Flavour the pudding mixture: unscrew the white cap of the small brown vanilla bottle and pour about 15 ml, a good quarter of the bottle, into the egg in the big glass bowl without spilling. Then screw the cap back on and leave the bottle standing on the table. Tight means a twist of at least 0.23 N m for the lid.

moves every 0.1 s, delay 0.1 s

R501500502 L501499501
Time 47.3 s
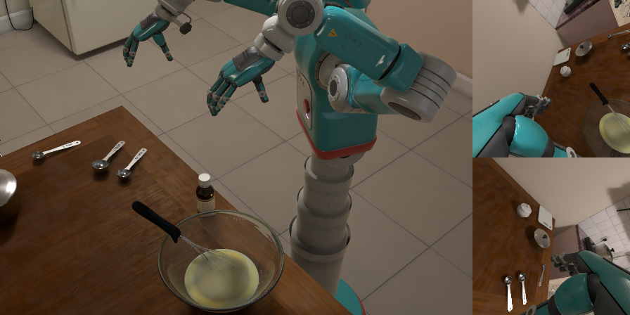C541 R456642484500600500402500478063t510492581i514569582m503570583r492570580l481569568e483626538 L498619419500600500598500522063t510508581i514431582m503430583r492430580l481431568e562611417

hold
R501499501r500493501l500499501 L501500502
Ri501500500m501500500r500472496l501484505
Ri502500500r501461481l504464497
Rm501500500r502467465l505460478
Rm501500500r502485469l503476470
Rl501493478
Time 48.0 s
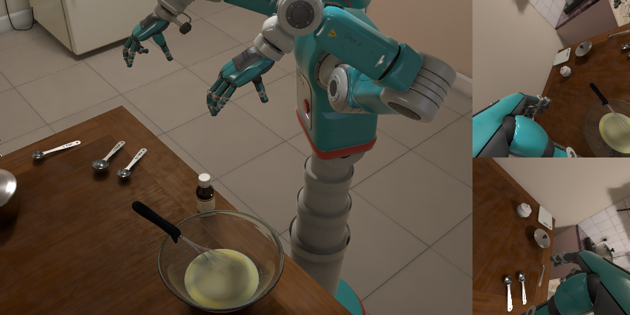C541 R456642484500600500402500478063t510492581i516569582m504570583r493529561l485532564e483625538 L498619419501600500598500522063t510508581i514431582m503430583r492430580l481431568e562611417

Rr500500495l500500490
hold
R502497502r500500499l500501498 L502496501
R502489502l500501498e502488500 L502489502e499490501
R501481502e503478500 L502481502e499481501
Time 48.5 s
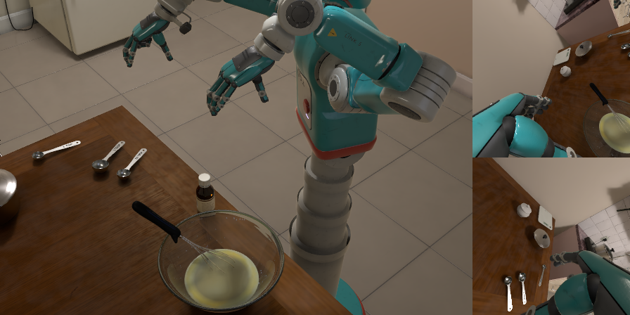C541 R456642484500600500402500478063t510492581i516569582m504570583r494526544l486525540e483625538 L498619419501600500598499522063t510508581i514431582m503430583r492430580l481431568e562610417

R501477501e503475500 L502477501e499477501
R501479501e503477499 L501478501e499478501
R501484501e502481500 L500484501e499481499
Re500489500 Le499489498
hold
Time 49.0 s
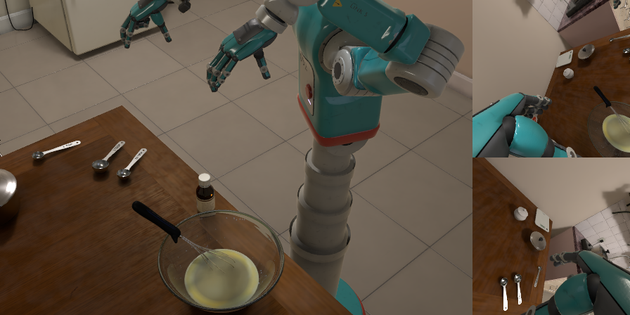C541 R456631484500600500402500478063t510492581i516569582m504570583r494526543l486526539e485613539 L498609419500600500598500522063t510508581i514431582m503430583r492430580l481431568e562600417

L501499502
hold
hold
hold
R502499500498500499500
R504501497495501497500
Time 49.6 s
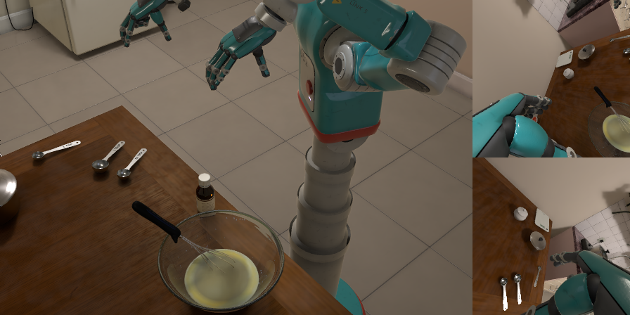C541 R456631484500600500402500478063t510492581i516569582m504570583r494526543l486526539e485612539 L498608419501600500598499522063t510508581i514431582m503430583r492430580l481431568e562599417

R508504492489502493500e500501501
R513506486483503488500e501499503
R517506482478506482500e500501503
R522504478473509476500e500501503
R526501475469513468500e500503505
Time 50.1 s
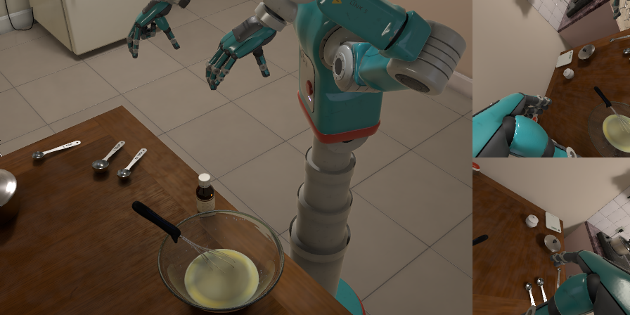C541 R461633477518595476403514482063t510492581i516569582m504570583r494526543l486526539e485612540 L498608419501600500598499522063t510508581i514431582m503430583r492430580l481431568e562599417

R528495474466518460500e500503506
R526487475465523452500e500503507
R521479478465528443500e500504508
R513473482466532434500e500505508
R501470488468535426500e501503509
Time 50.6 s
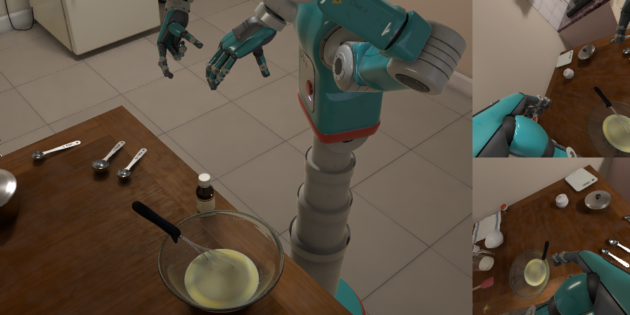C541 R475627462550529419436576488063t510492581i516569582m504570583r494526543l486526539e485613544 L498608419501600500598499522063t510508581i514431582m503430583r492430580l481431568e562599417

R486471495469538419500e501504509
R471477503471539413500e500506508
R459488512471539410500e501506510
R453503521471540409500
R452519530470541411500
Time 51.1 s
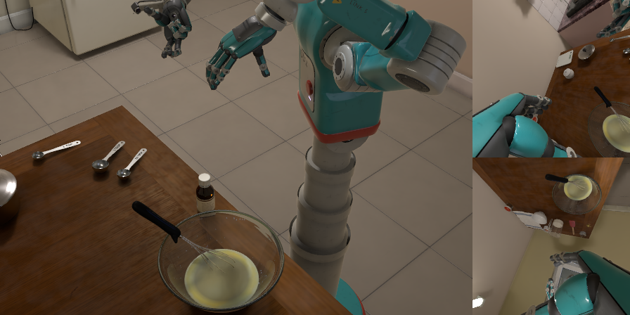C541 R462613460458462418550566444063t510492581i516569582m504570583r494526543l486526539e486615549 L498608419501600500598499522063t510508581i514431582m503430583r492430580l481431568e562599417

R456532537469543415500
R465544542470545420500e502503508
R477550544472546427500e503501508
R489552545474548436500e502502506
R499551544478547444500e502503506
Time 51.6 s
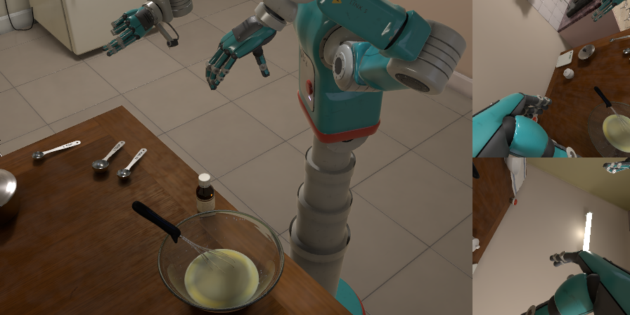C541 R440635481419555480494459409063t510492581i516569582m504570583r494526543l486526539e487617555 L498608419501600500598499522063t510508581i514431582m503430583r492430580l481431568e562599417

R508545542483545453500e502503506
R514539537488542461500e501502503
R517532531492536469500e501500502
R517523525495529476500
R514516519498522483500
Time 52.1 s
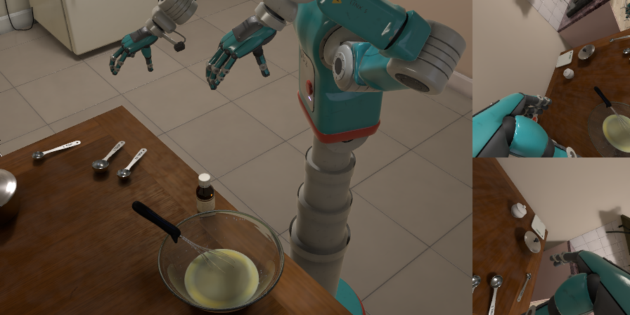C541 R445659502482598500408483464063t510492581i516569582m504570583r494526543l486526539e488618558 L498608419501600500598499522063t510508581i514431582m503430583r492430580l481431568e562599417

R510510512499515489500
R506504506500507495500
hold
hold
hold
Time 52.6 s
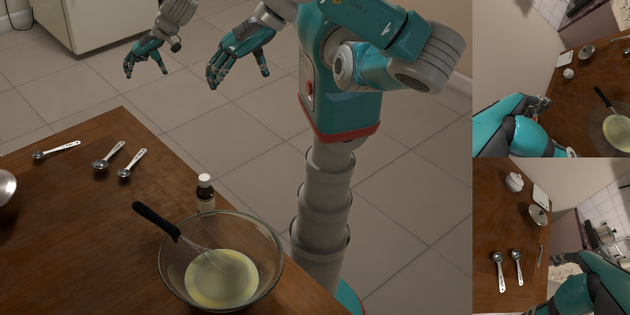C541 R449664507500600500401500487063t510492581i516569582m504570583r494526543l486526539e489619559 L498608419501600500598499522063t510508581i514431582m503430583r492430580l481431568e562599417

hold
hold
R501499502
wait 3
L501500501
L498504500501501501500
L492512498503502502500
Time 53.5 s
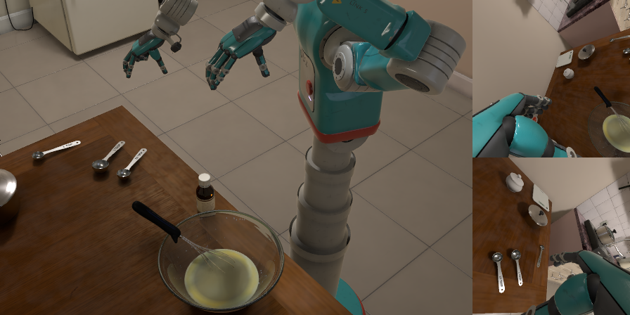C541 R449664508500600500401500487063t510492581i516569582m504570583r494526543l486526539e489619559 L498609419500600500598500522063t510508581i514431582m503430583r492430580l481431568e562599417

L486522496506504503500e495510492
L482531496509505505500e494515490
L479540497512506507500e494521488
L477549500514506508500e493526487
L478556505517505510500e493530487
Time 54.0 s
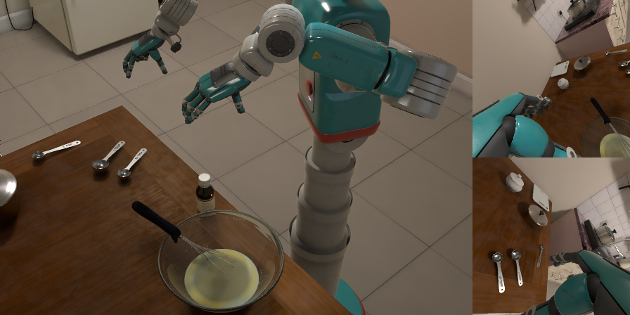C541 R449664508500600500401500487063t510492581i516569582m504570583r494526543l486526539e489619559 L488625417492598517599506513063t510508581i514431582m503430583r492430580l481431568e560606412

L480562511519504511500e494535488
L485565518521503513500e496540490
L492566525523500514500e499544493
L499562532525496514500e501545497
R502500501 L506556537526492514500e504546502
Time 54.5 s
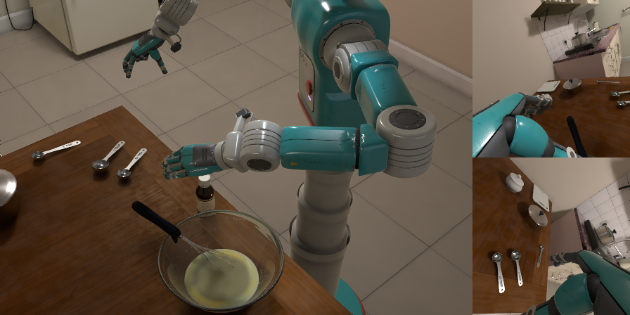C541 R449664508500600500401500487063t510492581i516569582m504570583r494526543l486526539e489619559 L478659427473581553596523514063t510508581i514431582m503430583r492430580l481431568e558627406

L512549540525488513500
L517541540525484511500
L521532538524482509500
L523524534522480506500
L524518529520479503500e513534520
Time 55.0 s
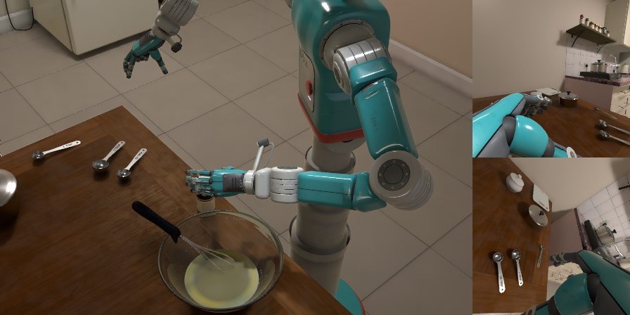C541 R450664508500600500401500487063t510492581i516569582m504570583r494526543l486526539e489619559 L485681448442542570581527551063t510508581i514431582m503430583r492430580l481431568e563651411

L524514525518479500500e511527519
L523510521515480498500e510522519
L521507516513482496500e509518518
L518505512510486496500e508514515
L514504509507489497500e505510511
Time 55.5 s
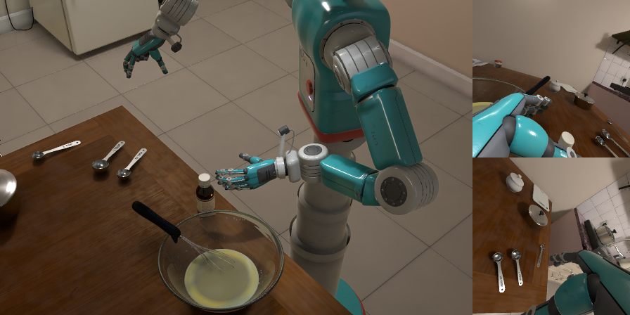C541 R450664508500600500401500487063t510492581i516569582m504570583r494526543l486526539e489619559 L496687460420525554557506582063t510508581i514431582m503430583r492430580l481431568e569665421

L509502505504493498500e503506507
L504500502502497499500
hold
hold
hold
hold
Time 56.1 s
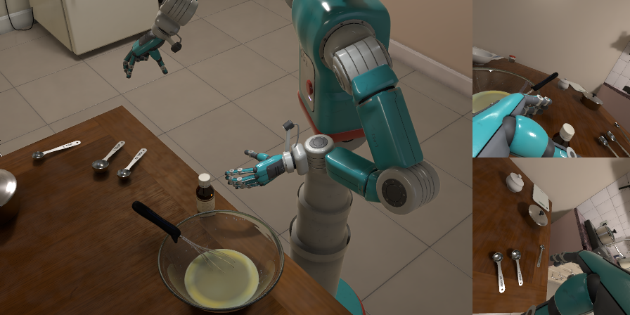C541 R449664508500600500401500487063t510492581i516569582m504570583r494526543l486526539e489619559 L499688461416524548549500587063t510508581i514431582m503430583r492430580l481431568e571667425

L502499501
hold
hold
L501501500
L499503500
L496507501
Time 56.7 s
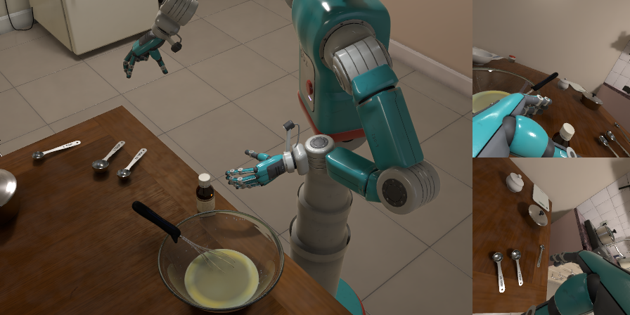C541 R450664508500600500401500487063t510492581i516569582m504570583r494526543l486526539e489619559 L499688461416524548550500587063t510508581i514431582m503430583r492430580l481431568e572667425

L492515501
L489523501
L485530501
L482534501
L481533502
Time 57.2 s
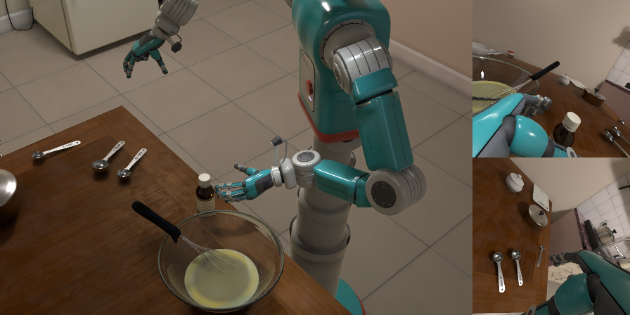C541 R450664508500600500401500487063t510492581i516569582m504570583r494526543l486526539e489619559 L492700462416524548550500587063t510508581i514431582m503430583r492430580l481431568e568673429

L482530502
L483524504
L484518506
L485511507
L486505508
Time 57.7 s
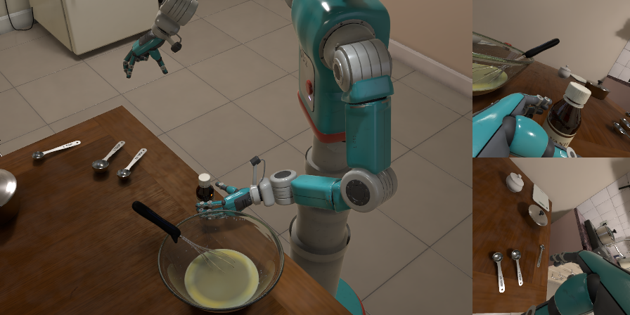C541 R449664508500600500401500487063t510492581i516569582m504570583r494526543l486526539e489619559 L482713464416524548550500587063t510508581i514431582m503430583r492430580l481431568e559680438

L488503508
L490502506
L493501504
L497500503
L499500501
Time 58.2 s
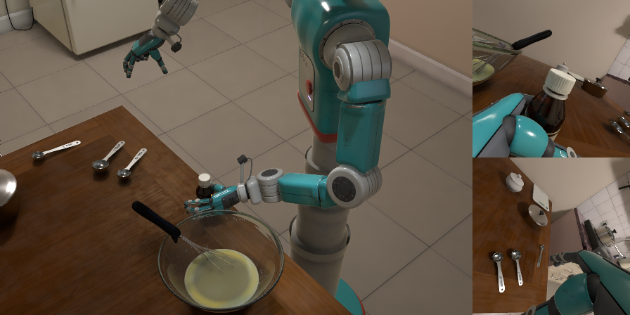C541 R449664508500600500401500487063t510492581i516569582m504570583r494526543l486526539e489619559 L476715467416524548550500587063t510508581i514431582m503430583r492430580l481431568e554683442

hold
L501499500
hold
Lt500495501i500504501m500505500r500505500l500503502
Li500505501
Lt500494500i500506500m500505500r500505500l500504502
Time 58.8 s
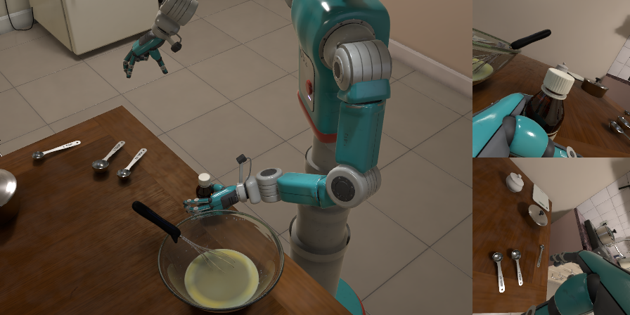C541 R449664508500600500401500487063t510492581i516569582m504570583r494526543l486526539e489619559 L476715467416524548550500587062t510505582i514433583m503433583r492433580l481433569e553683443

Lt500496500i500504500m500505500r500505500l500504502
Lt500496500i500504500m500505500r500505500
Lt500495500i500505500m500505500r500505500l500503501
Lm500505500r500505500l501504501
Lt500496500i500504500m500505500r500505500l500504501
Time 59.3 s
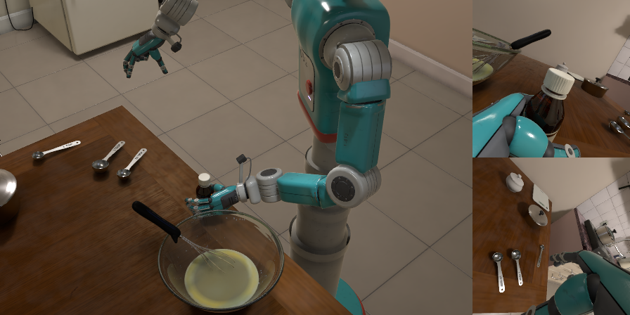C541 R449664508500600500401500487063t510492581i516569582m504570583r494526543l486526539e489619559 L476715467416524548550500587048t510498582i514440583m503440583r492440580l481438571e553683443

Lt500495500i500504500m500505500r500505500l500507501
Li500504500m500505500r500505500l500507501
Lt500496500i500504500m500505500r500505500
Lt500496500i500505500m500505500r500505500l500504500
Lt500496500i500505500m500505500r500505500l500503500
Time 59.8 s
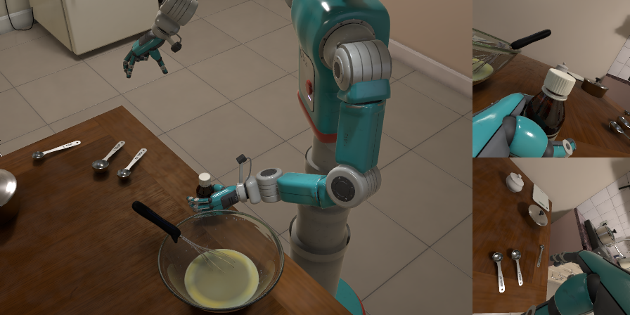C541 R449664508500600500401500487063t510492581i516569582m504570583r494526543l486526539e489619559 L476715467416524548550500587034t510491582i514447583m503449583r492448580l482447572e553683443

Lt500496500i500505500m500505500r500505500l500503500
Lt500496500i500506500m500505500r500505500l500504500
Lt500501500i500506500m500505500r500505500l500501500
Li500506500m500505500r500505500l500498500
Li500500499m500505500r500505500
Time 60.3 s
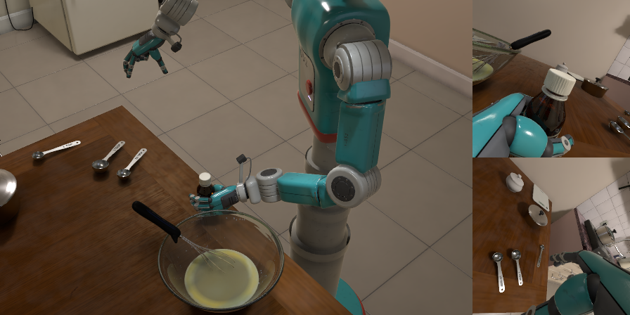C541 R449664508500600500401500487063t510492581i516569582m504570583r494526543l486526539e489619559 L476715467416524548550500587023t510489582i514456583m503456583r492456580l482451572e553683443

Li500499500m500505500r500505500
Lm500505500r500505500
Lm500505500r500502500l500499500
Lm500505500r500500499
Lt500489498i500506498m500502498r500502499
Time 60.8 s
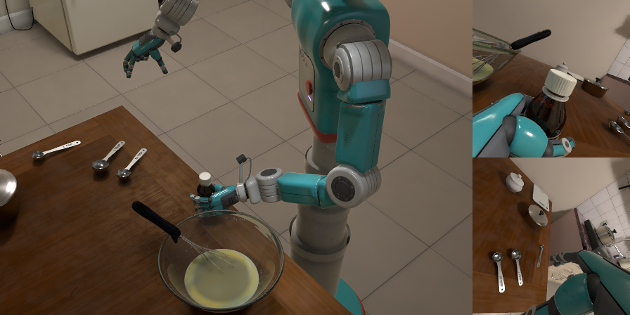C541 R449664508500600500401500487063t510492581i516569582m504570583r494526543l486526539e489619559 L476715467416524548550500587021t510490582i514455583m503464583r492461581l482448572e553683443

Lt503469489i499516494m500506496r500504498
Lt506458475i499523488m501511493r501506497l500501500
Lt506461472i500522488m501513492r501509496
Lt505465476i500518491r501509496l500502500
Lt504468479i500515493m501510494
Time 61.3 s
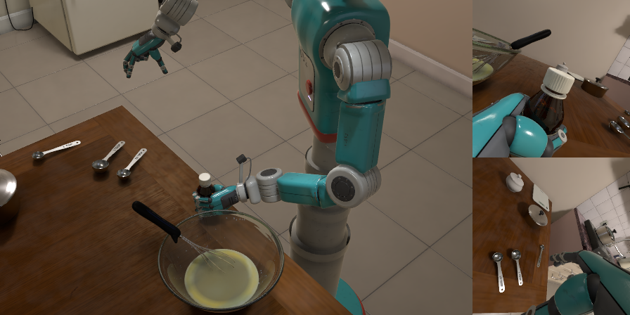C541 R449664508500600500401500487063t510492581i516569582m504570583r494526543l486526539e489619559 L476715467416524548550500587001t512478578i513465579m503469580r492463579l482449572e553683443

Lt503468479m501508495l500502500
Lt503467478
hold
Rt500507501i500495501m500494500 Lt504466477m501507496l500502500
R503499497500502500500t500514501i500486501m500488500 L502498499
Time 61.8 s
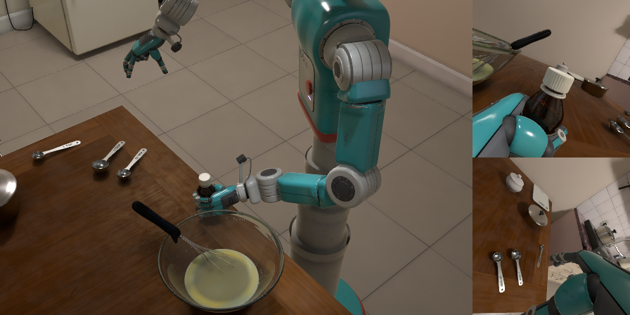C541 R449664508500600500401500487063t510493581i516569582m504570583r494526543l486526539e489619559 L476715467416524548550500587002t512479579i513465579m503470579r492464578l482451572e553683443

R506498492500505500500t500513500i500487500m500488500 L503495499
R511496484500508500500t500504500i500499500m500498500 L505488497t503467477i500515493l501503500
R516494477500512500500t501523496i499490499m500488498r500500499l500500499 L508482496
R520493471500515500500t500509500i500496500m500496500r499500500l501500500e491490467 L512474493e512492483
R522493467499517501500t502521495i499487498m500489498r500500499l500500499e492490460 L516467491e514488478
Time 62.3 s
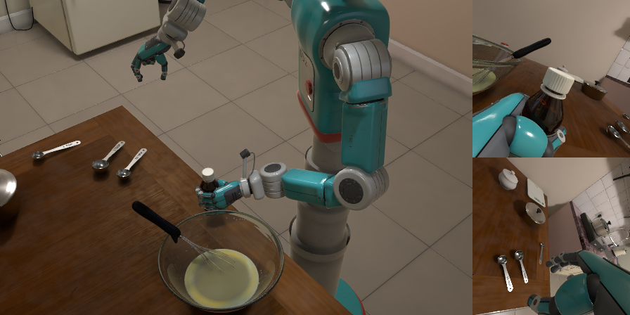C541 R454663500500600500400500502028t510515582i515553583m504553582r494526543l486526539e486618553 L478709466416524548549500587001t511478578i513465579m503470579r492465578l482453572e556682440

R522496465500517501500t500489501i500503500m500503501r500500501l500500501e494493456 L518462490500501500500t504467479r501507497
R521500466500516500500 L516462492500502500500
R517505470499512500500m500505501 L508468499500504501500
R513509475499508500500 L497476507500507502500i499514494m501506497l500502499
R508509483500504500500 L483486517499511502500
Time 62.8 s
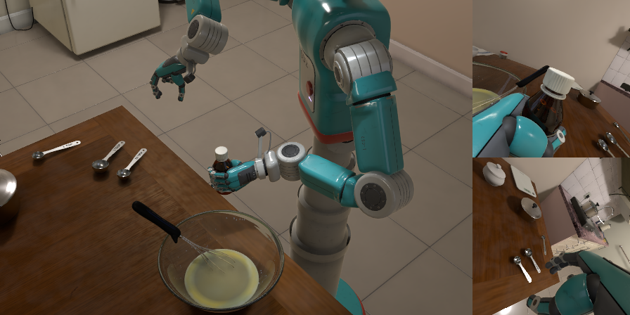C541 R465663482499600500404500528037t510508582i515554583m504555583r494526544l486526539e484615531 L485691463418524552553500585001t510479578i513465579m503470579r491465578l482453572e563674429

R504508490 L472495526499513502500
R502505496 L466501530500515503500i499515493r502507497l500503500
R501501500 L465503531500516503500
L469503529499515502500
L474503524499512502500
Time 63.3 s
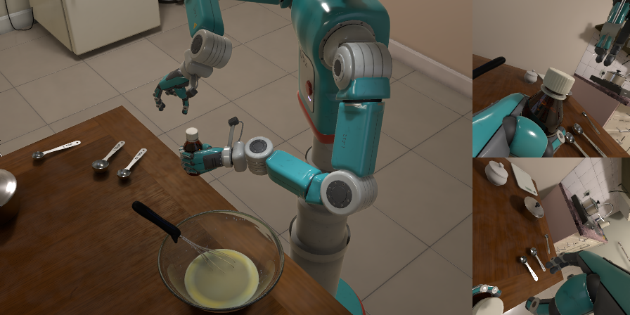C541 R466666478500600500405500530038t510507582i515555583m504555583r494526544l486526539e484618524 L471690475431521569571503570002t510479578i513464579m502470579r493465578l481454572e549678432

L482502517500508502500
L490501511500505501500
L496500505t505467480m501506498l501503500
hold
hold
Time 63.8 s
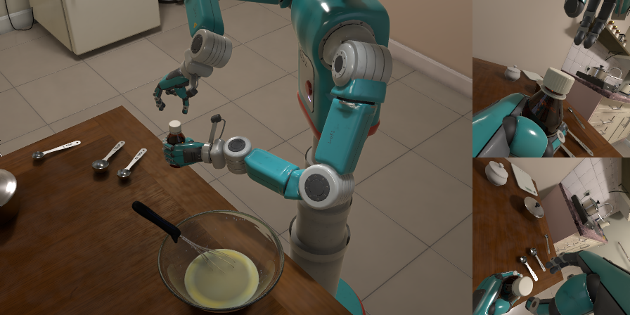C541 R466666478500600500405500530038t510507582i515555583m504555583r494526544l486526539e484617524 L462691483441520578580506560002t511479578i513464579m503469580r493465578l482454572e540679437

R501502501t500502500i500499500m500499500 L501500501500500499500t504467480m501507496
R501506502500501500500t500501500
R501510502 L501499501501500499500
R501514501
R501515501
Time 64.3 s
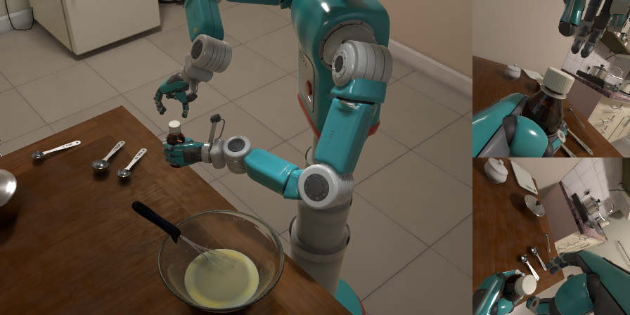C541 R466669478500600500405500531036t510508582i515554583m504554583r494526544l486526539e484619524 L462691483441520578580504560002t511479578i513465579m503469580r493465578l482454572e539679437

R501514501
R501512501500500499500
R501510501
R501507502
R501504501 Li500514494m501506497l499503499
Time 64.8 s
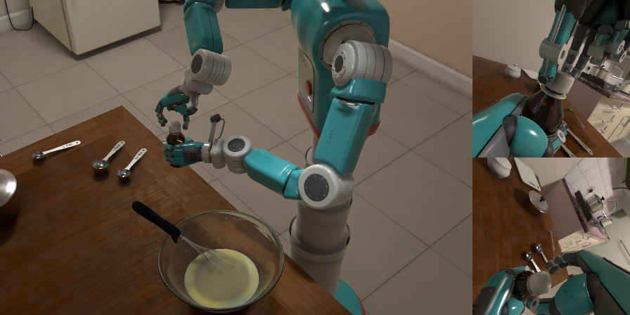C541 R466676478501600500405501531036t510508582i515554583m504554583r494526544l486526539e483623523 L462691483441520578580504560002t511479578i513465579m503469580r493465578l482454572e539679437

R501501501
hold
hold
R500499501t500505500i500495500m500495500
R500498502
Rt500505500i500495500m500495500
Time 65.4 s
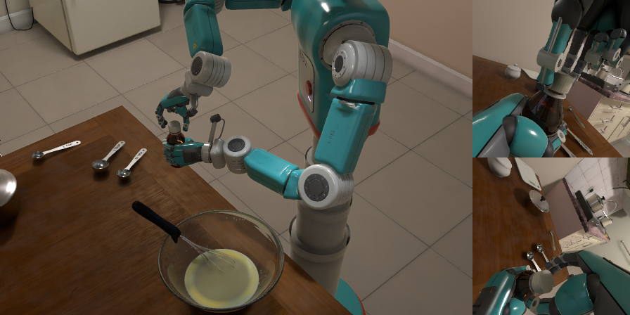C541 R466677478501600500405501531034t510509582i515553583m504553583r494526544l486526539e483624523 L462691483441520578580504560002t511479578i513464580m502469580r493466578l481455571e539679437

R501499501t500505500i500494500m500495500
Rt500505500i500494500m500495500
Rt500505500i500494500m500494500
Rt500500499i500499500m500494500
Rt500508498i500495499m500497499
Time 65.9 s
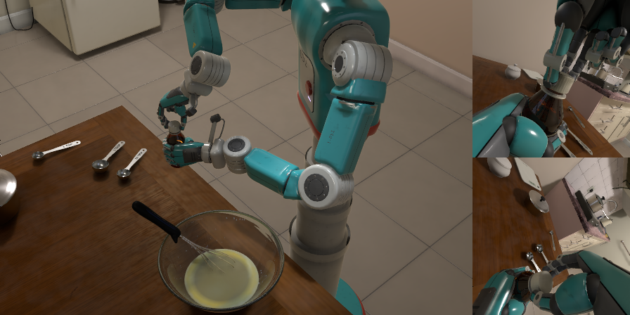C541 R466677478501600500405501531020t510514583i516545583m504545583r494526544l486526539e483624523 L462691483441520578580504560002t511479578i513464580m502469580r493466578l481455571e539679437

Rt501521493i499490497m499492496r500500498l500500498
Rt502525491i498488496m499490495 Lt503467481i500515493m501507496r500506496l501502500
Rr500500498l501500498
R501499501500498500500i498487495m500490495r500500498l501500498
R501499501500490500500 Lt503467480i499513494m500505497r501505498
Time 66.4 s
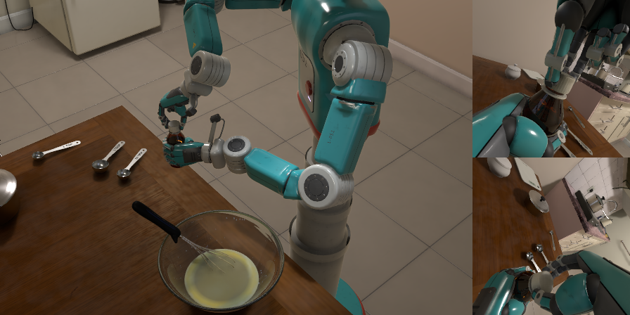C541 R466677478501600500405501531018t510516582i515544583m503544583r494526542l486526537e483624523 L462691483441520578580504560002t510479579i514464579m503470580r492466577l482454571e539679437

R501499501500481501500r500500498e499494510
R501499501499472501500
R501500501500465500500t502525490r500500498l500500498 Li498511496m500504498r500506497
R501499501500461500500t502528488i499487495m500489495
R501499501500460500500t503530486i498486495m500488495
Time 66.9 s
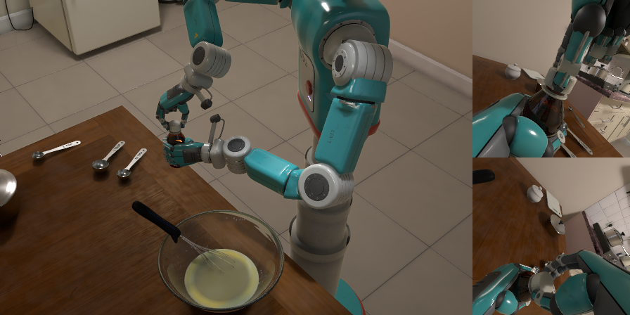C541 R466677478500600500401500484017t510515582i515543583m503543582r494526539l486526535e482622530 L462691483441520578580503560002t510479578i516464580m505470580r492465578l483454571e539678437

R501499501500462500500t504532484i498485494m500487494r500501499l500501499e501498520 Lt504467480m499503499
R501499501500468500500t505532484
R500499500500481500500
Lt505467480m499505498
R501500500500499500500
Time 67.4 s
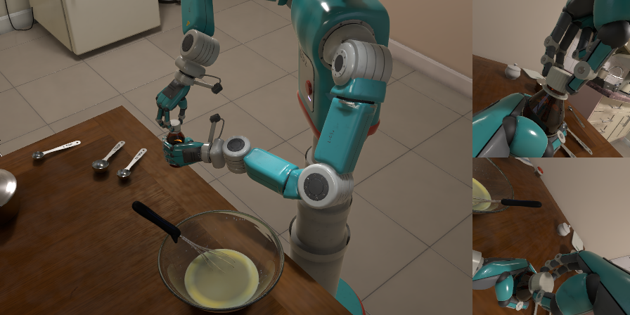C541 R466676478500600500423500436016t509516582i518541582m502543582r494527538l486527534e483621540 L461691483441520578580503560003t510479578i517464580m504469580r492465577l483454571e539678437

hold
R501499500500499500500t505530486r500501499
R500499500500488500500t505527488i496487495m502489495
R500500501500476500500t504525490i496488496m502490496 Li496513494m499505497
R501500501500469500500t503524491i496489496m501491497e502493504
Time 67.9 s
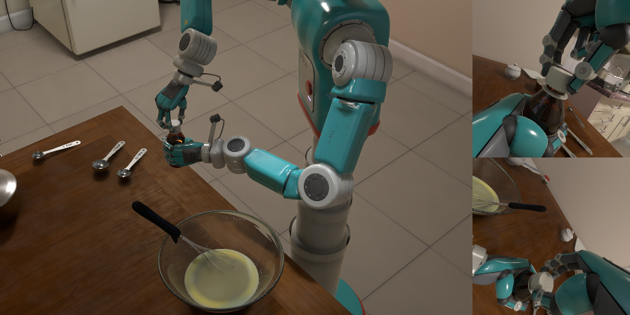C541 R466676478500600500433500426017t510516582i518542582m503543582r494528537l486527534e483621541 L462691483441520578580503559003t511479578i517464580m504469581r492465577l483454571e539678437

R501500500501466499500t503523492m500492497 Li497514493
R501500500501465500500t503521492e499508503
R501499499500463501500t503521493i497488496e496530507
R502500500500461500500t502521493i497489496m500493497
R502500501500457500500 Li499512495m499504498
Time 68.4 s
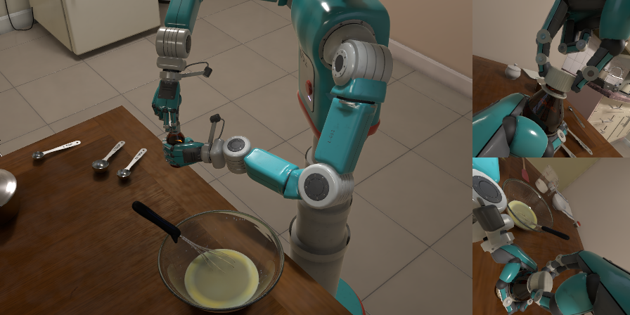C541 R465676478500600501491501400018t512515582i516543583m504543583r494528537l486527534e483624543 L462691483441520578580504560002t511479578i514465579m504470580r492465577l482454572e539678437

R502500501500453500500t501521493i499489496
R503500500500450500500
R503500500500449500500
R503499500500454500500t500520493 Li499513495m501505497
R503499500501462500500t499519494m500494498
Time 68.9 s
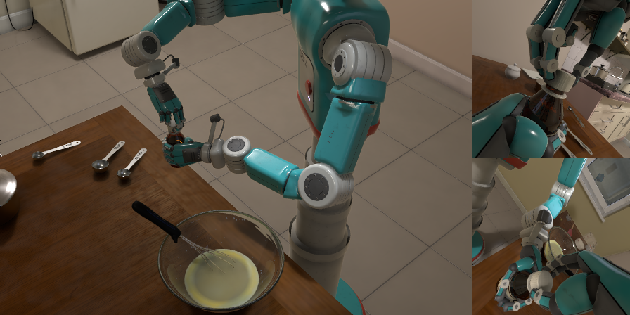C541 R465676478500600499570500429018t512516582i516543583m504543582r494528537l486527534e482635533 L461691483441520578580504560002t511479578i514464579m502469580r492466577l481455571e539678437

R503499501501475500500t500509498i499495499m500497499
R503499502500489500500t500499500i499500500m499500500
Rt500498500i500502500m500502500 Li499515493m501504498
R503500502501499500500t500496500i500504500m500504500
Rt499494500i500507500m500508500r500500501l500500501
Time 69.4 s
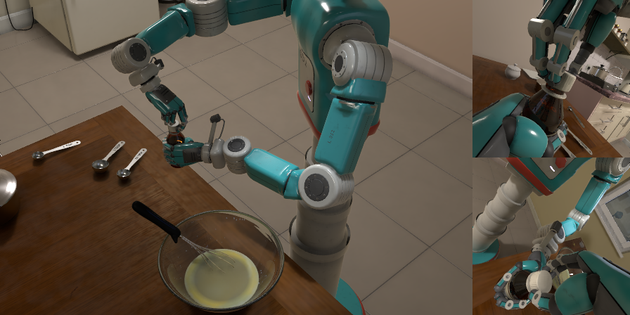C541 R466676477500600499588499453022t512513582i516545583m504545583r494528537l486527534e483636522 L462691483441520578580504559002t511479578i513464580m502470580r492466577l481455571e540678437

Rt498496500m500506500r500499502l500499502
Rt498499500r500499505
Ri499501500l500499504
Rt499501500
Rr500500502l500500503
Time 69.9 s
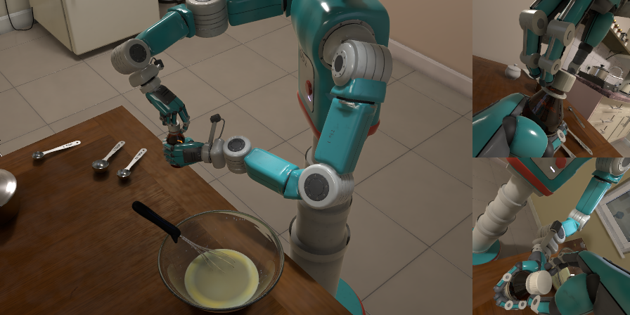C541 R466676477500600500588500453032t510509582i516552583m504551583r494527542l486526537e483636521 L462691483441520578580504560002t511479578i513464579m502470580r492466577l481455571e540678437

Rt500501500
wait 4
R503500503
hold
hold
R503499502500503501500t500499500m500501500
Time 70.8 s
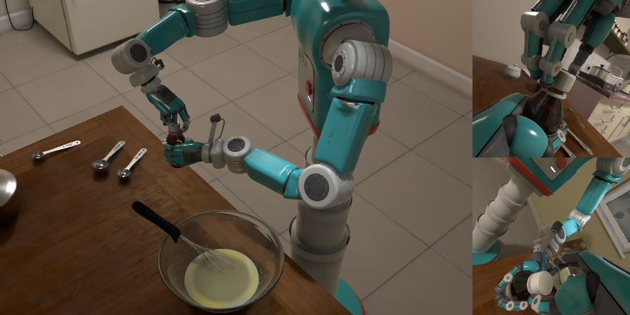C541 R466676478500600500588500453031t510510582i515552583m504552583r494527543l486526539e483636522 L462691483441520578580504560002t511479578i513464579m502470580r492466577l481455571e540678437

R503499502500516501500
R502499502500531500500e496497529
R501499502500541500500
R501499502499546500500
R502499501499548500500
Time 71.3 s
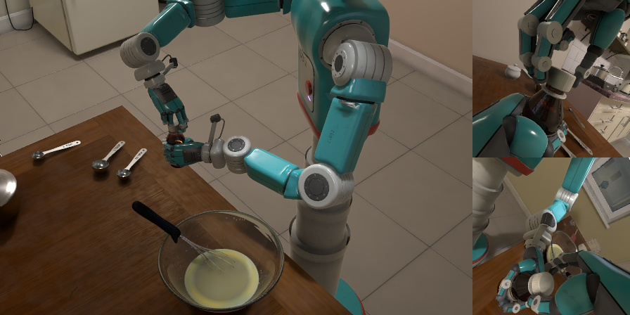C541 R466676478500600501563501423032t510510582i515552583m504552583r494527543l486526539e482635533 L462691483441520578580504560002t511479578i513464579m502470580r492466577l481455571e540678437

R502499500499548500500e502482522
R502499500499544500500
R502499500499541500500 Lt503467480m501504499r501505498
R502499500500539499500e501485499
R502499500500539499500
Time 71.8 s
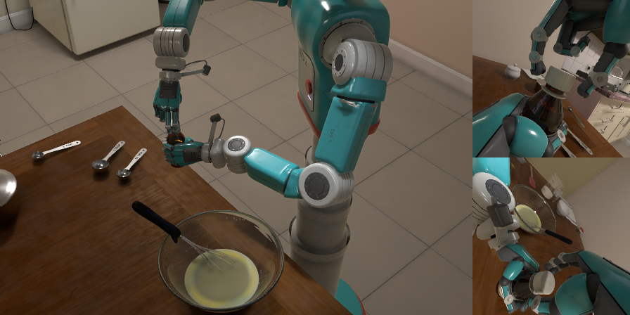C541 R466676478499600500492500400033t510510582i515552583m504552583r494527543l486526539e483625545 L462691483441520578580504560002t511479578i513464579m502470580r492466577l481455571e540678437

R501499500499541500500
R500499500499545501500
R500499500499548501500 Li500513495
R501499500499549500500
R501499500499548500500
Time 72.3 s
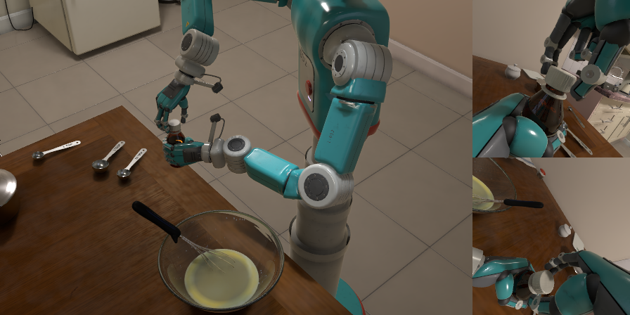C541 R466676478500600501419500441033t510510582i515552583m504552583r494527543l486526539e482625540 L462691483441520578580504560003t510479578i513464580m504469581r492465578l482454571e539678437

R501499501499542501500 Li500515493
R501499501500534501500
R501500502500519500500e501500485
R502500501500506500500 Li499513494
hold
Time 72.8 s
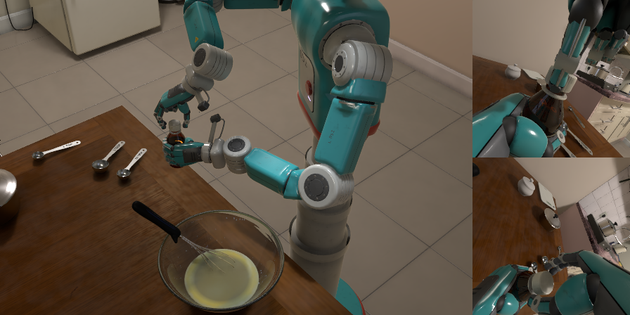C541 R466676478499600500400499504033t510510582i515552583m504552583r494527543l486526539e482627529 L462691483441520578580504560002t510479578i514465579m504469581r492465578l482454571e540678437

Rt500505500i500494500m500495500
Lt505467480i499512495m499505497
Rt500505500i500494500m500495500
Rt500506500i500493500m500495500
Rt500506500i500498500m500495500
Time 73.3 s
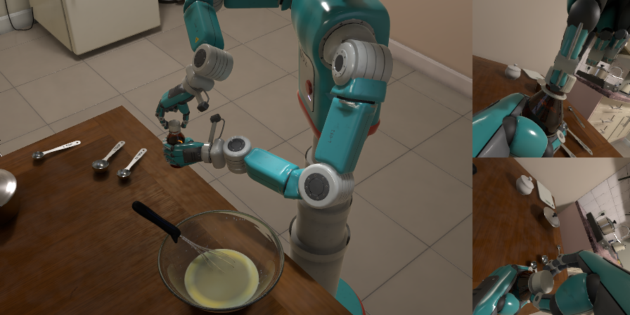C541 R466676478499600500400499505023t510514582i516547583m504548583r494527543l486526539e482626529 L462691483441520578580504560002t510479578i513464579m502469580r492465578l482454571e540678437

Rt500502499i500497499m500499499 Li500514494
Rt500507498i499494498m500497499
Rt501512496i499491497m500494497r500500498l500500498
R501499501500497500500t501516495i499490497m500492497l501500498
R501499501500486500500
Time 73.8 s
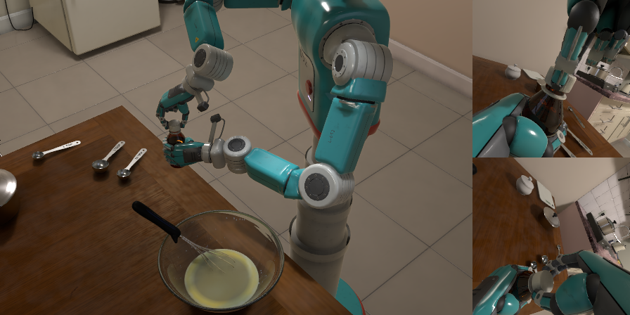C541 R466676478499600500400499505019t510516582i516545583m504546583r494527543l486526539e482626529 L462691483441520578580504560002t510479578i513464580m502469580r492465577l481454571e540678437

R501499501500474500500r500500498l501500498
R501499501500462500500t502514496
R501499501500454500500
R501499501500450500500t503515496r499500498l500500498e503496525
R502499501500451500500
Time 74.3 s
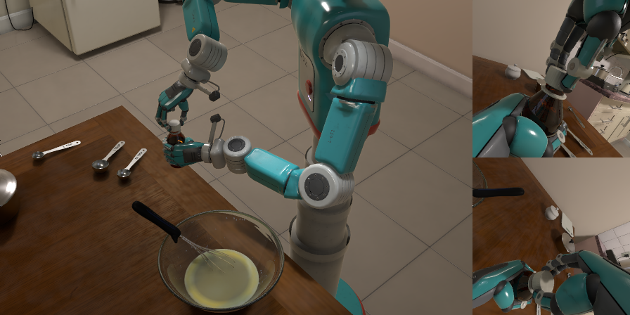C541 R466676478500600500408500461018t509517582i517544583m505546582r494527540l487526536e482626539 L462691483441520578580504560002t510479578i514464580m502469580r492465577l481454571e540678437

R502499501501454500500
R502500500501458500500
R501499500500460500500
R502499500500460500500e498521499
R503499500500458500500
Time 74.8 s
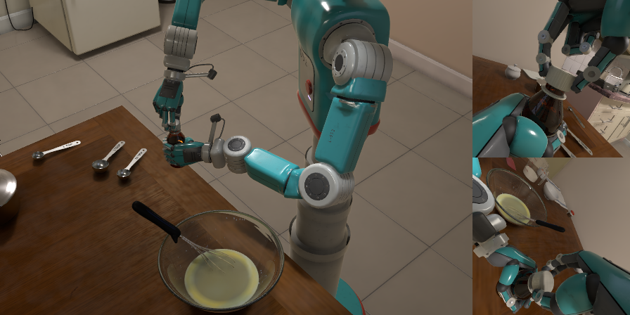C541 R466676478500600501475501403018t510517582i517544583m505545582r493527538l486526534e483624545 L462691483441520578580504560002t510479578i514464580m502469580r492465577l481454571e540678437

R503500501500454500500t503515495m499494498r500501499l500501500
R503500500500450500500
R503499500500449500500
R503499500500451500500
R503499501500458500500
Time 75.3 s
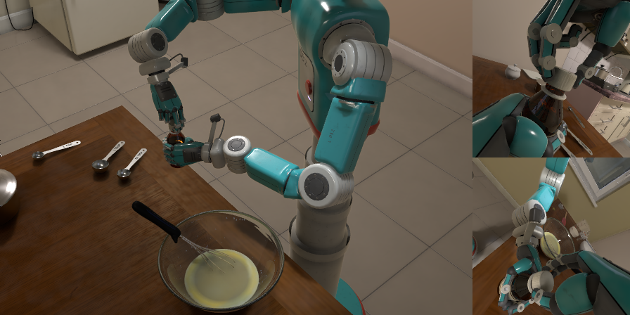C541 R466676478500600500557500418018t511516582i516544583m504545582r493527537l486527534e482635535 L462691483441520578580504560002t510479578i514464580m502469580r492465577l481454571e540678437

R503499501500468500500
R502499502500483501500
R502499502500494501500t501516496m500496499r500501499l500501499
hold
hold
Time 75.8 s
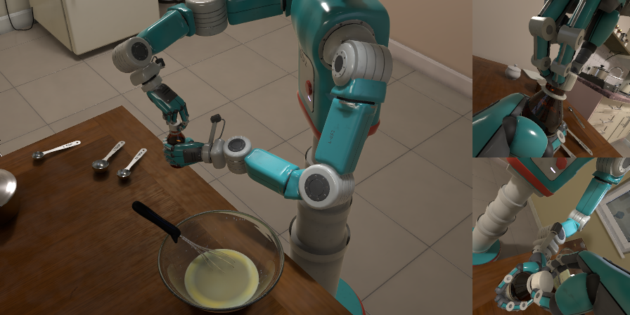C541 R466676478500600500589500453018t511516582i516544583m504544582r493528537l486527534e483636523 L462691483441520578580504560002t510479578i514464580m502469580r492465577l482454571e540678437

hold
R502498502t502514496i498492498
R502497502
R502495501i498493498m501496499 Lm501506497r501505498l500503500
R502494501t501513496
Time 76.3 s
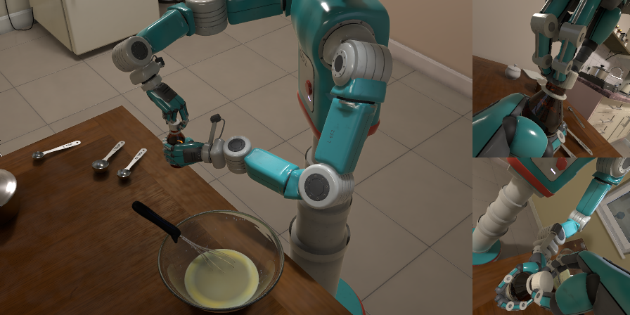C541 R466675478500600500589500454018t510516582i516544583m504545582r493528537l485528533e483636523 L462691483441520578580504560002t510479578i514464580m502469580r492465577l481454571e540678437

R503495502m500496499
R503496502 Li499513494m500503499
R502497501
Rt501512497
Li499512496m499504498
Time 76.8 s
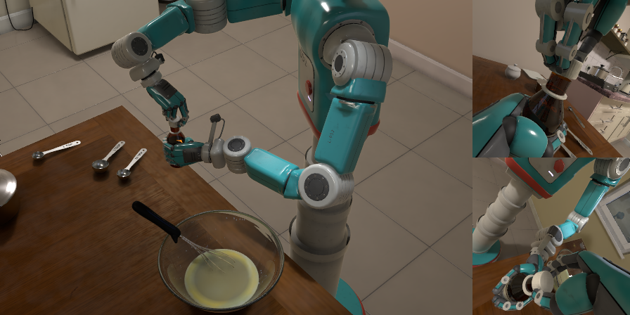C541 R466673478500600500589500453019t510516582i515545583m504545583r493528537l485528533e483635523 L462691483441520578580504560002t510479578i514465579m504469581r492465578l482454572e540678437

hold
Li499514494
R502497502 Li501517491m500505497
R502494502
R502491502 Li499514494
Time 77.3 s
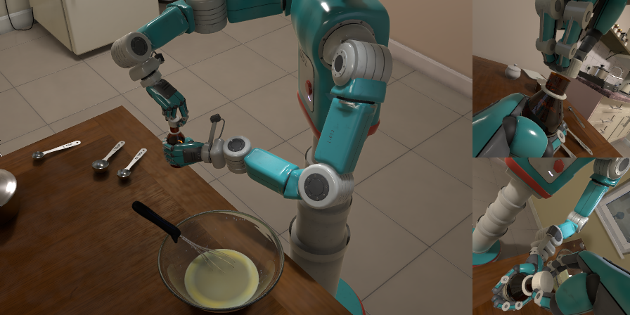C541 R466673478500600500589500453019t510516582i515545583m504545583r493528537l485528533e483635523 L462691483441520578580504560002t510479578i513464580m503469580r492465578l481455572e540678437

R501489502 L501499500i499511496m500504498
R500488501 L503498496499501500500
R500488501 L504497490497502500500
R501491501 L506495481494503500500
R501494501 L508493473492504500500
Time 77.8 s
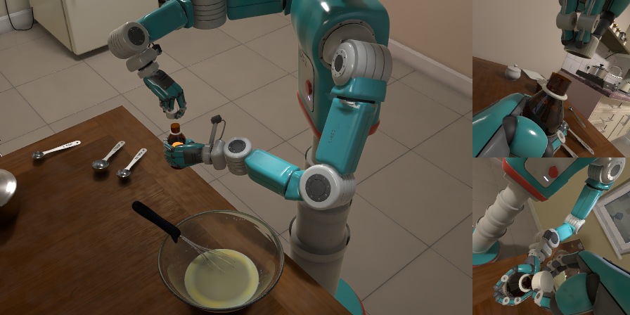C541 R465667478500600500589500454019t510516582i515545583m504545583r493528537l485528533e483632522 L462691481442522579581505558002t510479578i516464580m502469580r492465578l482454572e540677434

L510492465490506500500
L512490459489507500500
L512489456488507500500i497513494m501505497l501503500
L513489455487508500500
L513489455487508500500
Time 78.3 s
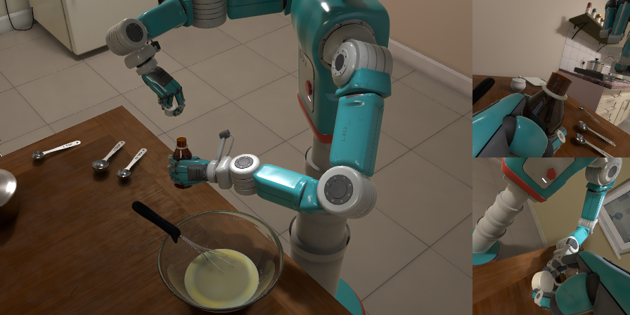C541 R465666478500600500589500454019t510516582i515545583m504545583r493528537l485528533e483631522 L468687461451536579587514547002t510479578i515464580m503470580r492465578l482454572e546664418

L513489456488507500500t505467480m499502500
L512489456488507500500
Rt500512497i500493498m500496498 L513490456487507499500
L513490455487508500500m501506496e508484493
L513489456487508500500e504485494
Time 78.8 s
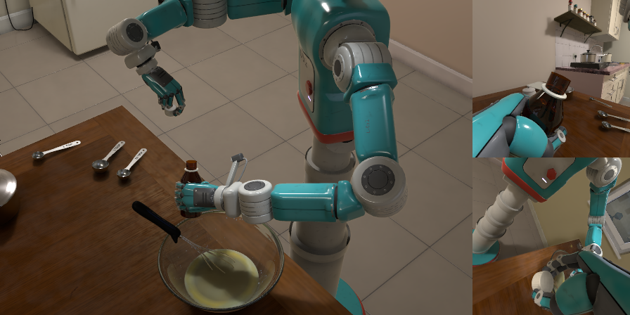C541 R465666478500600500589500454019t510516582i515544583m504545583r493528537l485528533e483631522 L475682436462555574593523530003t511479578i514464580m502469581r492465578l482454572e556654411

L513488456487507500500e502489496
L514490457487507500500e499491497
L513492460488507500500e495494498
L511495465487506500500e492498499
Rt503512497 L509501473487505501500e491502500
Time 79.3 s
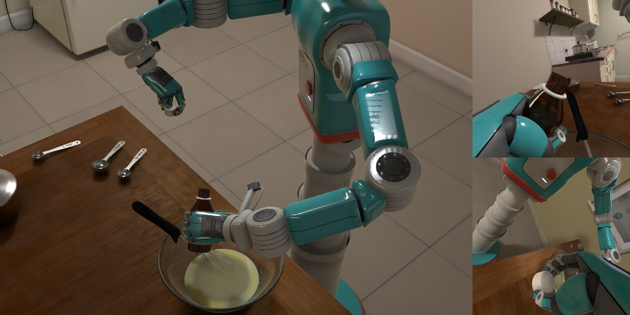C541 R465666478500600500589500454018t508516582i516544583m504546582r493528537l485528533e483631522 L481677412472572564596527511002t511479578i514464579m502470580r492466578l482455572e557647409

L506506481487504502500
L504512489486502502500
L503517494486500502500
L502519497486500503500
L501519498487500503500
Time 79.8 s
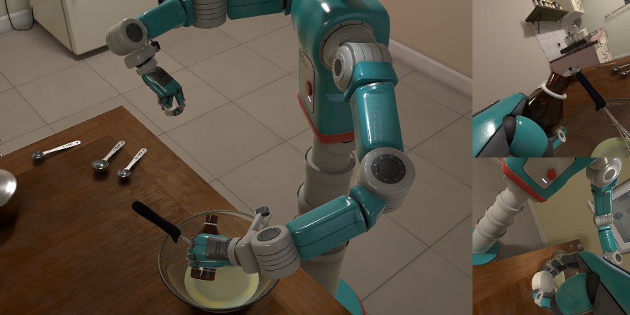C541 R465666478500600500589500454018t510516582i516544583m504545582r493528537l485528533e483631522 L484683401473585546595531498002t511479578i514464579m502470580r492466578l482455572e555648409

L501516499489500503500
L501512499491500502500
L501507500494500501500
L501503501497500501500
L502501501t506463473i499520489m502510495r500501500
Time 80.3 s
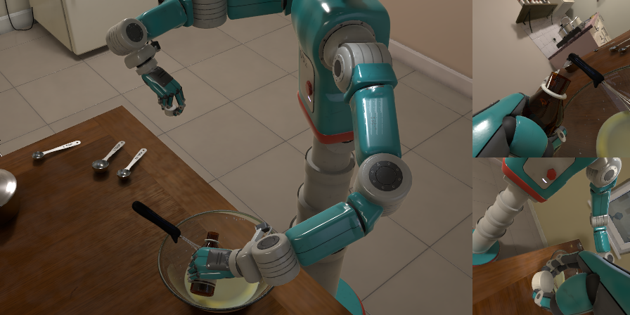C541 R465666478500600500589500454018t510516582i516544583m504545582r493528537l485528533e483631522 L483691399470590530594534492002t511479578i514464579m502470580r492466578l482455572e555652410

L502499502499499500500
L502499502
hold
hold
hold
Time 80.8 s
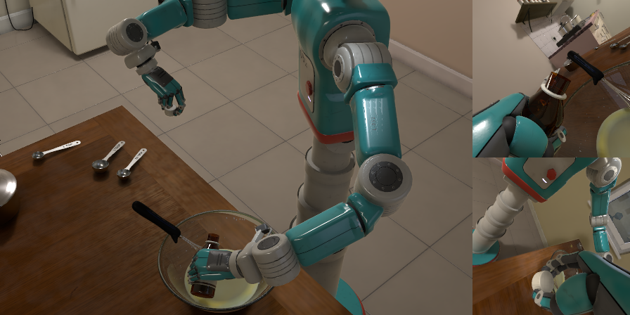C541 R465666478500600500589500454018t510516582i516544583m504545582r493528537l485528533e483631522 L483692399469591529594534492001t511479578i513467579m503471580r492465578l482455572e555653410

Rt503512497 L502498502
hold
hold
hold
hold
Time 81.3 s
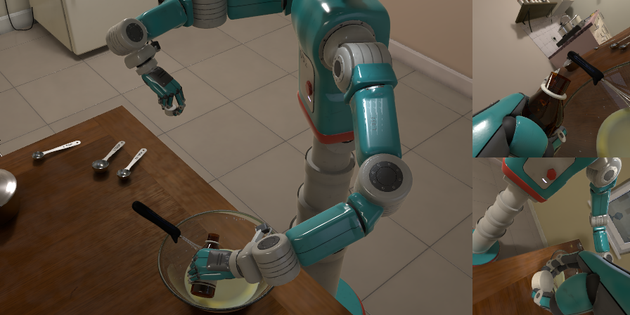C541 R465666478500600500589500454019t511516582i516544583m504545582r493528537l485528533e483631522 L483692399469591529594534492001t511479578i513467579m503471580r492465578l482455572e555653410

hold
hold
hold
L501498502498502501500
L501498502496503501500
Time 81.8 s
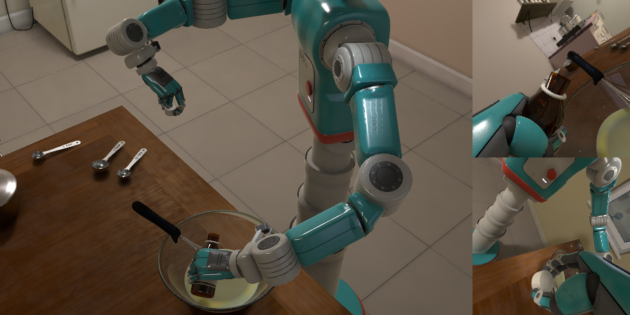C541 R465666478500600500589500454019t511516582i516544583m504545582r493528537l485528533e483631522 L483692399469591529594534492001t511479578i513467579m503471580r492465578l482455572e555653410

L501500501494502502500
L501501500493501502500
L502502500492500502500
L502502500491500502500
L501502501491500502500
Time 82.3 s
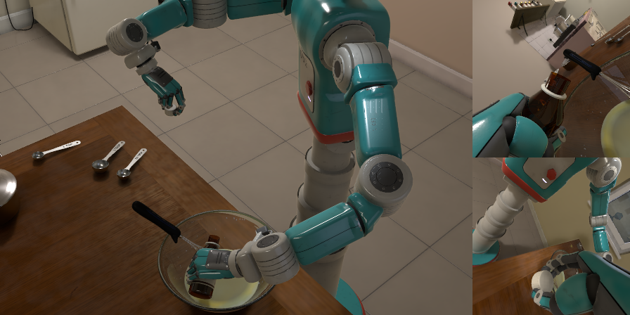C541 R465666478500600500589500454019t511516582i516544583m504545582r493528537l485528533e483631522 L483693398467593520592536486001t511479578i513467579m503471580r492465578l482455572e556653411

L501502501491500502500
L502501500492500502500
Rt500512496i498492498m501496499 L502501500493500502500
L502501501494500501500
L502501501495500501500
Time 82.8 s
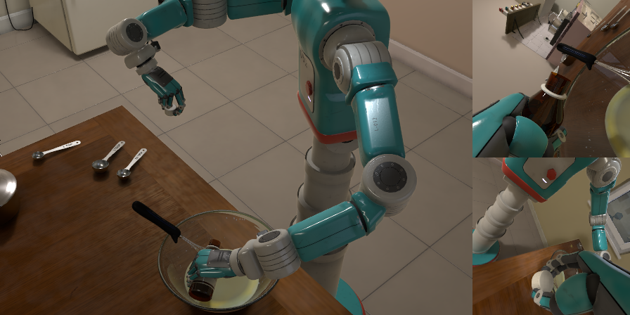C541 R465666478500600500589500454019t511516582i516544583m504545582r493528537l485528533e483631522 L483695397464593505591536480001t511479578i513467579m503471580r492465578l482455572e557653411

L501501501495500501500
L501500502496500501500
L502500502497500501500
Rt503512497i499493498 L502500501497500501500
L502500501497500501500
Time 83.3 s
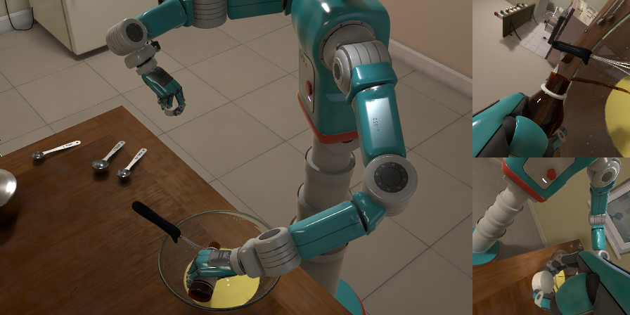C541 R465666478500600500589500454019t509516582i516544583m505546582r493528537l485528533e483631522 L482696397463593498590536477001t511479578i513467579m503471580r492465578l482455572e558653411

L502499501497500501500
hold
L502499502499500500500
hold
hold
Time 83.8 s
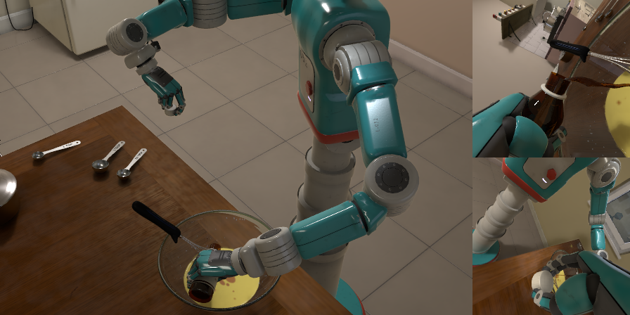C541 R465666478500600500589500454019t511516582i516544583m505545582r493528537l485528533e483631522 L483696397462592495590536476001t511479578i513467579m503471580r492465578l482455572e559653411

hold
hold
hold
hold
hold
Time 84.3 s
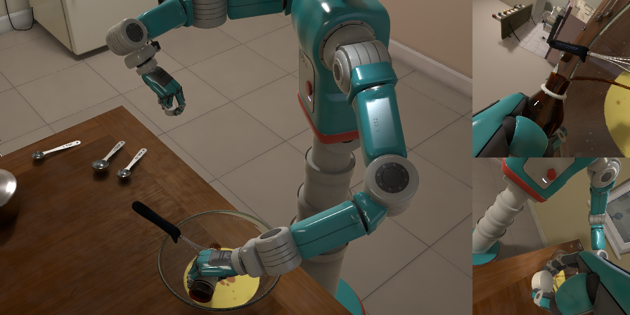C541 R465666478500600500589500454019t511516582i516544583m505545582r493528537l485528533e483631522 L483696397462592494590536476001t511479578i513467579m503471580r492465578l482455572e559653411

hold
hold
hold
hold
hold
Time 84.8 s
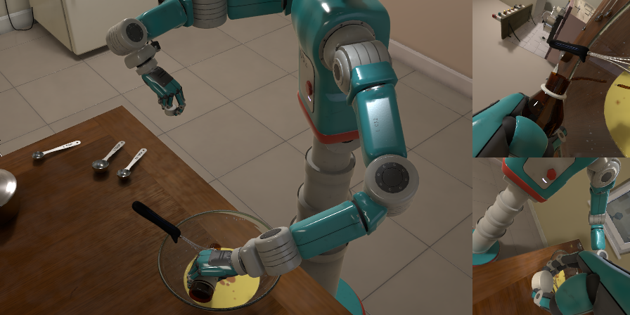C541 R465666478500600500589500454019t511516582i516544583m505545582r493528537l485528533e483631522 L483696397462592494590536476001t511479578i513467579m503471580r492465578l482455572e559653411

L501498501501500500500
L502497502503500499500
L502495502507500498500
L502494502510500498500
L502493503513500497500e493498499
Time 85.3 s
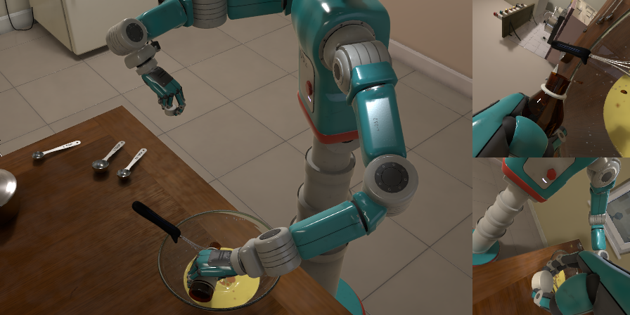C541 R465666478500600500589500454019t511516582i516544583m505545582r493528537l485528533e483631522 L483696397463593499591536477001t511479578i513467579m503471580r492465578l482455572e558653411

L502492504514500497500
L502491504515500497500
L502492505514500497500
L503494504510500497500
L503496503506500498500
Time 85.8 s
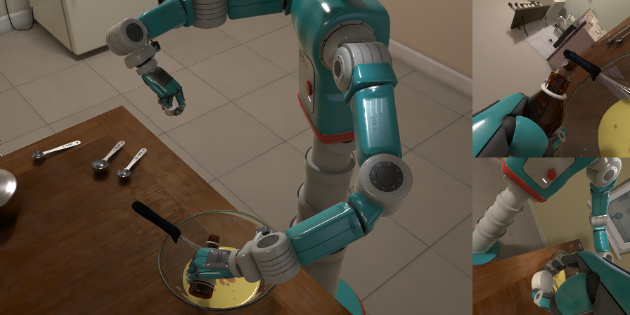C541 R465666478500600500589500454019t511516582i516544583m505545582r493528537l485528533e483631522 L483692399468592524593536487001t511479578i513467579m503471580r492465578l482455572e555653410

hold
L502499502501500500500
Rt500512497
hold
hold
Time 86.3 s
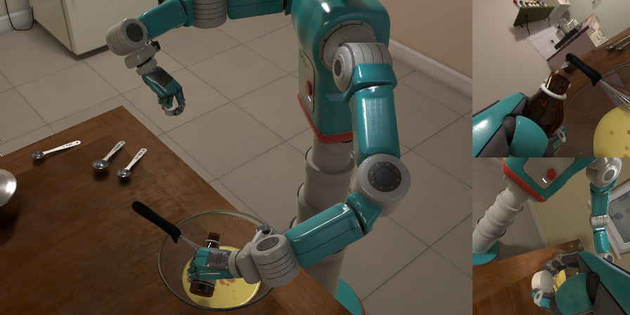C541 R465666478500600500589500454019t510516582i516544583m505545582r493528537l485528533e483631522 L483692399470591529593535489001t511479578i513467579m503471580r492465578l482455572e555653410

hold
L502498503
hold
Rt503512497m499495498 L502498503
hold
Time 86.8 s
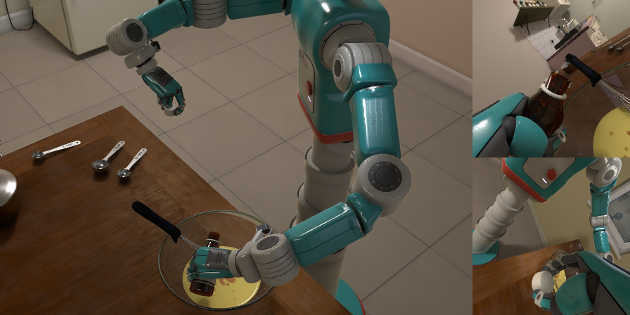C541 R465666478500600500589500454019t509516582i516544583m505546582r493528537l485528533e483631522 L483692399470591529593535489001t511479578i513467579m503471580r492465578l482455572e555653410

hold
hold
L502495502501500500500
L502491503504500499500
L503486504508500498500
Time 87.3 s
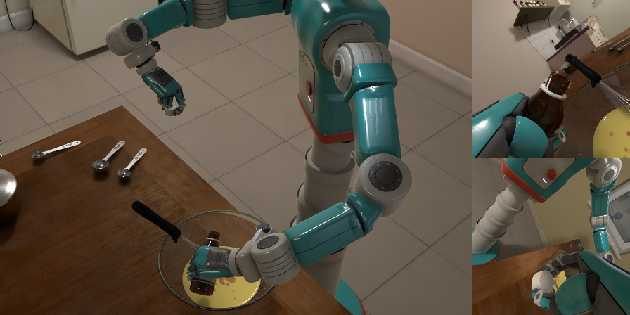C541 R465666478500600500589500454019t511516582i516544583m504545582r493528537l485528533e483631522 L483691400470591530593535489001t511479578i513467579m503471580r492465578l482455572e555652410

L503480505512499497500
L502475506515499497500
L502473508517500497500
L501478515517499497500
L498485522516497498500
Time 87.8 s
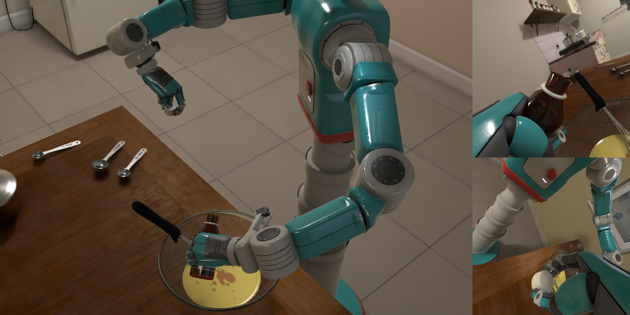C541 R465666478500600500589500454019t511516582i516544583m504545582r493528537l485528533e483631522 L484680402474582550595532498001t511479578i513467579m503471580r492465578l482455572e555648409

L495494531514495499500
Rt500512497m500496499 L493501538513494500500e504503501
L492506543513493500500e502506502
L491508544513493500500
L491508545513493500500
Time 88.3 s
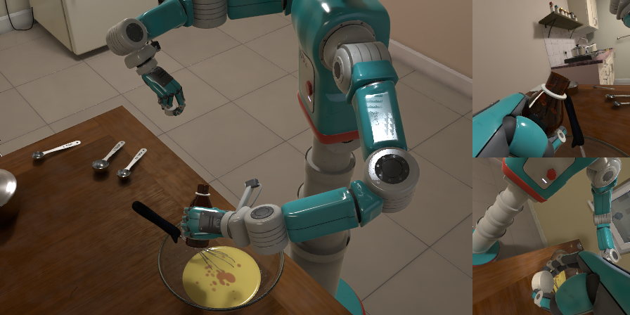C541 R465666478500600500589500454019t510516582i516544583m504545582r493528537l485528533e483631522 L479678419470567568595528515001t511479578i513467579m503471580r492465578l482455572e557649409

L491508545512492501500
L490509545512492501500
L490509545513493500500
L490509545513493500500
L490509545512492500500
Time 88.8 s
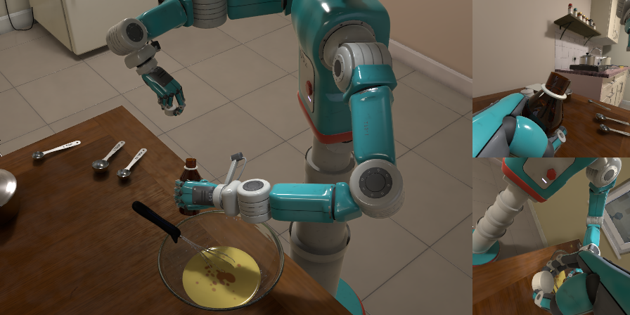C541 R465666478500600500589500454019t509516582i516544583m504545582r493528537l485528533e483631522 L473683443459549577591523534001t511479578i513467579m503471580r492465578l482455572e554657413

Rt503512497 L490509545512492501500e480522517
L490509545512493501500e483528525
L490509545512493500500e485531531
L490509544512493500500
R503500502 L492508540511493500500
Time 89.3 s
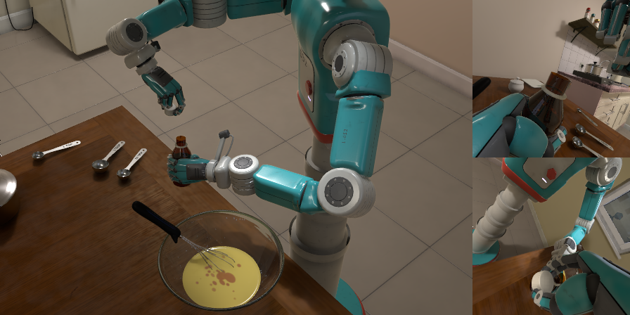C541 R465666478500600500589500454019t511516582i516544583m504545582r493528537l485528533e483631522 L466688468448530580585514551000t511479578i513467579m503471580r492465578l482455572e545670424

R504501502 L493507533509494500500
R505504503e500499502 L495505524506496500500
R505508503 L498502515504498500500
R504510502 L500500507
R503511501
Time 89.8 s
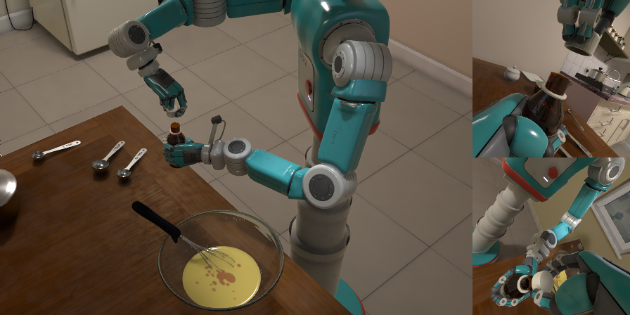C541 R466668478500600500589500453019t511516582i516544583m504545582r493528537l485528533e483631523 L461690483440517578580506560000t511479578i513467579m503471580r492465578l482455572e542680440

R502508501 L501500500
R502505501
hold
hold
Rt500512497
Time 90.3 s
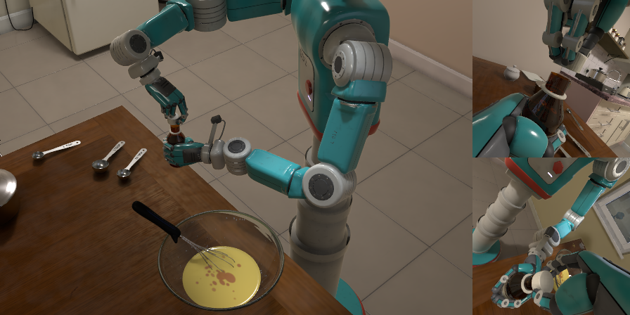C541 R466672478500600500589500454019t511516582i516544583m504545582r493528537l485528533e483634523 L461691483440517578580506560000t511479578i513467579m503471580r492465578l482455572e542680440

hold
hold
hold
L501499500
L500499499
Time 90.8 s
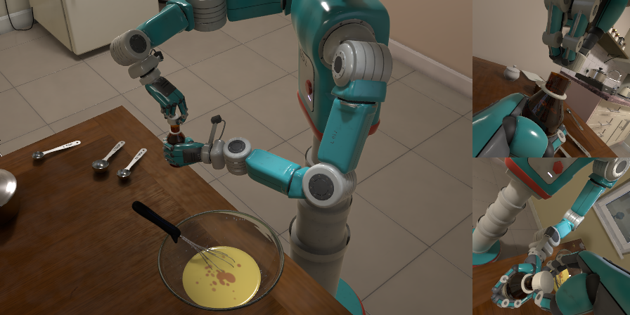C541 R466672478500600500589500454019t509516582i516544583m504545582r493528537l485528533e483634523 L461691483440517578580506560000t511479578i513467579m503471580r492465578l482455572e542680440

hold
hold
hold
R503500502t503512497
R503501501
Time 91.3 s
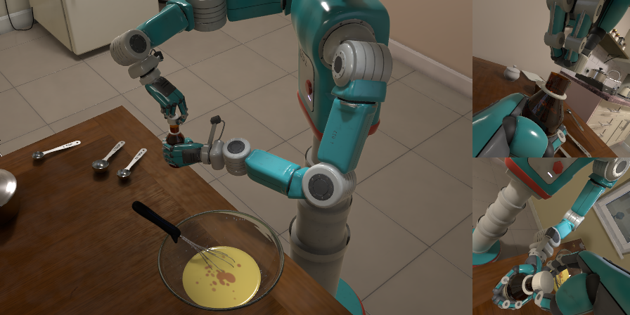C541 R466672478500600500589500454019t509516582i516544583m504545582r493528537l485528533e483634523 L461691483440517578580506560000t511479578i513467579m503471580r492465578l482455572e542680440

R503503501
R503504500
R503504501
R502504501
R502504502
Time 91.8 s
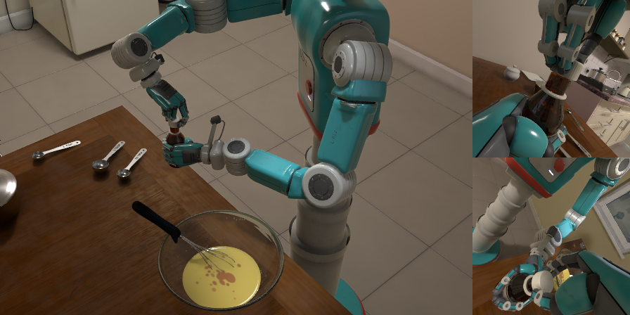C541 R466674478500600500589500453019t511516582i516544583m504545582r493528537l485528533e483635523 L461691483440517578580506560000t511479578i513467579m503471580r492465578l482455572e542680440

R502504502
R502504502
R503503501
R503502501
hold
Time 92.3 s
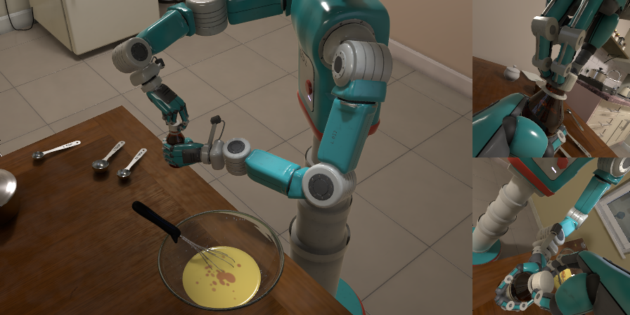C541 R466676478500600500589500454019t510516582i516544583m504545582r493528537l485528533e483636523 L461691483440517578580506560000t511479578i513467578m503471580r492465578l482455572e542680440

R502500502
hold
hold
R502500502500512500500t501517495i499491498m500494498
R502500502500525500500t501519494i499490497m500493498
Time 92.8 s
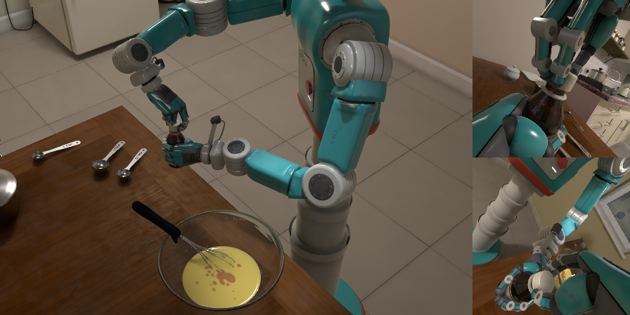C541 R466676478500600500589500454019t510516582i516544583m504545582r493528537l485528533e483636523 L461691483440517578580506560000t511479578i513467578m503471580r492465578l482455572e542680440

R502501502500537500500i498489497e497499533
R502501501500547500500t503519494
R502500501500552500500m500492497
R501500501500553500500t504519494e502486528
R501501501499549500500
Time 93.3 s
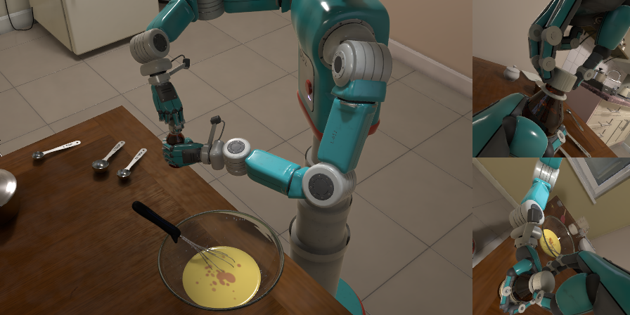C541 R466676478500600501537501407018t509517582i516544583m505545582r493528537l485528533e482634540 L461691483440517578580506560000t511479578i513467578m503471580r492465578l482455572e542680440

R502500501499545500500
R503500500500543500500
R503501500500543500500
R502501500499544500500
R501500500499548500500
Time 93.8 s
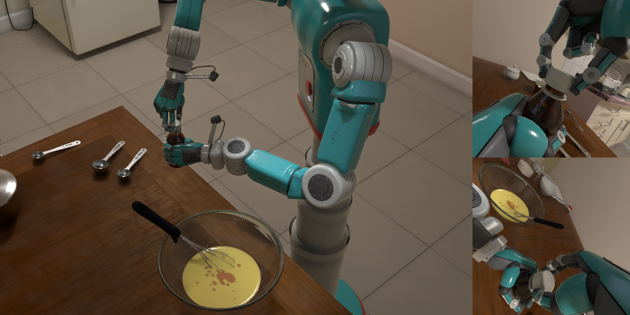C541 R466677478501600501455502411018t510517582i516544583m505545582r493528537l485528533e483624544 L461691483440517578580506560000t511480578i513467578m503471580r492465578l482455572e541681440

R501500501499552500500
R502500501500553501500
R502500500500553501500
R502500500500552500500e501505464
R501500501500549500500 L501500500
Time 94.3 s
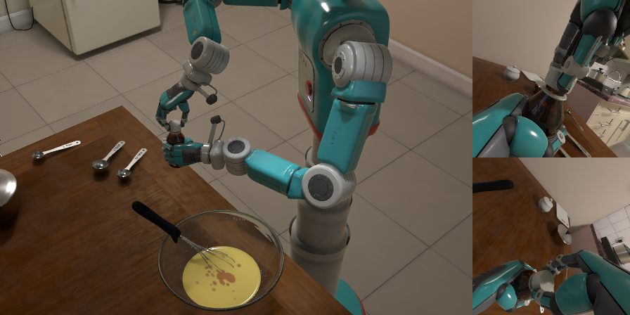C541 R466677478501600500401501484018t511517582i516545583m505545582r493528537l485528533e482627533 L461691483440517578580506560000t511480578i513467578m503471580r492465578l482455572e541681440

R502500501500539500500
R502501501500526500500t501513496i499492498m499495499
R501500501500513500500t500504499i500497499m500498499
Rt500499500i500501500m500501500
Rt500497500i500503500m501503500
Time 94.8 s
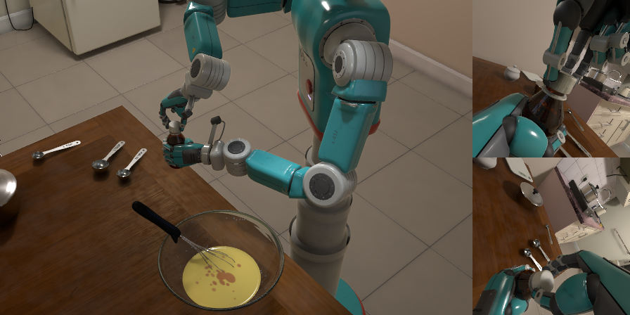C541 R466677478500600500410501543019t511516582i516545583m504545582r493528537l485528533e483630522 L461691483440517578580506560000t511479578i513467578m503471580r492465578l482455572e542680441

Rt500495500i499506500m500505500
Rt500494500i499507499m500507500r500500501l500500501 L501499501
Rt499496500i500504499m499504500r500499504l500499502 Lt508463473i499517491r500502500l500503500
Rt499499500i500501500m500501500r500499503l500499503
Rm500499500r500499504l501498504
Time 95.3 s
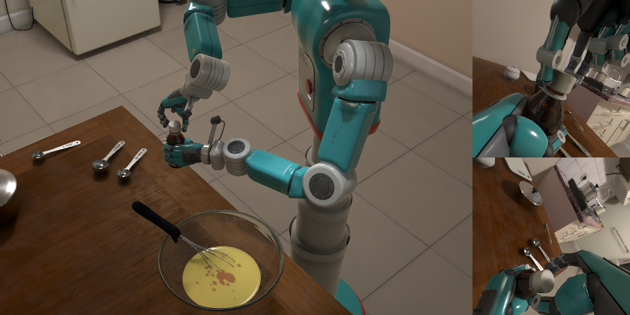C541 R466677478501600500410501543032t510510582i515552583m505553582r493528538l485528534e483630522 L461691483440517578580506560000t512479578i513467579m503471580r492466578l482455572e542680440

Ri500499500r500499503 Lt505464474i499518489r501503499l500503500
Rr500500503
Rl500500501
Rr500500501l500500501
Lt504464475i499517491l501504499
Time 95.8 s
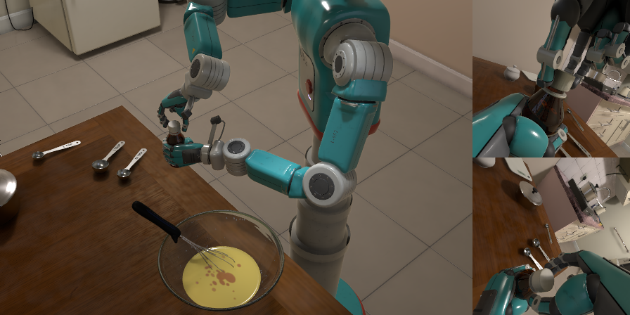C541 R466677478501600500410501543031t510510582i515551583m505552582r494527543l486526538e483630522 L461691483440517578580506560000t514479577i513467578m503472579r493467578l481457572e542680440

hold
hold
R500499501
Lt504463474i499519489m501507496l501502500
hold
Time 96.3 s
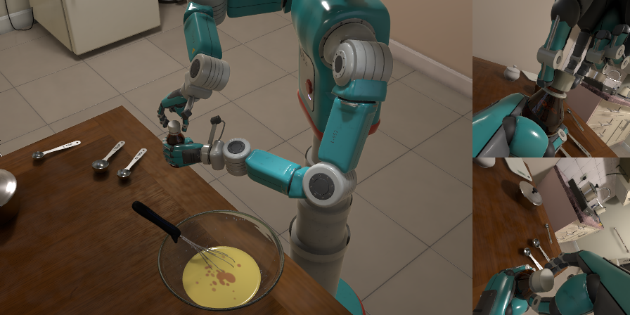C541 R466677478501600500410501543031t510510582i515551583m505552582r494527543l486526539e483630522 L461691483440517578580506560000t513480578i513466579m503472579r493467578l482458572e542680440

hold
R501499501500484500500t500499500i500501500m500501500
R501499501500467500500
R501499502500458501500e496492528
R501499501499454500500
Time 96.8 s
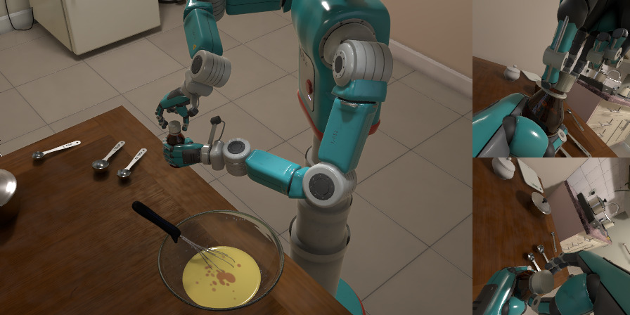C541 R466677478501600500402501521032t510510582i515552583m505552582r494527543l486526539e482629526 L461691483440517578580506560000t513480578i513467579m503472580r493467578l482457572e542680440

R500499501500452500500
R501498501500451501500e501495529
R502499501500451500500
R502500500500451500500
R501500500500453500500
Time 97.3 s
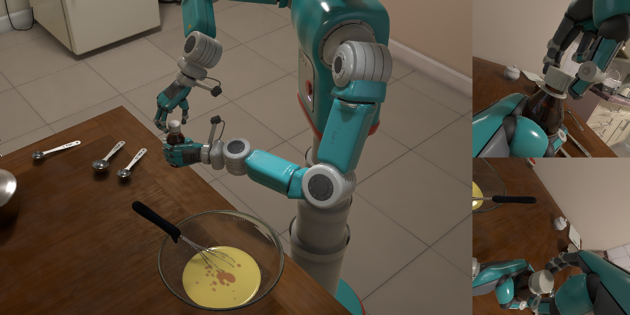C541 R466676478501600500422501437033t510509582i515552583m505553582r494527543l486526539e482626541 L461691483440517578580506560000t513480578i513467579m503472580r493467578l482457572e541680440

R501499500500456500500
R501499500499458501500
R502499499499459501500
R502499500500458501500 Lt504463475l502503499
R503500500500454500500
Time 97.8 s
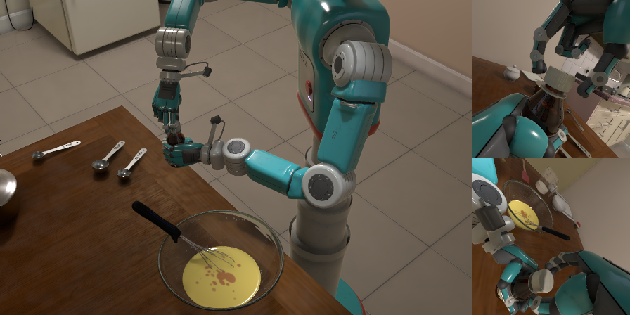C541 R466676478500600500492500400033t510509582i515552583m505553582r494527543l486526539e483628544 L461691483440517578580506560000t513480578i513467579m503472580r493467578l482457572e541680440

R503500500500451500500
R503499500500450500500 Ll501501500
R503499501499452501500
R503499501499458501500
R503499501500469500500
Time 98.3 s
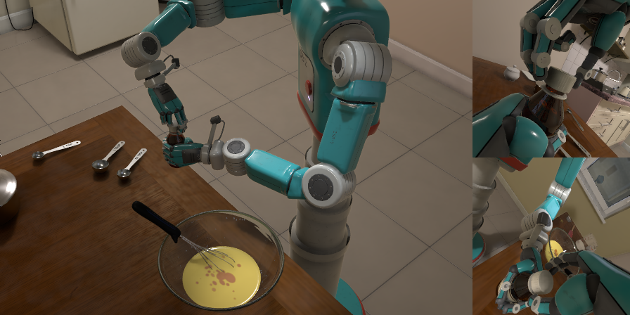C541 R466676478500600499571499430033t510509582i515552583m505553582r494527543l486526539e482636531 L461691483440517578580506560000t512480578i513467579m503472580r493467578l483456572e541680440

R502499502500484500500
R502499502500495501500
hold
Rt500505500i500495500m500495500
hold
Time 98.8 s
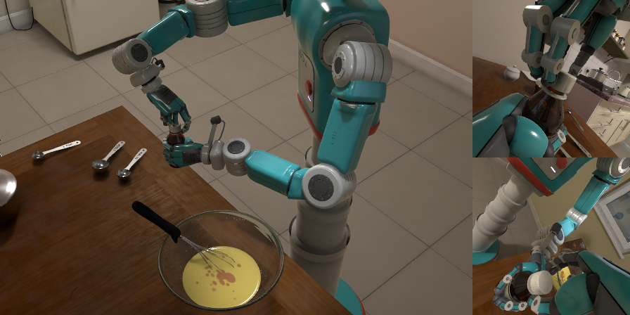C541 R466676477500600499588499453033t510509582i515552583m505553582r494527543l486526539e483637522 L461691483440517578580506560000t511480578i513467579m503472580r493467578l483456572e541680440

Rt500505500i500495500m500495500
Rt500505500i500495500m500496500 Ll500502500
Rt500505500i500496500m500496500
Rt500499500m500496500
Rt500502499i500499500m499500500
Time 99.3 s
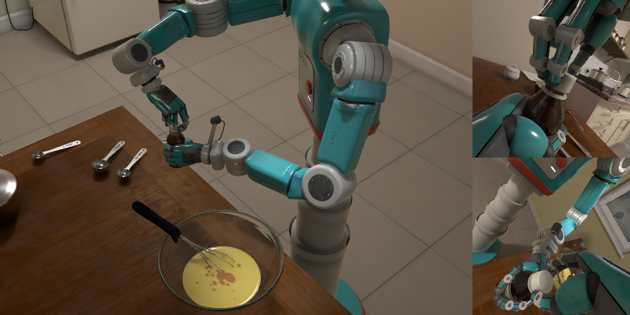C541 R466676478500600499588500453021t510515583i516546583m505546583r494527543l486526539e483637522 L461691483440517578580506560000t511480578i513467579m503472580r493467578l482456572e542680440

Rt501510498i500496499m499498499
Rt501517496i499494498m500495498r500500498l500500498
Rt502518494i499492497m500493497
R502500502500505500500t502517495i499491498r500500498l501500498e499497502
R502500502500517500500i499491498m500492498r500500498
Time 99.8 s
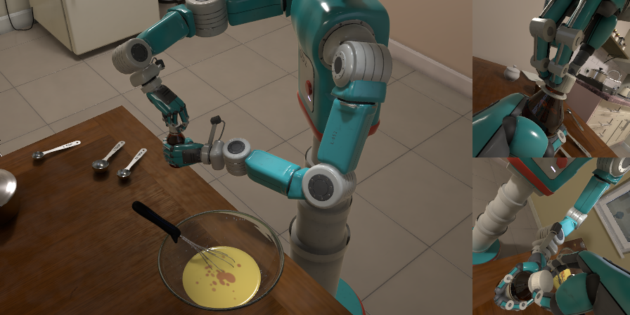C541 R466676478500600499588500453018t510517582i516545583m504545582r494527542l486526538e483637523 L461691483440517578580506560000t511480578i513467579m503472580r493467578l482456572e542680440

R502500501500530500500l501500498
R502500501500542500500m500492497r500500498
R501500501500549500500e500494536
R501499501500551500500
R501500501499550500500r500500498l500500499
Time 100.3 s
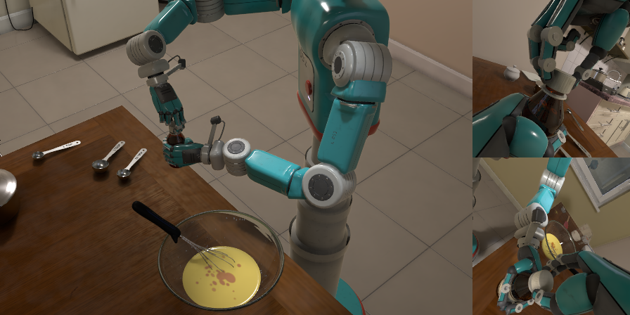C541 R466677478499600500546500411018t510517582i516545583m504544582r494526539l487526535e482634538 L461691483440517578580506560000t511480578i513467579m503472580r493467578l482456572e542680440

R502500500499545500500e502478513
R502499500499541499500
R502500500499539499500e501485500
R502500500500540499500e499505499
R501499500499540500500 Li499518488m501506496r500503498l501503499
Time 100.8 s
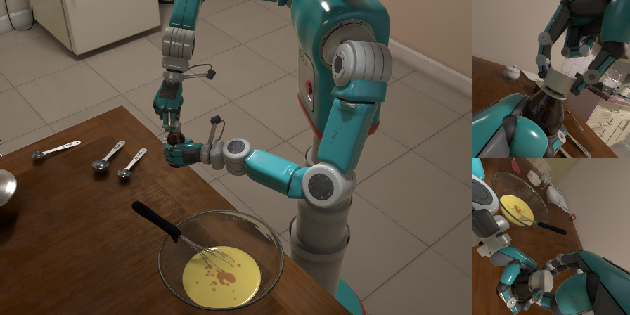C541 R466677478500600500467500406018t510517582i516545583m504544582r494526538l486526534e483624544 L461691483440517578580506560000t511480578i513467579m503472580r493467578l482456572e541680440

R500499500499534501500
R501499500499525500500t502512497i498494498m499495498r500501500l500501500
R501499500499514500500t502504500i499499500m500498500r500501500l500501500 Li499516491m501506497r500501500l500502500
Rt502499500i500502500m500501500r500499500l500499500
Rt503497500i500504500m500503500r500499500l500499500
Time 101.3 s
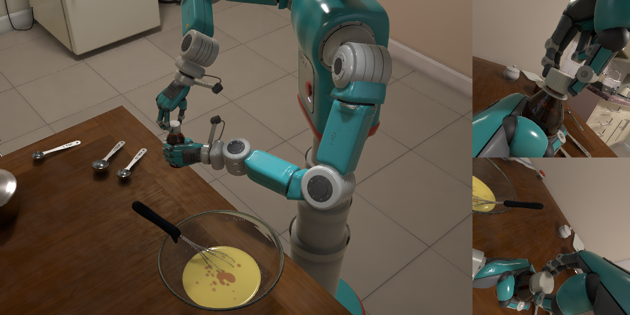C541 R466677478500600499424499435019t506516582i516544583m504545582r494527538l486526534e482627542 L461691483440517578580506560000t511480578i513468577m503472579r492467578l482457572e541681439

Rt503495500i500506500m500505500 Lm501507496r500503499
Rt504495500i500506500m500505500r500500501l500500501
Rt502497500r500501503l500500503
Ri500501500r500500503
hold
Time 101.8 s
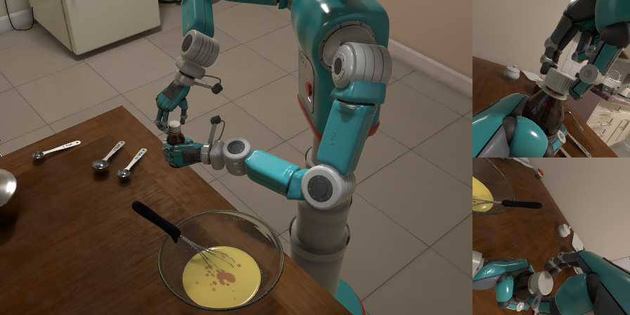C541 R466677478500600499424499435031t510510582i516551583m505551583r494526539l486525535e482627542 L461691483440517578580506560000t511480578i513468578m503472580r492467578l482456572e541681439

Rr500500503l500500502
hold
Rt500501500l500500502
hold
Rt500497500i499504500m500504500
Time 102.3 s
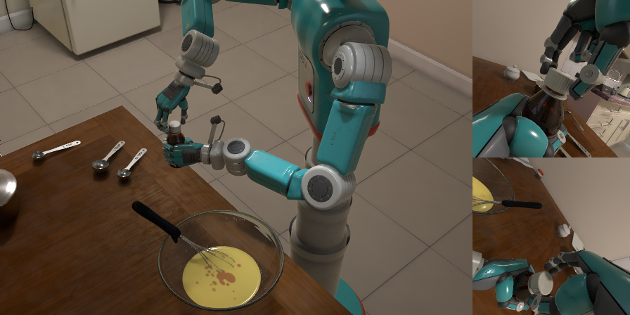C541 R466677478500600499424499435031t510510582i516551583m505551583r494526543l486525539e482627542 L461691483440517578580506560000t511480578i513468578m503472580r492467578l482456572e541681439

R501500501497500497500
R501499501494501494500
R500499502490501492500i500501500
R500500502487501490500
R501500502486502489500
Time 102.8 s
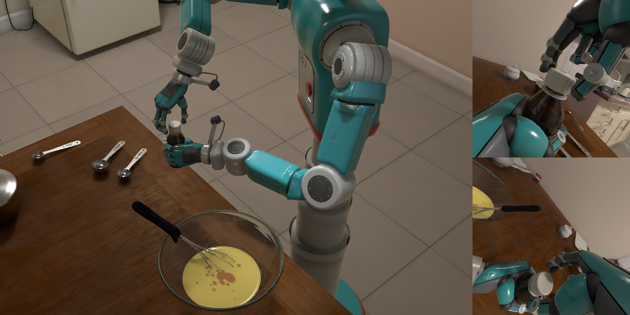C541 R466676478507599491423500436038t510507582i515555583m505555582r494526543l486525539e483629545 L461691483440517578580506560000t511480578i513468578m503472580r492467578l482456572e541681439

R501500502486502489500
R500501502486501489500
R501501501486501489500
R501501501485502489500
R501501501485502489500
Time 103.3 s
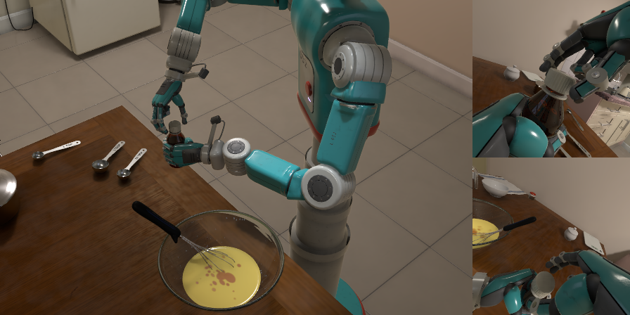C541 R466677478527590465421500438038t510507582i515555583m505555582r494526543l486525539e484634552 L461691483440517578580506560000t511480578i513468578m503472580r492467578l482456572e541681439

R502502501486501489500
R503502500486501490500
R502502499485502490500
R502502499485502490500
R503502499486502490500
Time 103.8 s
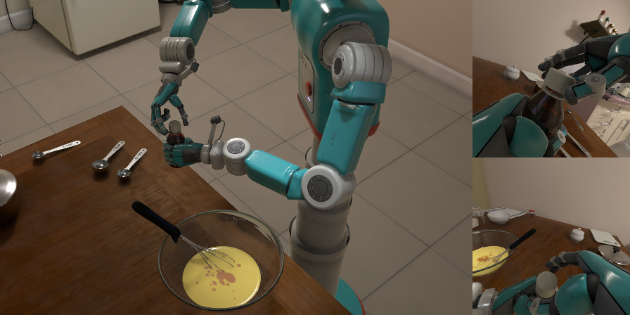C541 R466677477542570442419500441038t510507582i515555583m505555582r494526543l486525539e487641556 L461691483440517578580506560000t511480578i513468578m503472580r492467578l482456572e541681439

R503502498486501490500 Lr501504498
R503501498485501490500
R504501498485501490500
R504501498485502490500
R503501497486502490500
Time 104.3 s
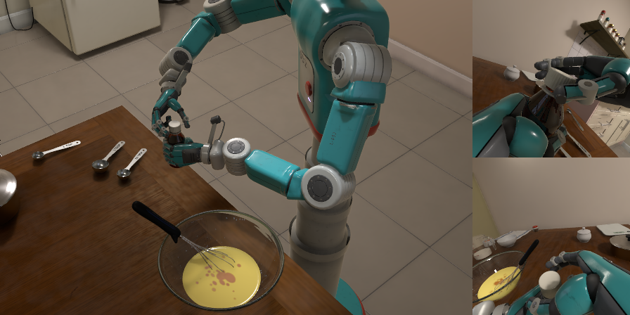C541 R467678476552542426418500443038t510507582i515555583m505555582r494526543l486525539e492655557 L461691483440517578580506560000t511480578i513468578m503472580r492467578l482456572e541681439

R502501498488501492500
R502500498492501495500
R502500499496501498500
Rr499500501
hold
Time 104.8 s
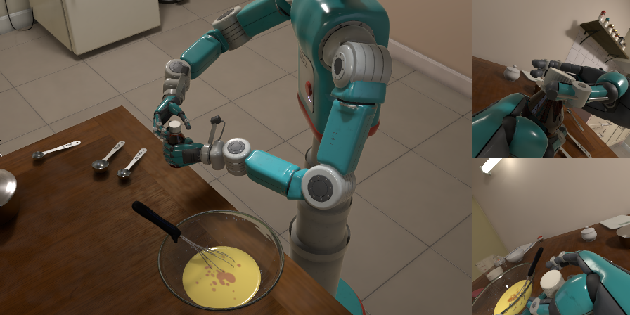C541 R467678475553521418416500445038t510507582i515555583m505555582r494526543l486525539e497664555 L461691483440517578580506560000t511480578i513468578m503472580r492467578l482456572e541681439

Rt500505500i500495500m499495500
Rr500500501
Ri500495500m500495500
Rt500504500i500495500m500495500
Rt500504500i500495500m500495500 Lt506463475i499516491m501508495r500503499l501503500
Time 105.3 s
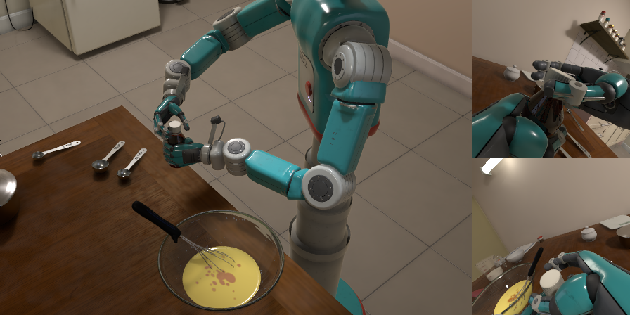C541 R467678475553521418416500445029t510511582i515550583m504550583r493526543l486525540e497664555 L461691483440517578580506560000t511480578i513468578m503472580r492467578l482456572e541681439

Rt500504500i500495500m500495500
Rt500505500i500495500m500495500
Rt500505500i500494500m500495500
Rt500505500i500494500m500495500
Rt500505500i500494500m500495500
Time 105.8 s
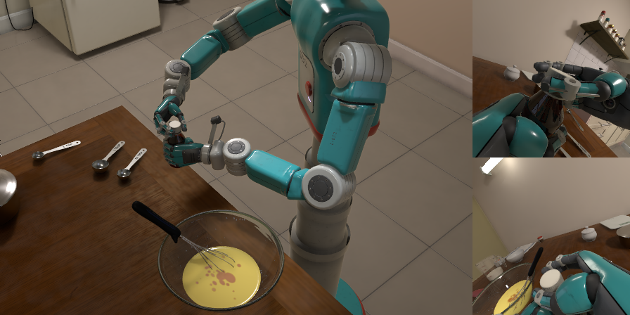C541 R467678475553521418416500445015t510518582i516542583m504543583r493526543l486525540e497664555 L461691483440517578580506560000t511480578i513468578m503472580r492467578l482456572e541681439

Rt500500499i500494500m500495500
Rt500500499i500499499m500495500
Rm500495500
Rt500502500i499495499m500499500
Rt502520493i498488496m499492495r500500499l500501499
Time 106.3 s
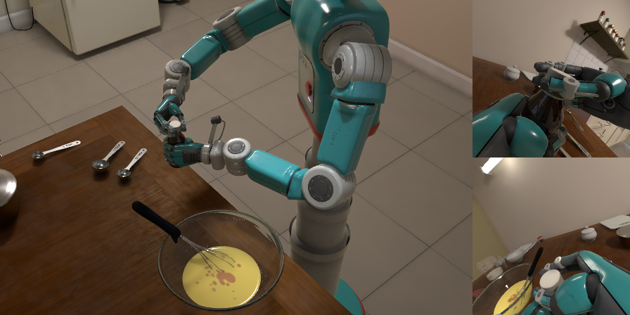C541 R467678475553521418416500445010t510518582i516539583m504537583r493526543l486525540e497664555 L461691483440517578580506560000t511480578i513468578m503472580r492467578l482456572e541681439

Rt504533482i496481491m499485489r500500498l501500498
R502499500500501500500t506538472i494477486m499482485l501500498
R502499500500508500500t506535473i494479487m499486489r500500498l501500498
R502499500499514500500t505534475i495480488m499488491r500501499
R502499499499517500500t504532476i495481489m499488492r500501499l500500498 Lm501506497r501503498
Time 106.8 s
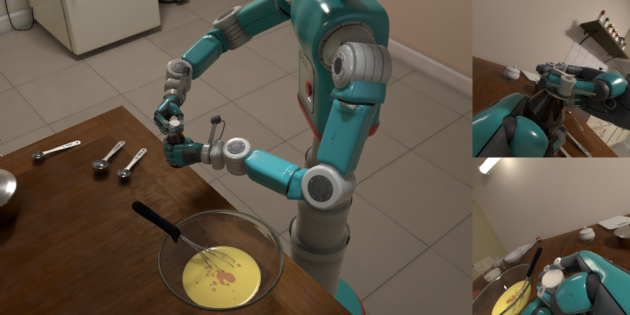C541 R467678475549522416414500449000t511524580i515534582m503531579r493528540l486526537e497664556 L461691483440517578580506560000t511480578i514468578m503472579r492468578l482457572e541681439

R501499499499518499500t504531477
R501498499499519499500i496485491m499487491e494486504
R501498500499519499500 Lt506463476m501506496r500501500
R501500500499518499500t505529479m499486489l500501499e494491498
R501500500499518500500
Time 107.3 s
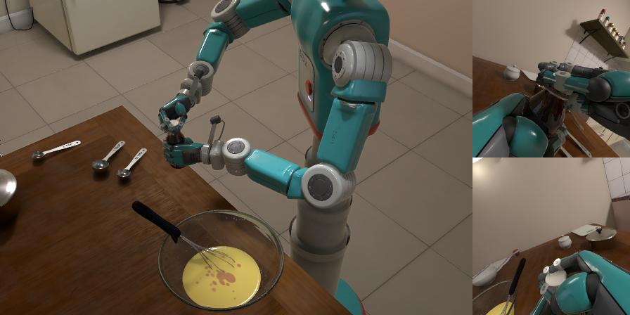C541 R466678475520522404402500479000t510526579i515532581m504532581r493530539l486526535e496658560 L461691483441518579580505559000t511480578i513468578m503472580r493469577l482457572e541680439

R501500500499519499500
R501500500500518499500
R501500501500511499500
hold
Lt506463475m500504498
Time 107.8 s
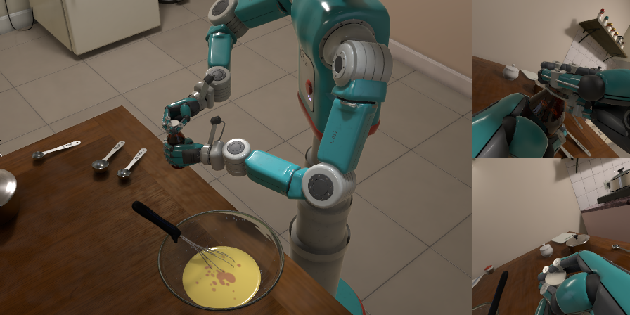C541 R466678475494521402400499505000t510526579i516532581m504532581r493531540l486527534e495658557 L461691483442518579581505558000t511480578i513468578m503473579r492469577l482458572e541680439

hold
Rt503522487i496489494m499489492r500499500
Rt501507497i499496498m500496498r500500501
Rt500499500i500501500m500501500
R501500500t500497500i500503500m500502499
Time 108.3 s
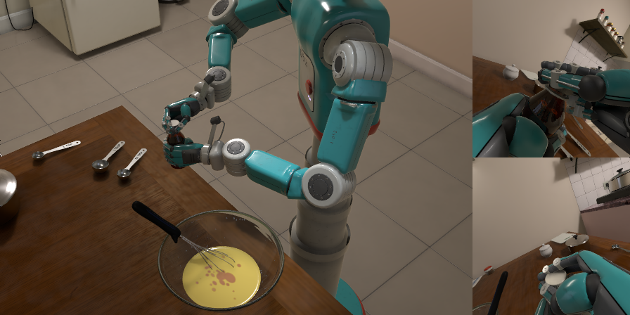C541 R466678475494521402400499506000t509526579i517533582m504533581r492531540l486527534e495658557 L461691483441518579581505559000t511480578i514468578m503473579r492469577l482457572e541680439

Rt501496501i500505500m499505499r500499500
Rt501483502i501520500m500520500r501498501l500500502
Rt501483503i499524500m499523500r501496502
Rt500490502m500517500r501497501 L501499500500499500500
Ri498505500m500504500r501496502l501499502
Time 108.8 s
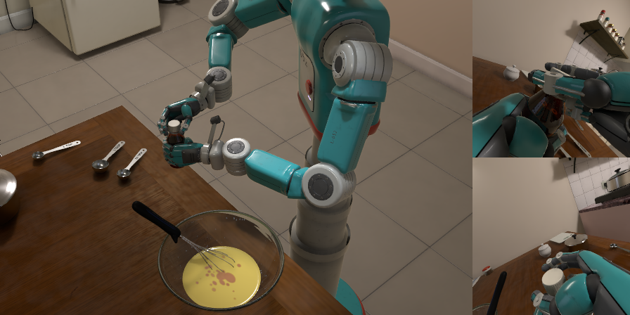C541 R465678475493521403400500507030t510511582i518551582m504551582r493529541l486526536e495658557 L461691483440517579580506560000t512479578i514468578m503473579r492468578l482457572e541680440

Ri499498501m501498501r500497502
Rr500498502l500499502
R502497501r500499502
R502494504i500499500l500500501
R502491510r500500502
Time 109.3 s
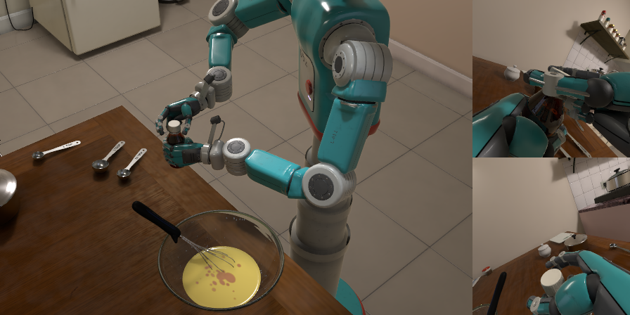C541 R466678475493521403400500508036t510508582i516554583m504554583r494525544l486525538e495658558 L461691483440517578580506560000t512479578i514468578m503473579r492468578l482457572e541680440

R501488517r500501499
R500486526
R498485533r500501499
R497486536
R497488535
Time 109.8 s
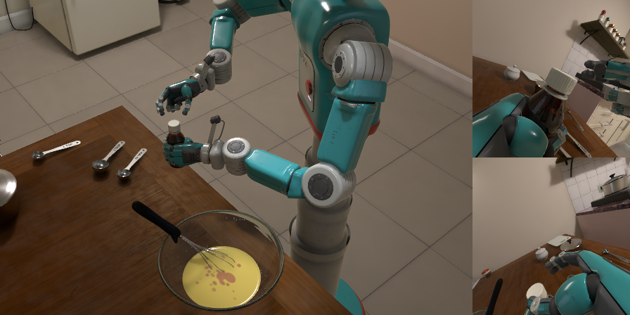C541 R465672486493521403400500508036t510508582i516554583m504554583r494526544l486525539e498652568 L461691483440517578580506560000t512479578i514468578m503473579r492468578l482457572e541680440

R498491526
R499494516
hold
R501499501
hold
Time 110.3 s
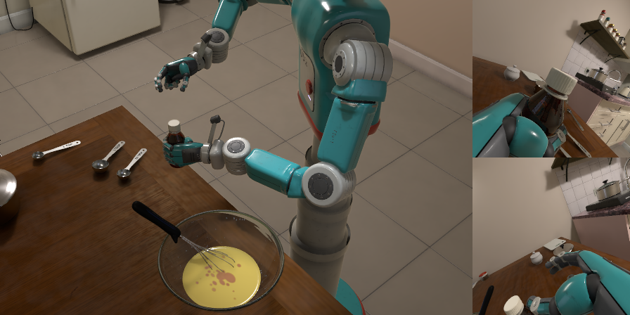C541 R463668498493521402400500508036t510508582i516554583m504554583r494526544l486525539e505646577 L461691483440517578580506560000t512479578i514468578m503473579r492468578l482457572e541680440

hold
hold
hold
R501499498
hold
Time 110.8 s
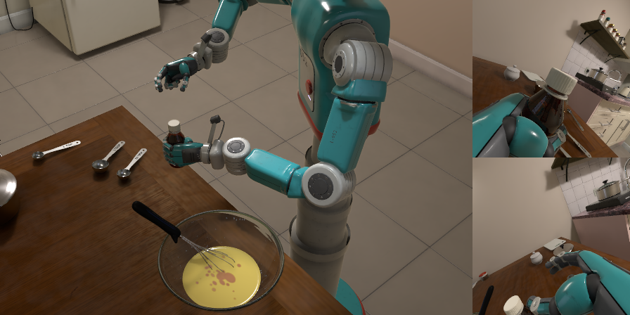C541 R463668499493521403400500508036t510508582i516554583m504554583r494526544l486525539e505646577 L461691483440517578580506560000t512479578i514468578m503473579r492468578l482457572e541680440

hold
R501500499
L501502499500498500500
L499506498501496501500
L496512496502493501500
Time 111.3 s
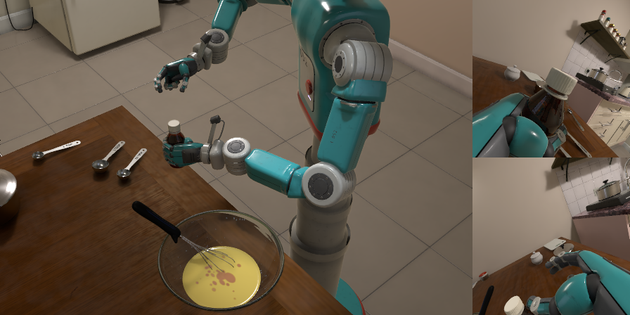C541 R463668498493521403400500508036t510508582i516554583m504554583r494526544l486525539e504646576 L461691483439517577579506561000t512479578i514468578m503473579r492468578l482457572e541681441

L493518494502490501500
L493526494502488500500e496505526
L493531495502488500500e485500515
L494529496501491501500
L496526497501494501500
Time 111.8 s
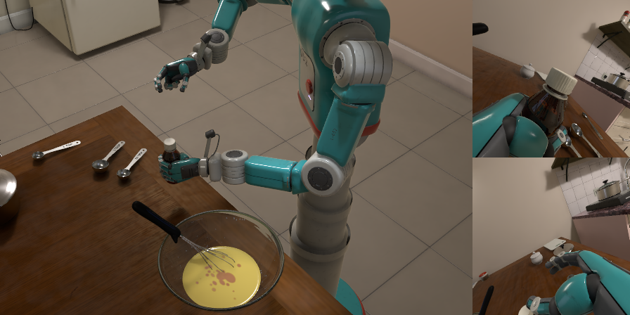C541 R463668498493521402400500508036t510508582i516554583m504554583r494526544l486525539e504646576 L457703480426514566567504574000t512479578i514468578m503473579r492468578l482457572e541684452

L499520498
L500515499
L501510499
L501505499500500500500
L501502499
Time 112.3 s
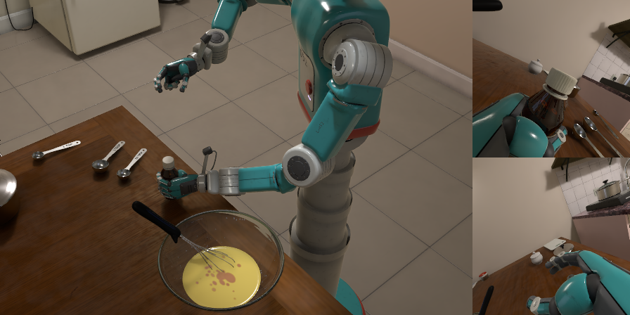C541 R463668498493521403400500508036t510508582i516554583m504554583r494526544l486525539e504646576 L455713480423513562563504578000t512479578i514468578m503473579r492468578l482457572e533682455

L502501499t505464476i499517490r500501500l501503499
L502500500
hold
hold
L501499499
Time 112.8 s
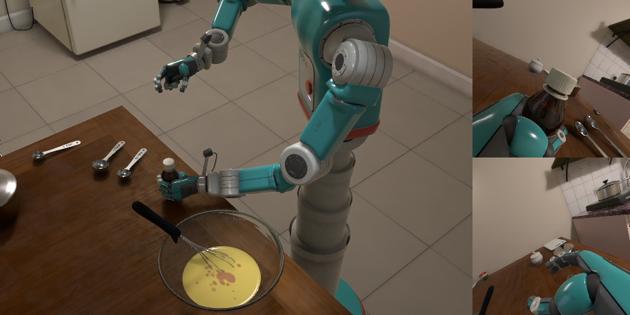C541 R463668498493521402400500508036t510508582i516554583m504554583r494526544l486525539e504646576 L455715480423513562563504578000t512479578i513468578m503473579r492468578l483458571e532682456

Lt503471484i499513493m500504498l500501500
Lt501489497i500504498m500501499r500501500
Lt500501500i500499500m500499500r500499500l500499500
Lt500502500i500498500m500497500r500497500l500497500
Lt500502499i500496500m500495500r500495500l500495500
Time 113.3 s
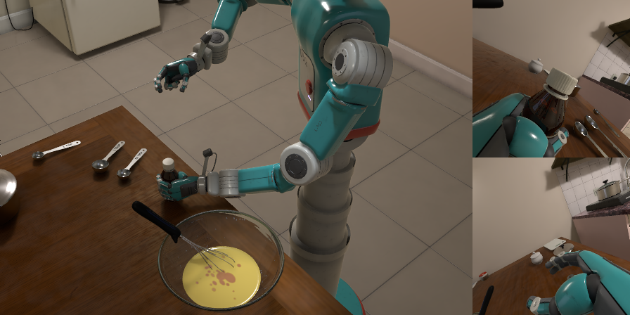C541 R463668498493521402400500508036t510508582i516554583m504554583r494526544l486525539e504646576 L455715480423513562563504578004t512483578i514466579m503471580r492467578l482457572e532682456

Lt499516503i500480504m501472502r499478502l500485500
Lt498529501i500463501m501460502r500468503l498477496
Lt498528499i500466499m500469502l500482495
Lt499512499i500486498r500485499l500491496
Lt500500501m499496500r500494498
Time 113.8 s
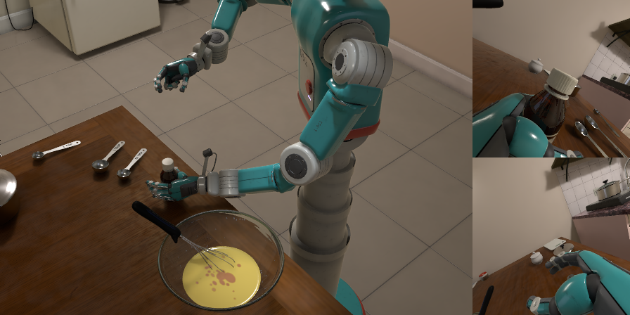C541 R463668498493521402400500508036t510508582i516554583m504554583r494526544l486525539e504646576 L455715480423513562563504578063t510509580i514430582m504434583r492436582l481434569e532682456

Lt500496502i500503502
Lr500498500
Lr500499500
hold
hold
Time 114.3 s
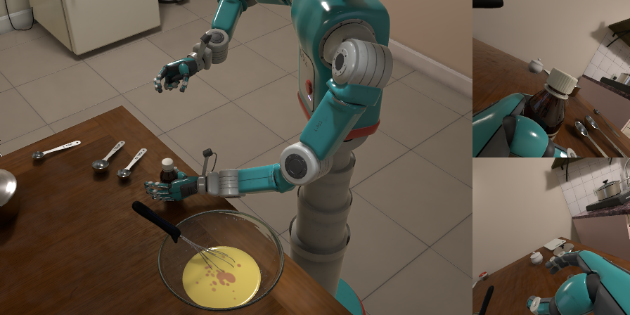C541 R463668498493521402400500508036t510508582i516554583m504554583r494526544l486525539e504646576 L455715480423513562563504578063t510508581i514430582m503430583r492430580l481431567e532682456

hold
hold
hold
L502499499
hold
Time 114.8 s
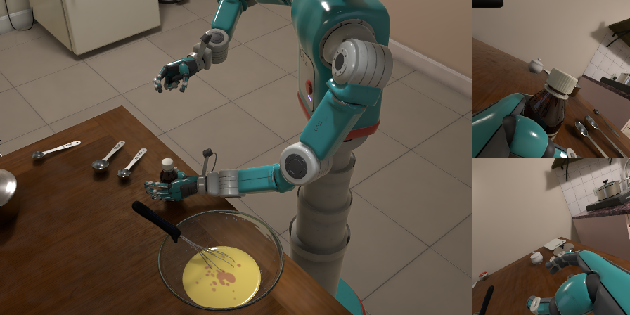C541 R463668498493521402400500508036t510508582i516554583m504554583r494526544l486525539e504646576 L455715480423513562563504578063t510508581i514430582m503430583r492430580l481431567e532682456

hold
L501498499
hold
L502498498
L504497497
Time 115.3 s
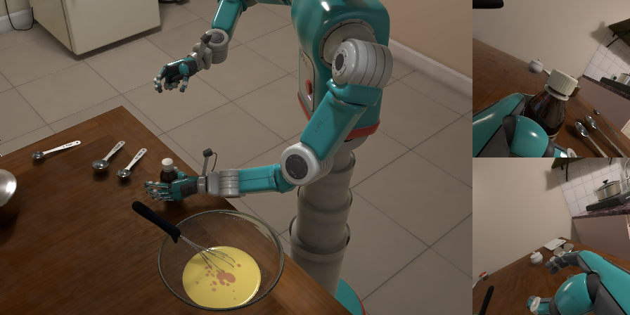C541 R463668498493521402400500508036t510508582i516554583m504554583r494526544l486525539e504646576 L455714479423513562563504578063t510508581i514430582m503430583r492430580l481431567e533682456

L506495496
L508492493
L511489491
L514486489
L516482487
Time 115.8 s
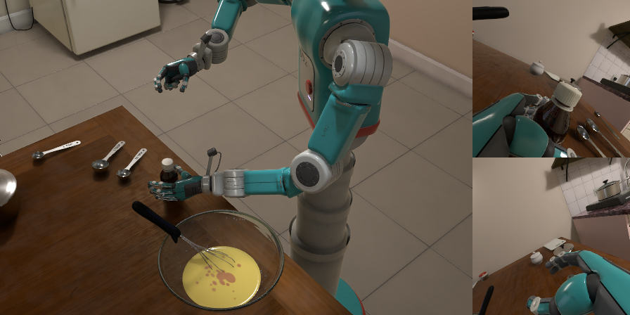C541 R463668498493521402400500508036t510508582i516554583m504554583r494526544l486525539e504646576 L458711477423513562563504578063t510508581i514430582m503430583r492430580l481431567e538683452

L518478486
L520473485e529499486
L522467482e530496484
L521465483e526493482
L519467485
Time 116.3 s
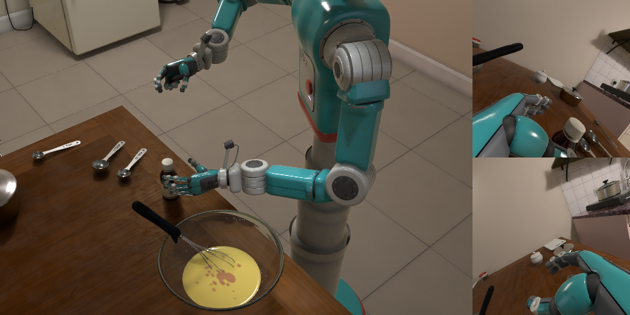C541 R463668498493521402400500508036t510508582i516554583m504554583r494526544l486525539e504646576 L468699469423513562563504578063t510508581i514430582m503430583r492430580l481431567e554683444

L515474489
L510483492
L506490496
hold
hold
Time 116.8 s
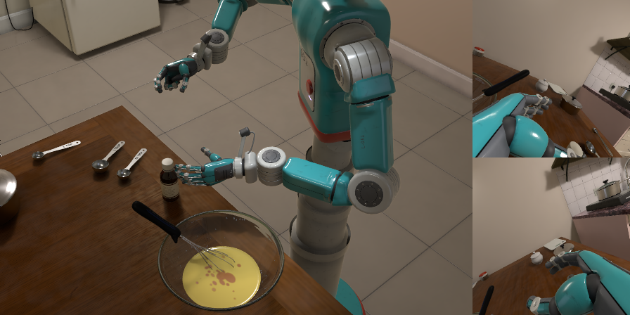C541 R463668498493521403400500508036t510508582i516554583m504554583r494526544l486525539e504646576 L475687464423513562563504578063t510508581i514430582m503430583r492430580l481431567e561678435

hold
L501500499
hold
hold
hold
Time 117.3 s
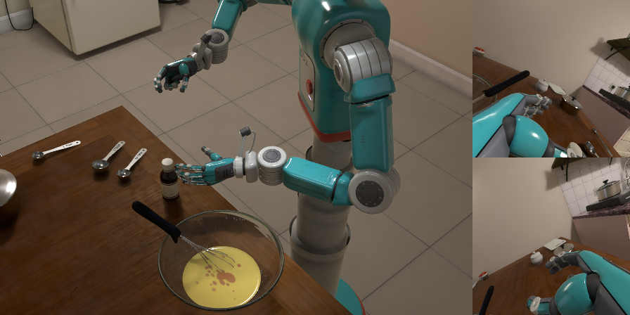C541 R463668498493521403400500508036t510508582i516554583m504554583r494526544l486525539e504646576 L475687464423513562563504578063t510508581i514430582m503430583r492430580l481431567e561678435

hold
hold
hold
hold
hold
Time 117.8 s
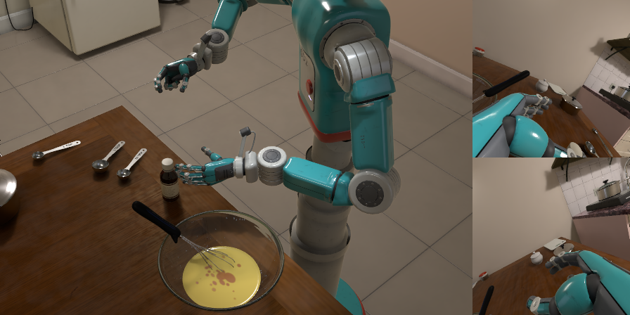C541 R463668498493521403400500508036t510508582i516554583m504554583r494526544l486525539e504646576 L475687464423513562563504578063t510508581i514430582m503430583r492430580l481431567e561678435

hold
hold
hold
hold
hold
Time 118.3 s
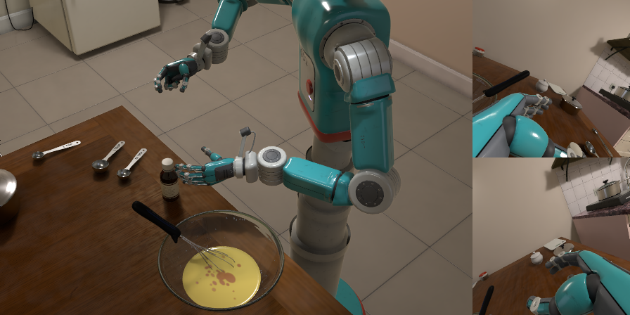C541 R463668498493521403400500508036t510508582i516554583m504554583r494526544l486525539e504646576 L475687464423513562563504578063t510508581i514430582m503430583r492430580l481431567e561678435

done
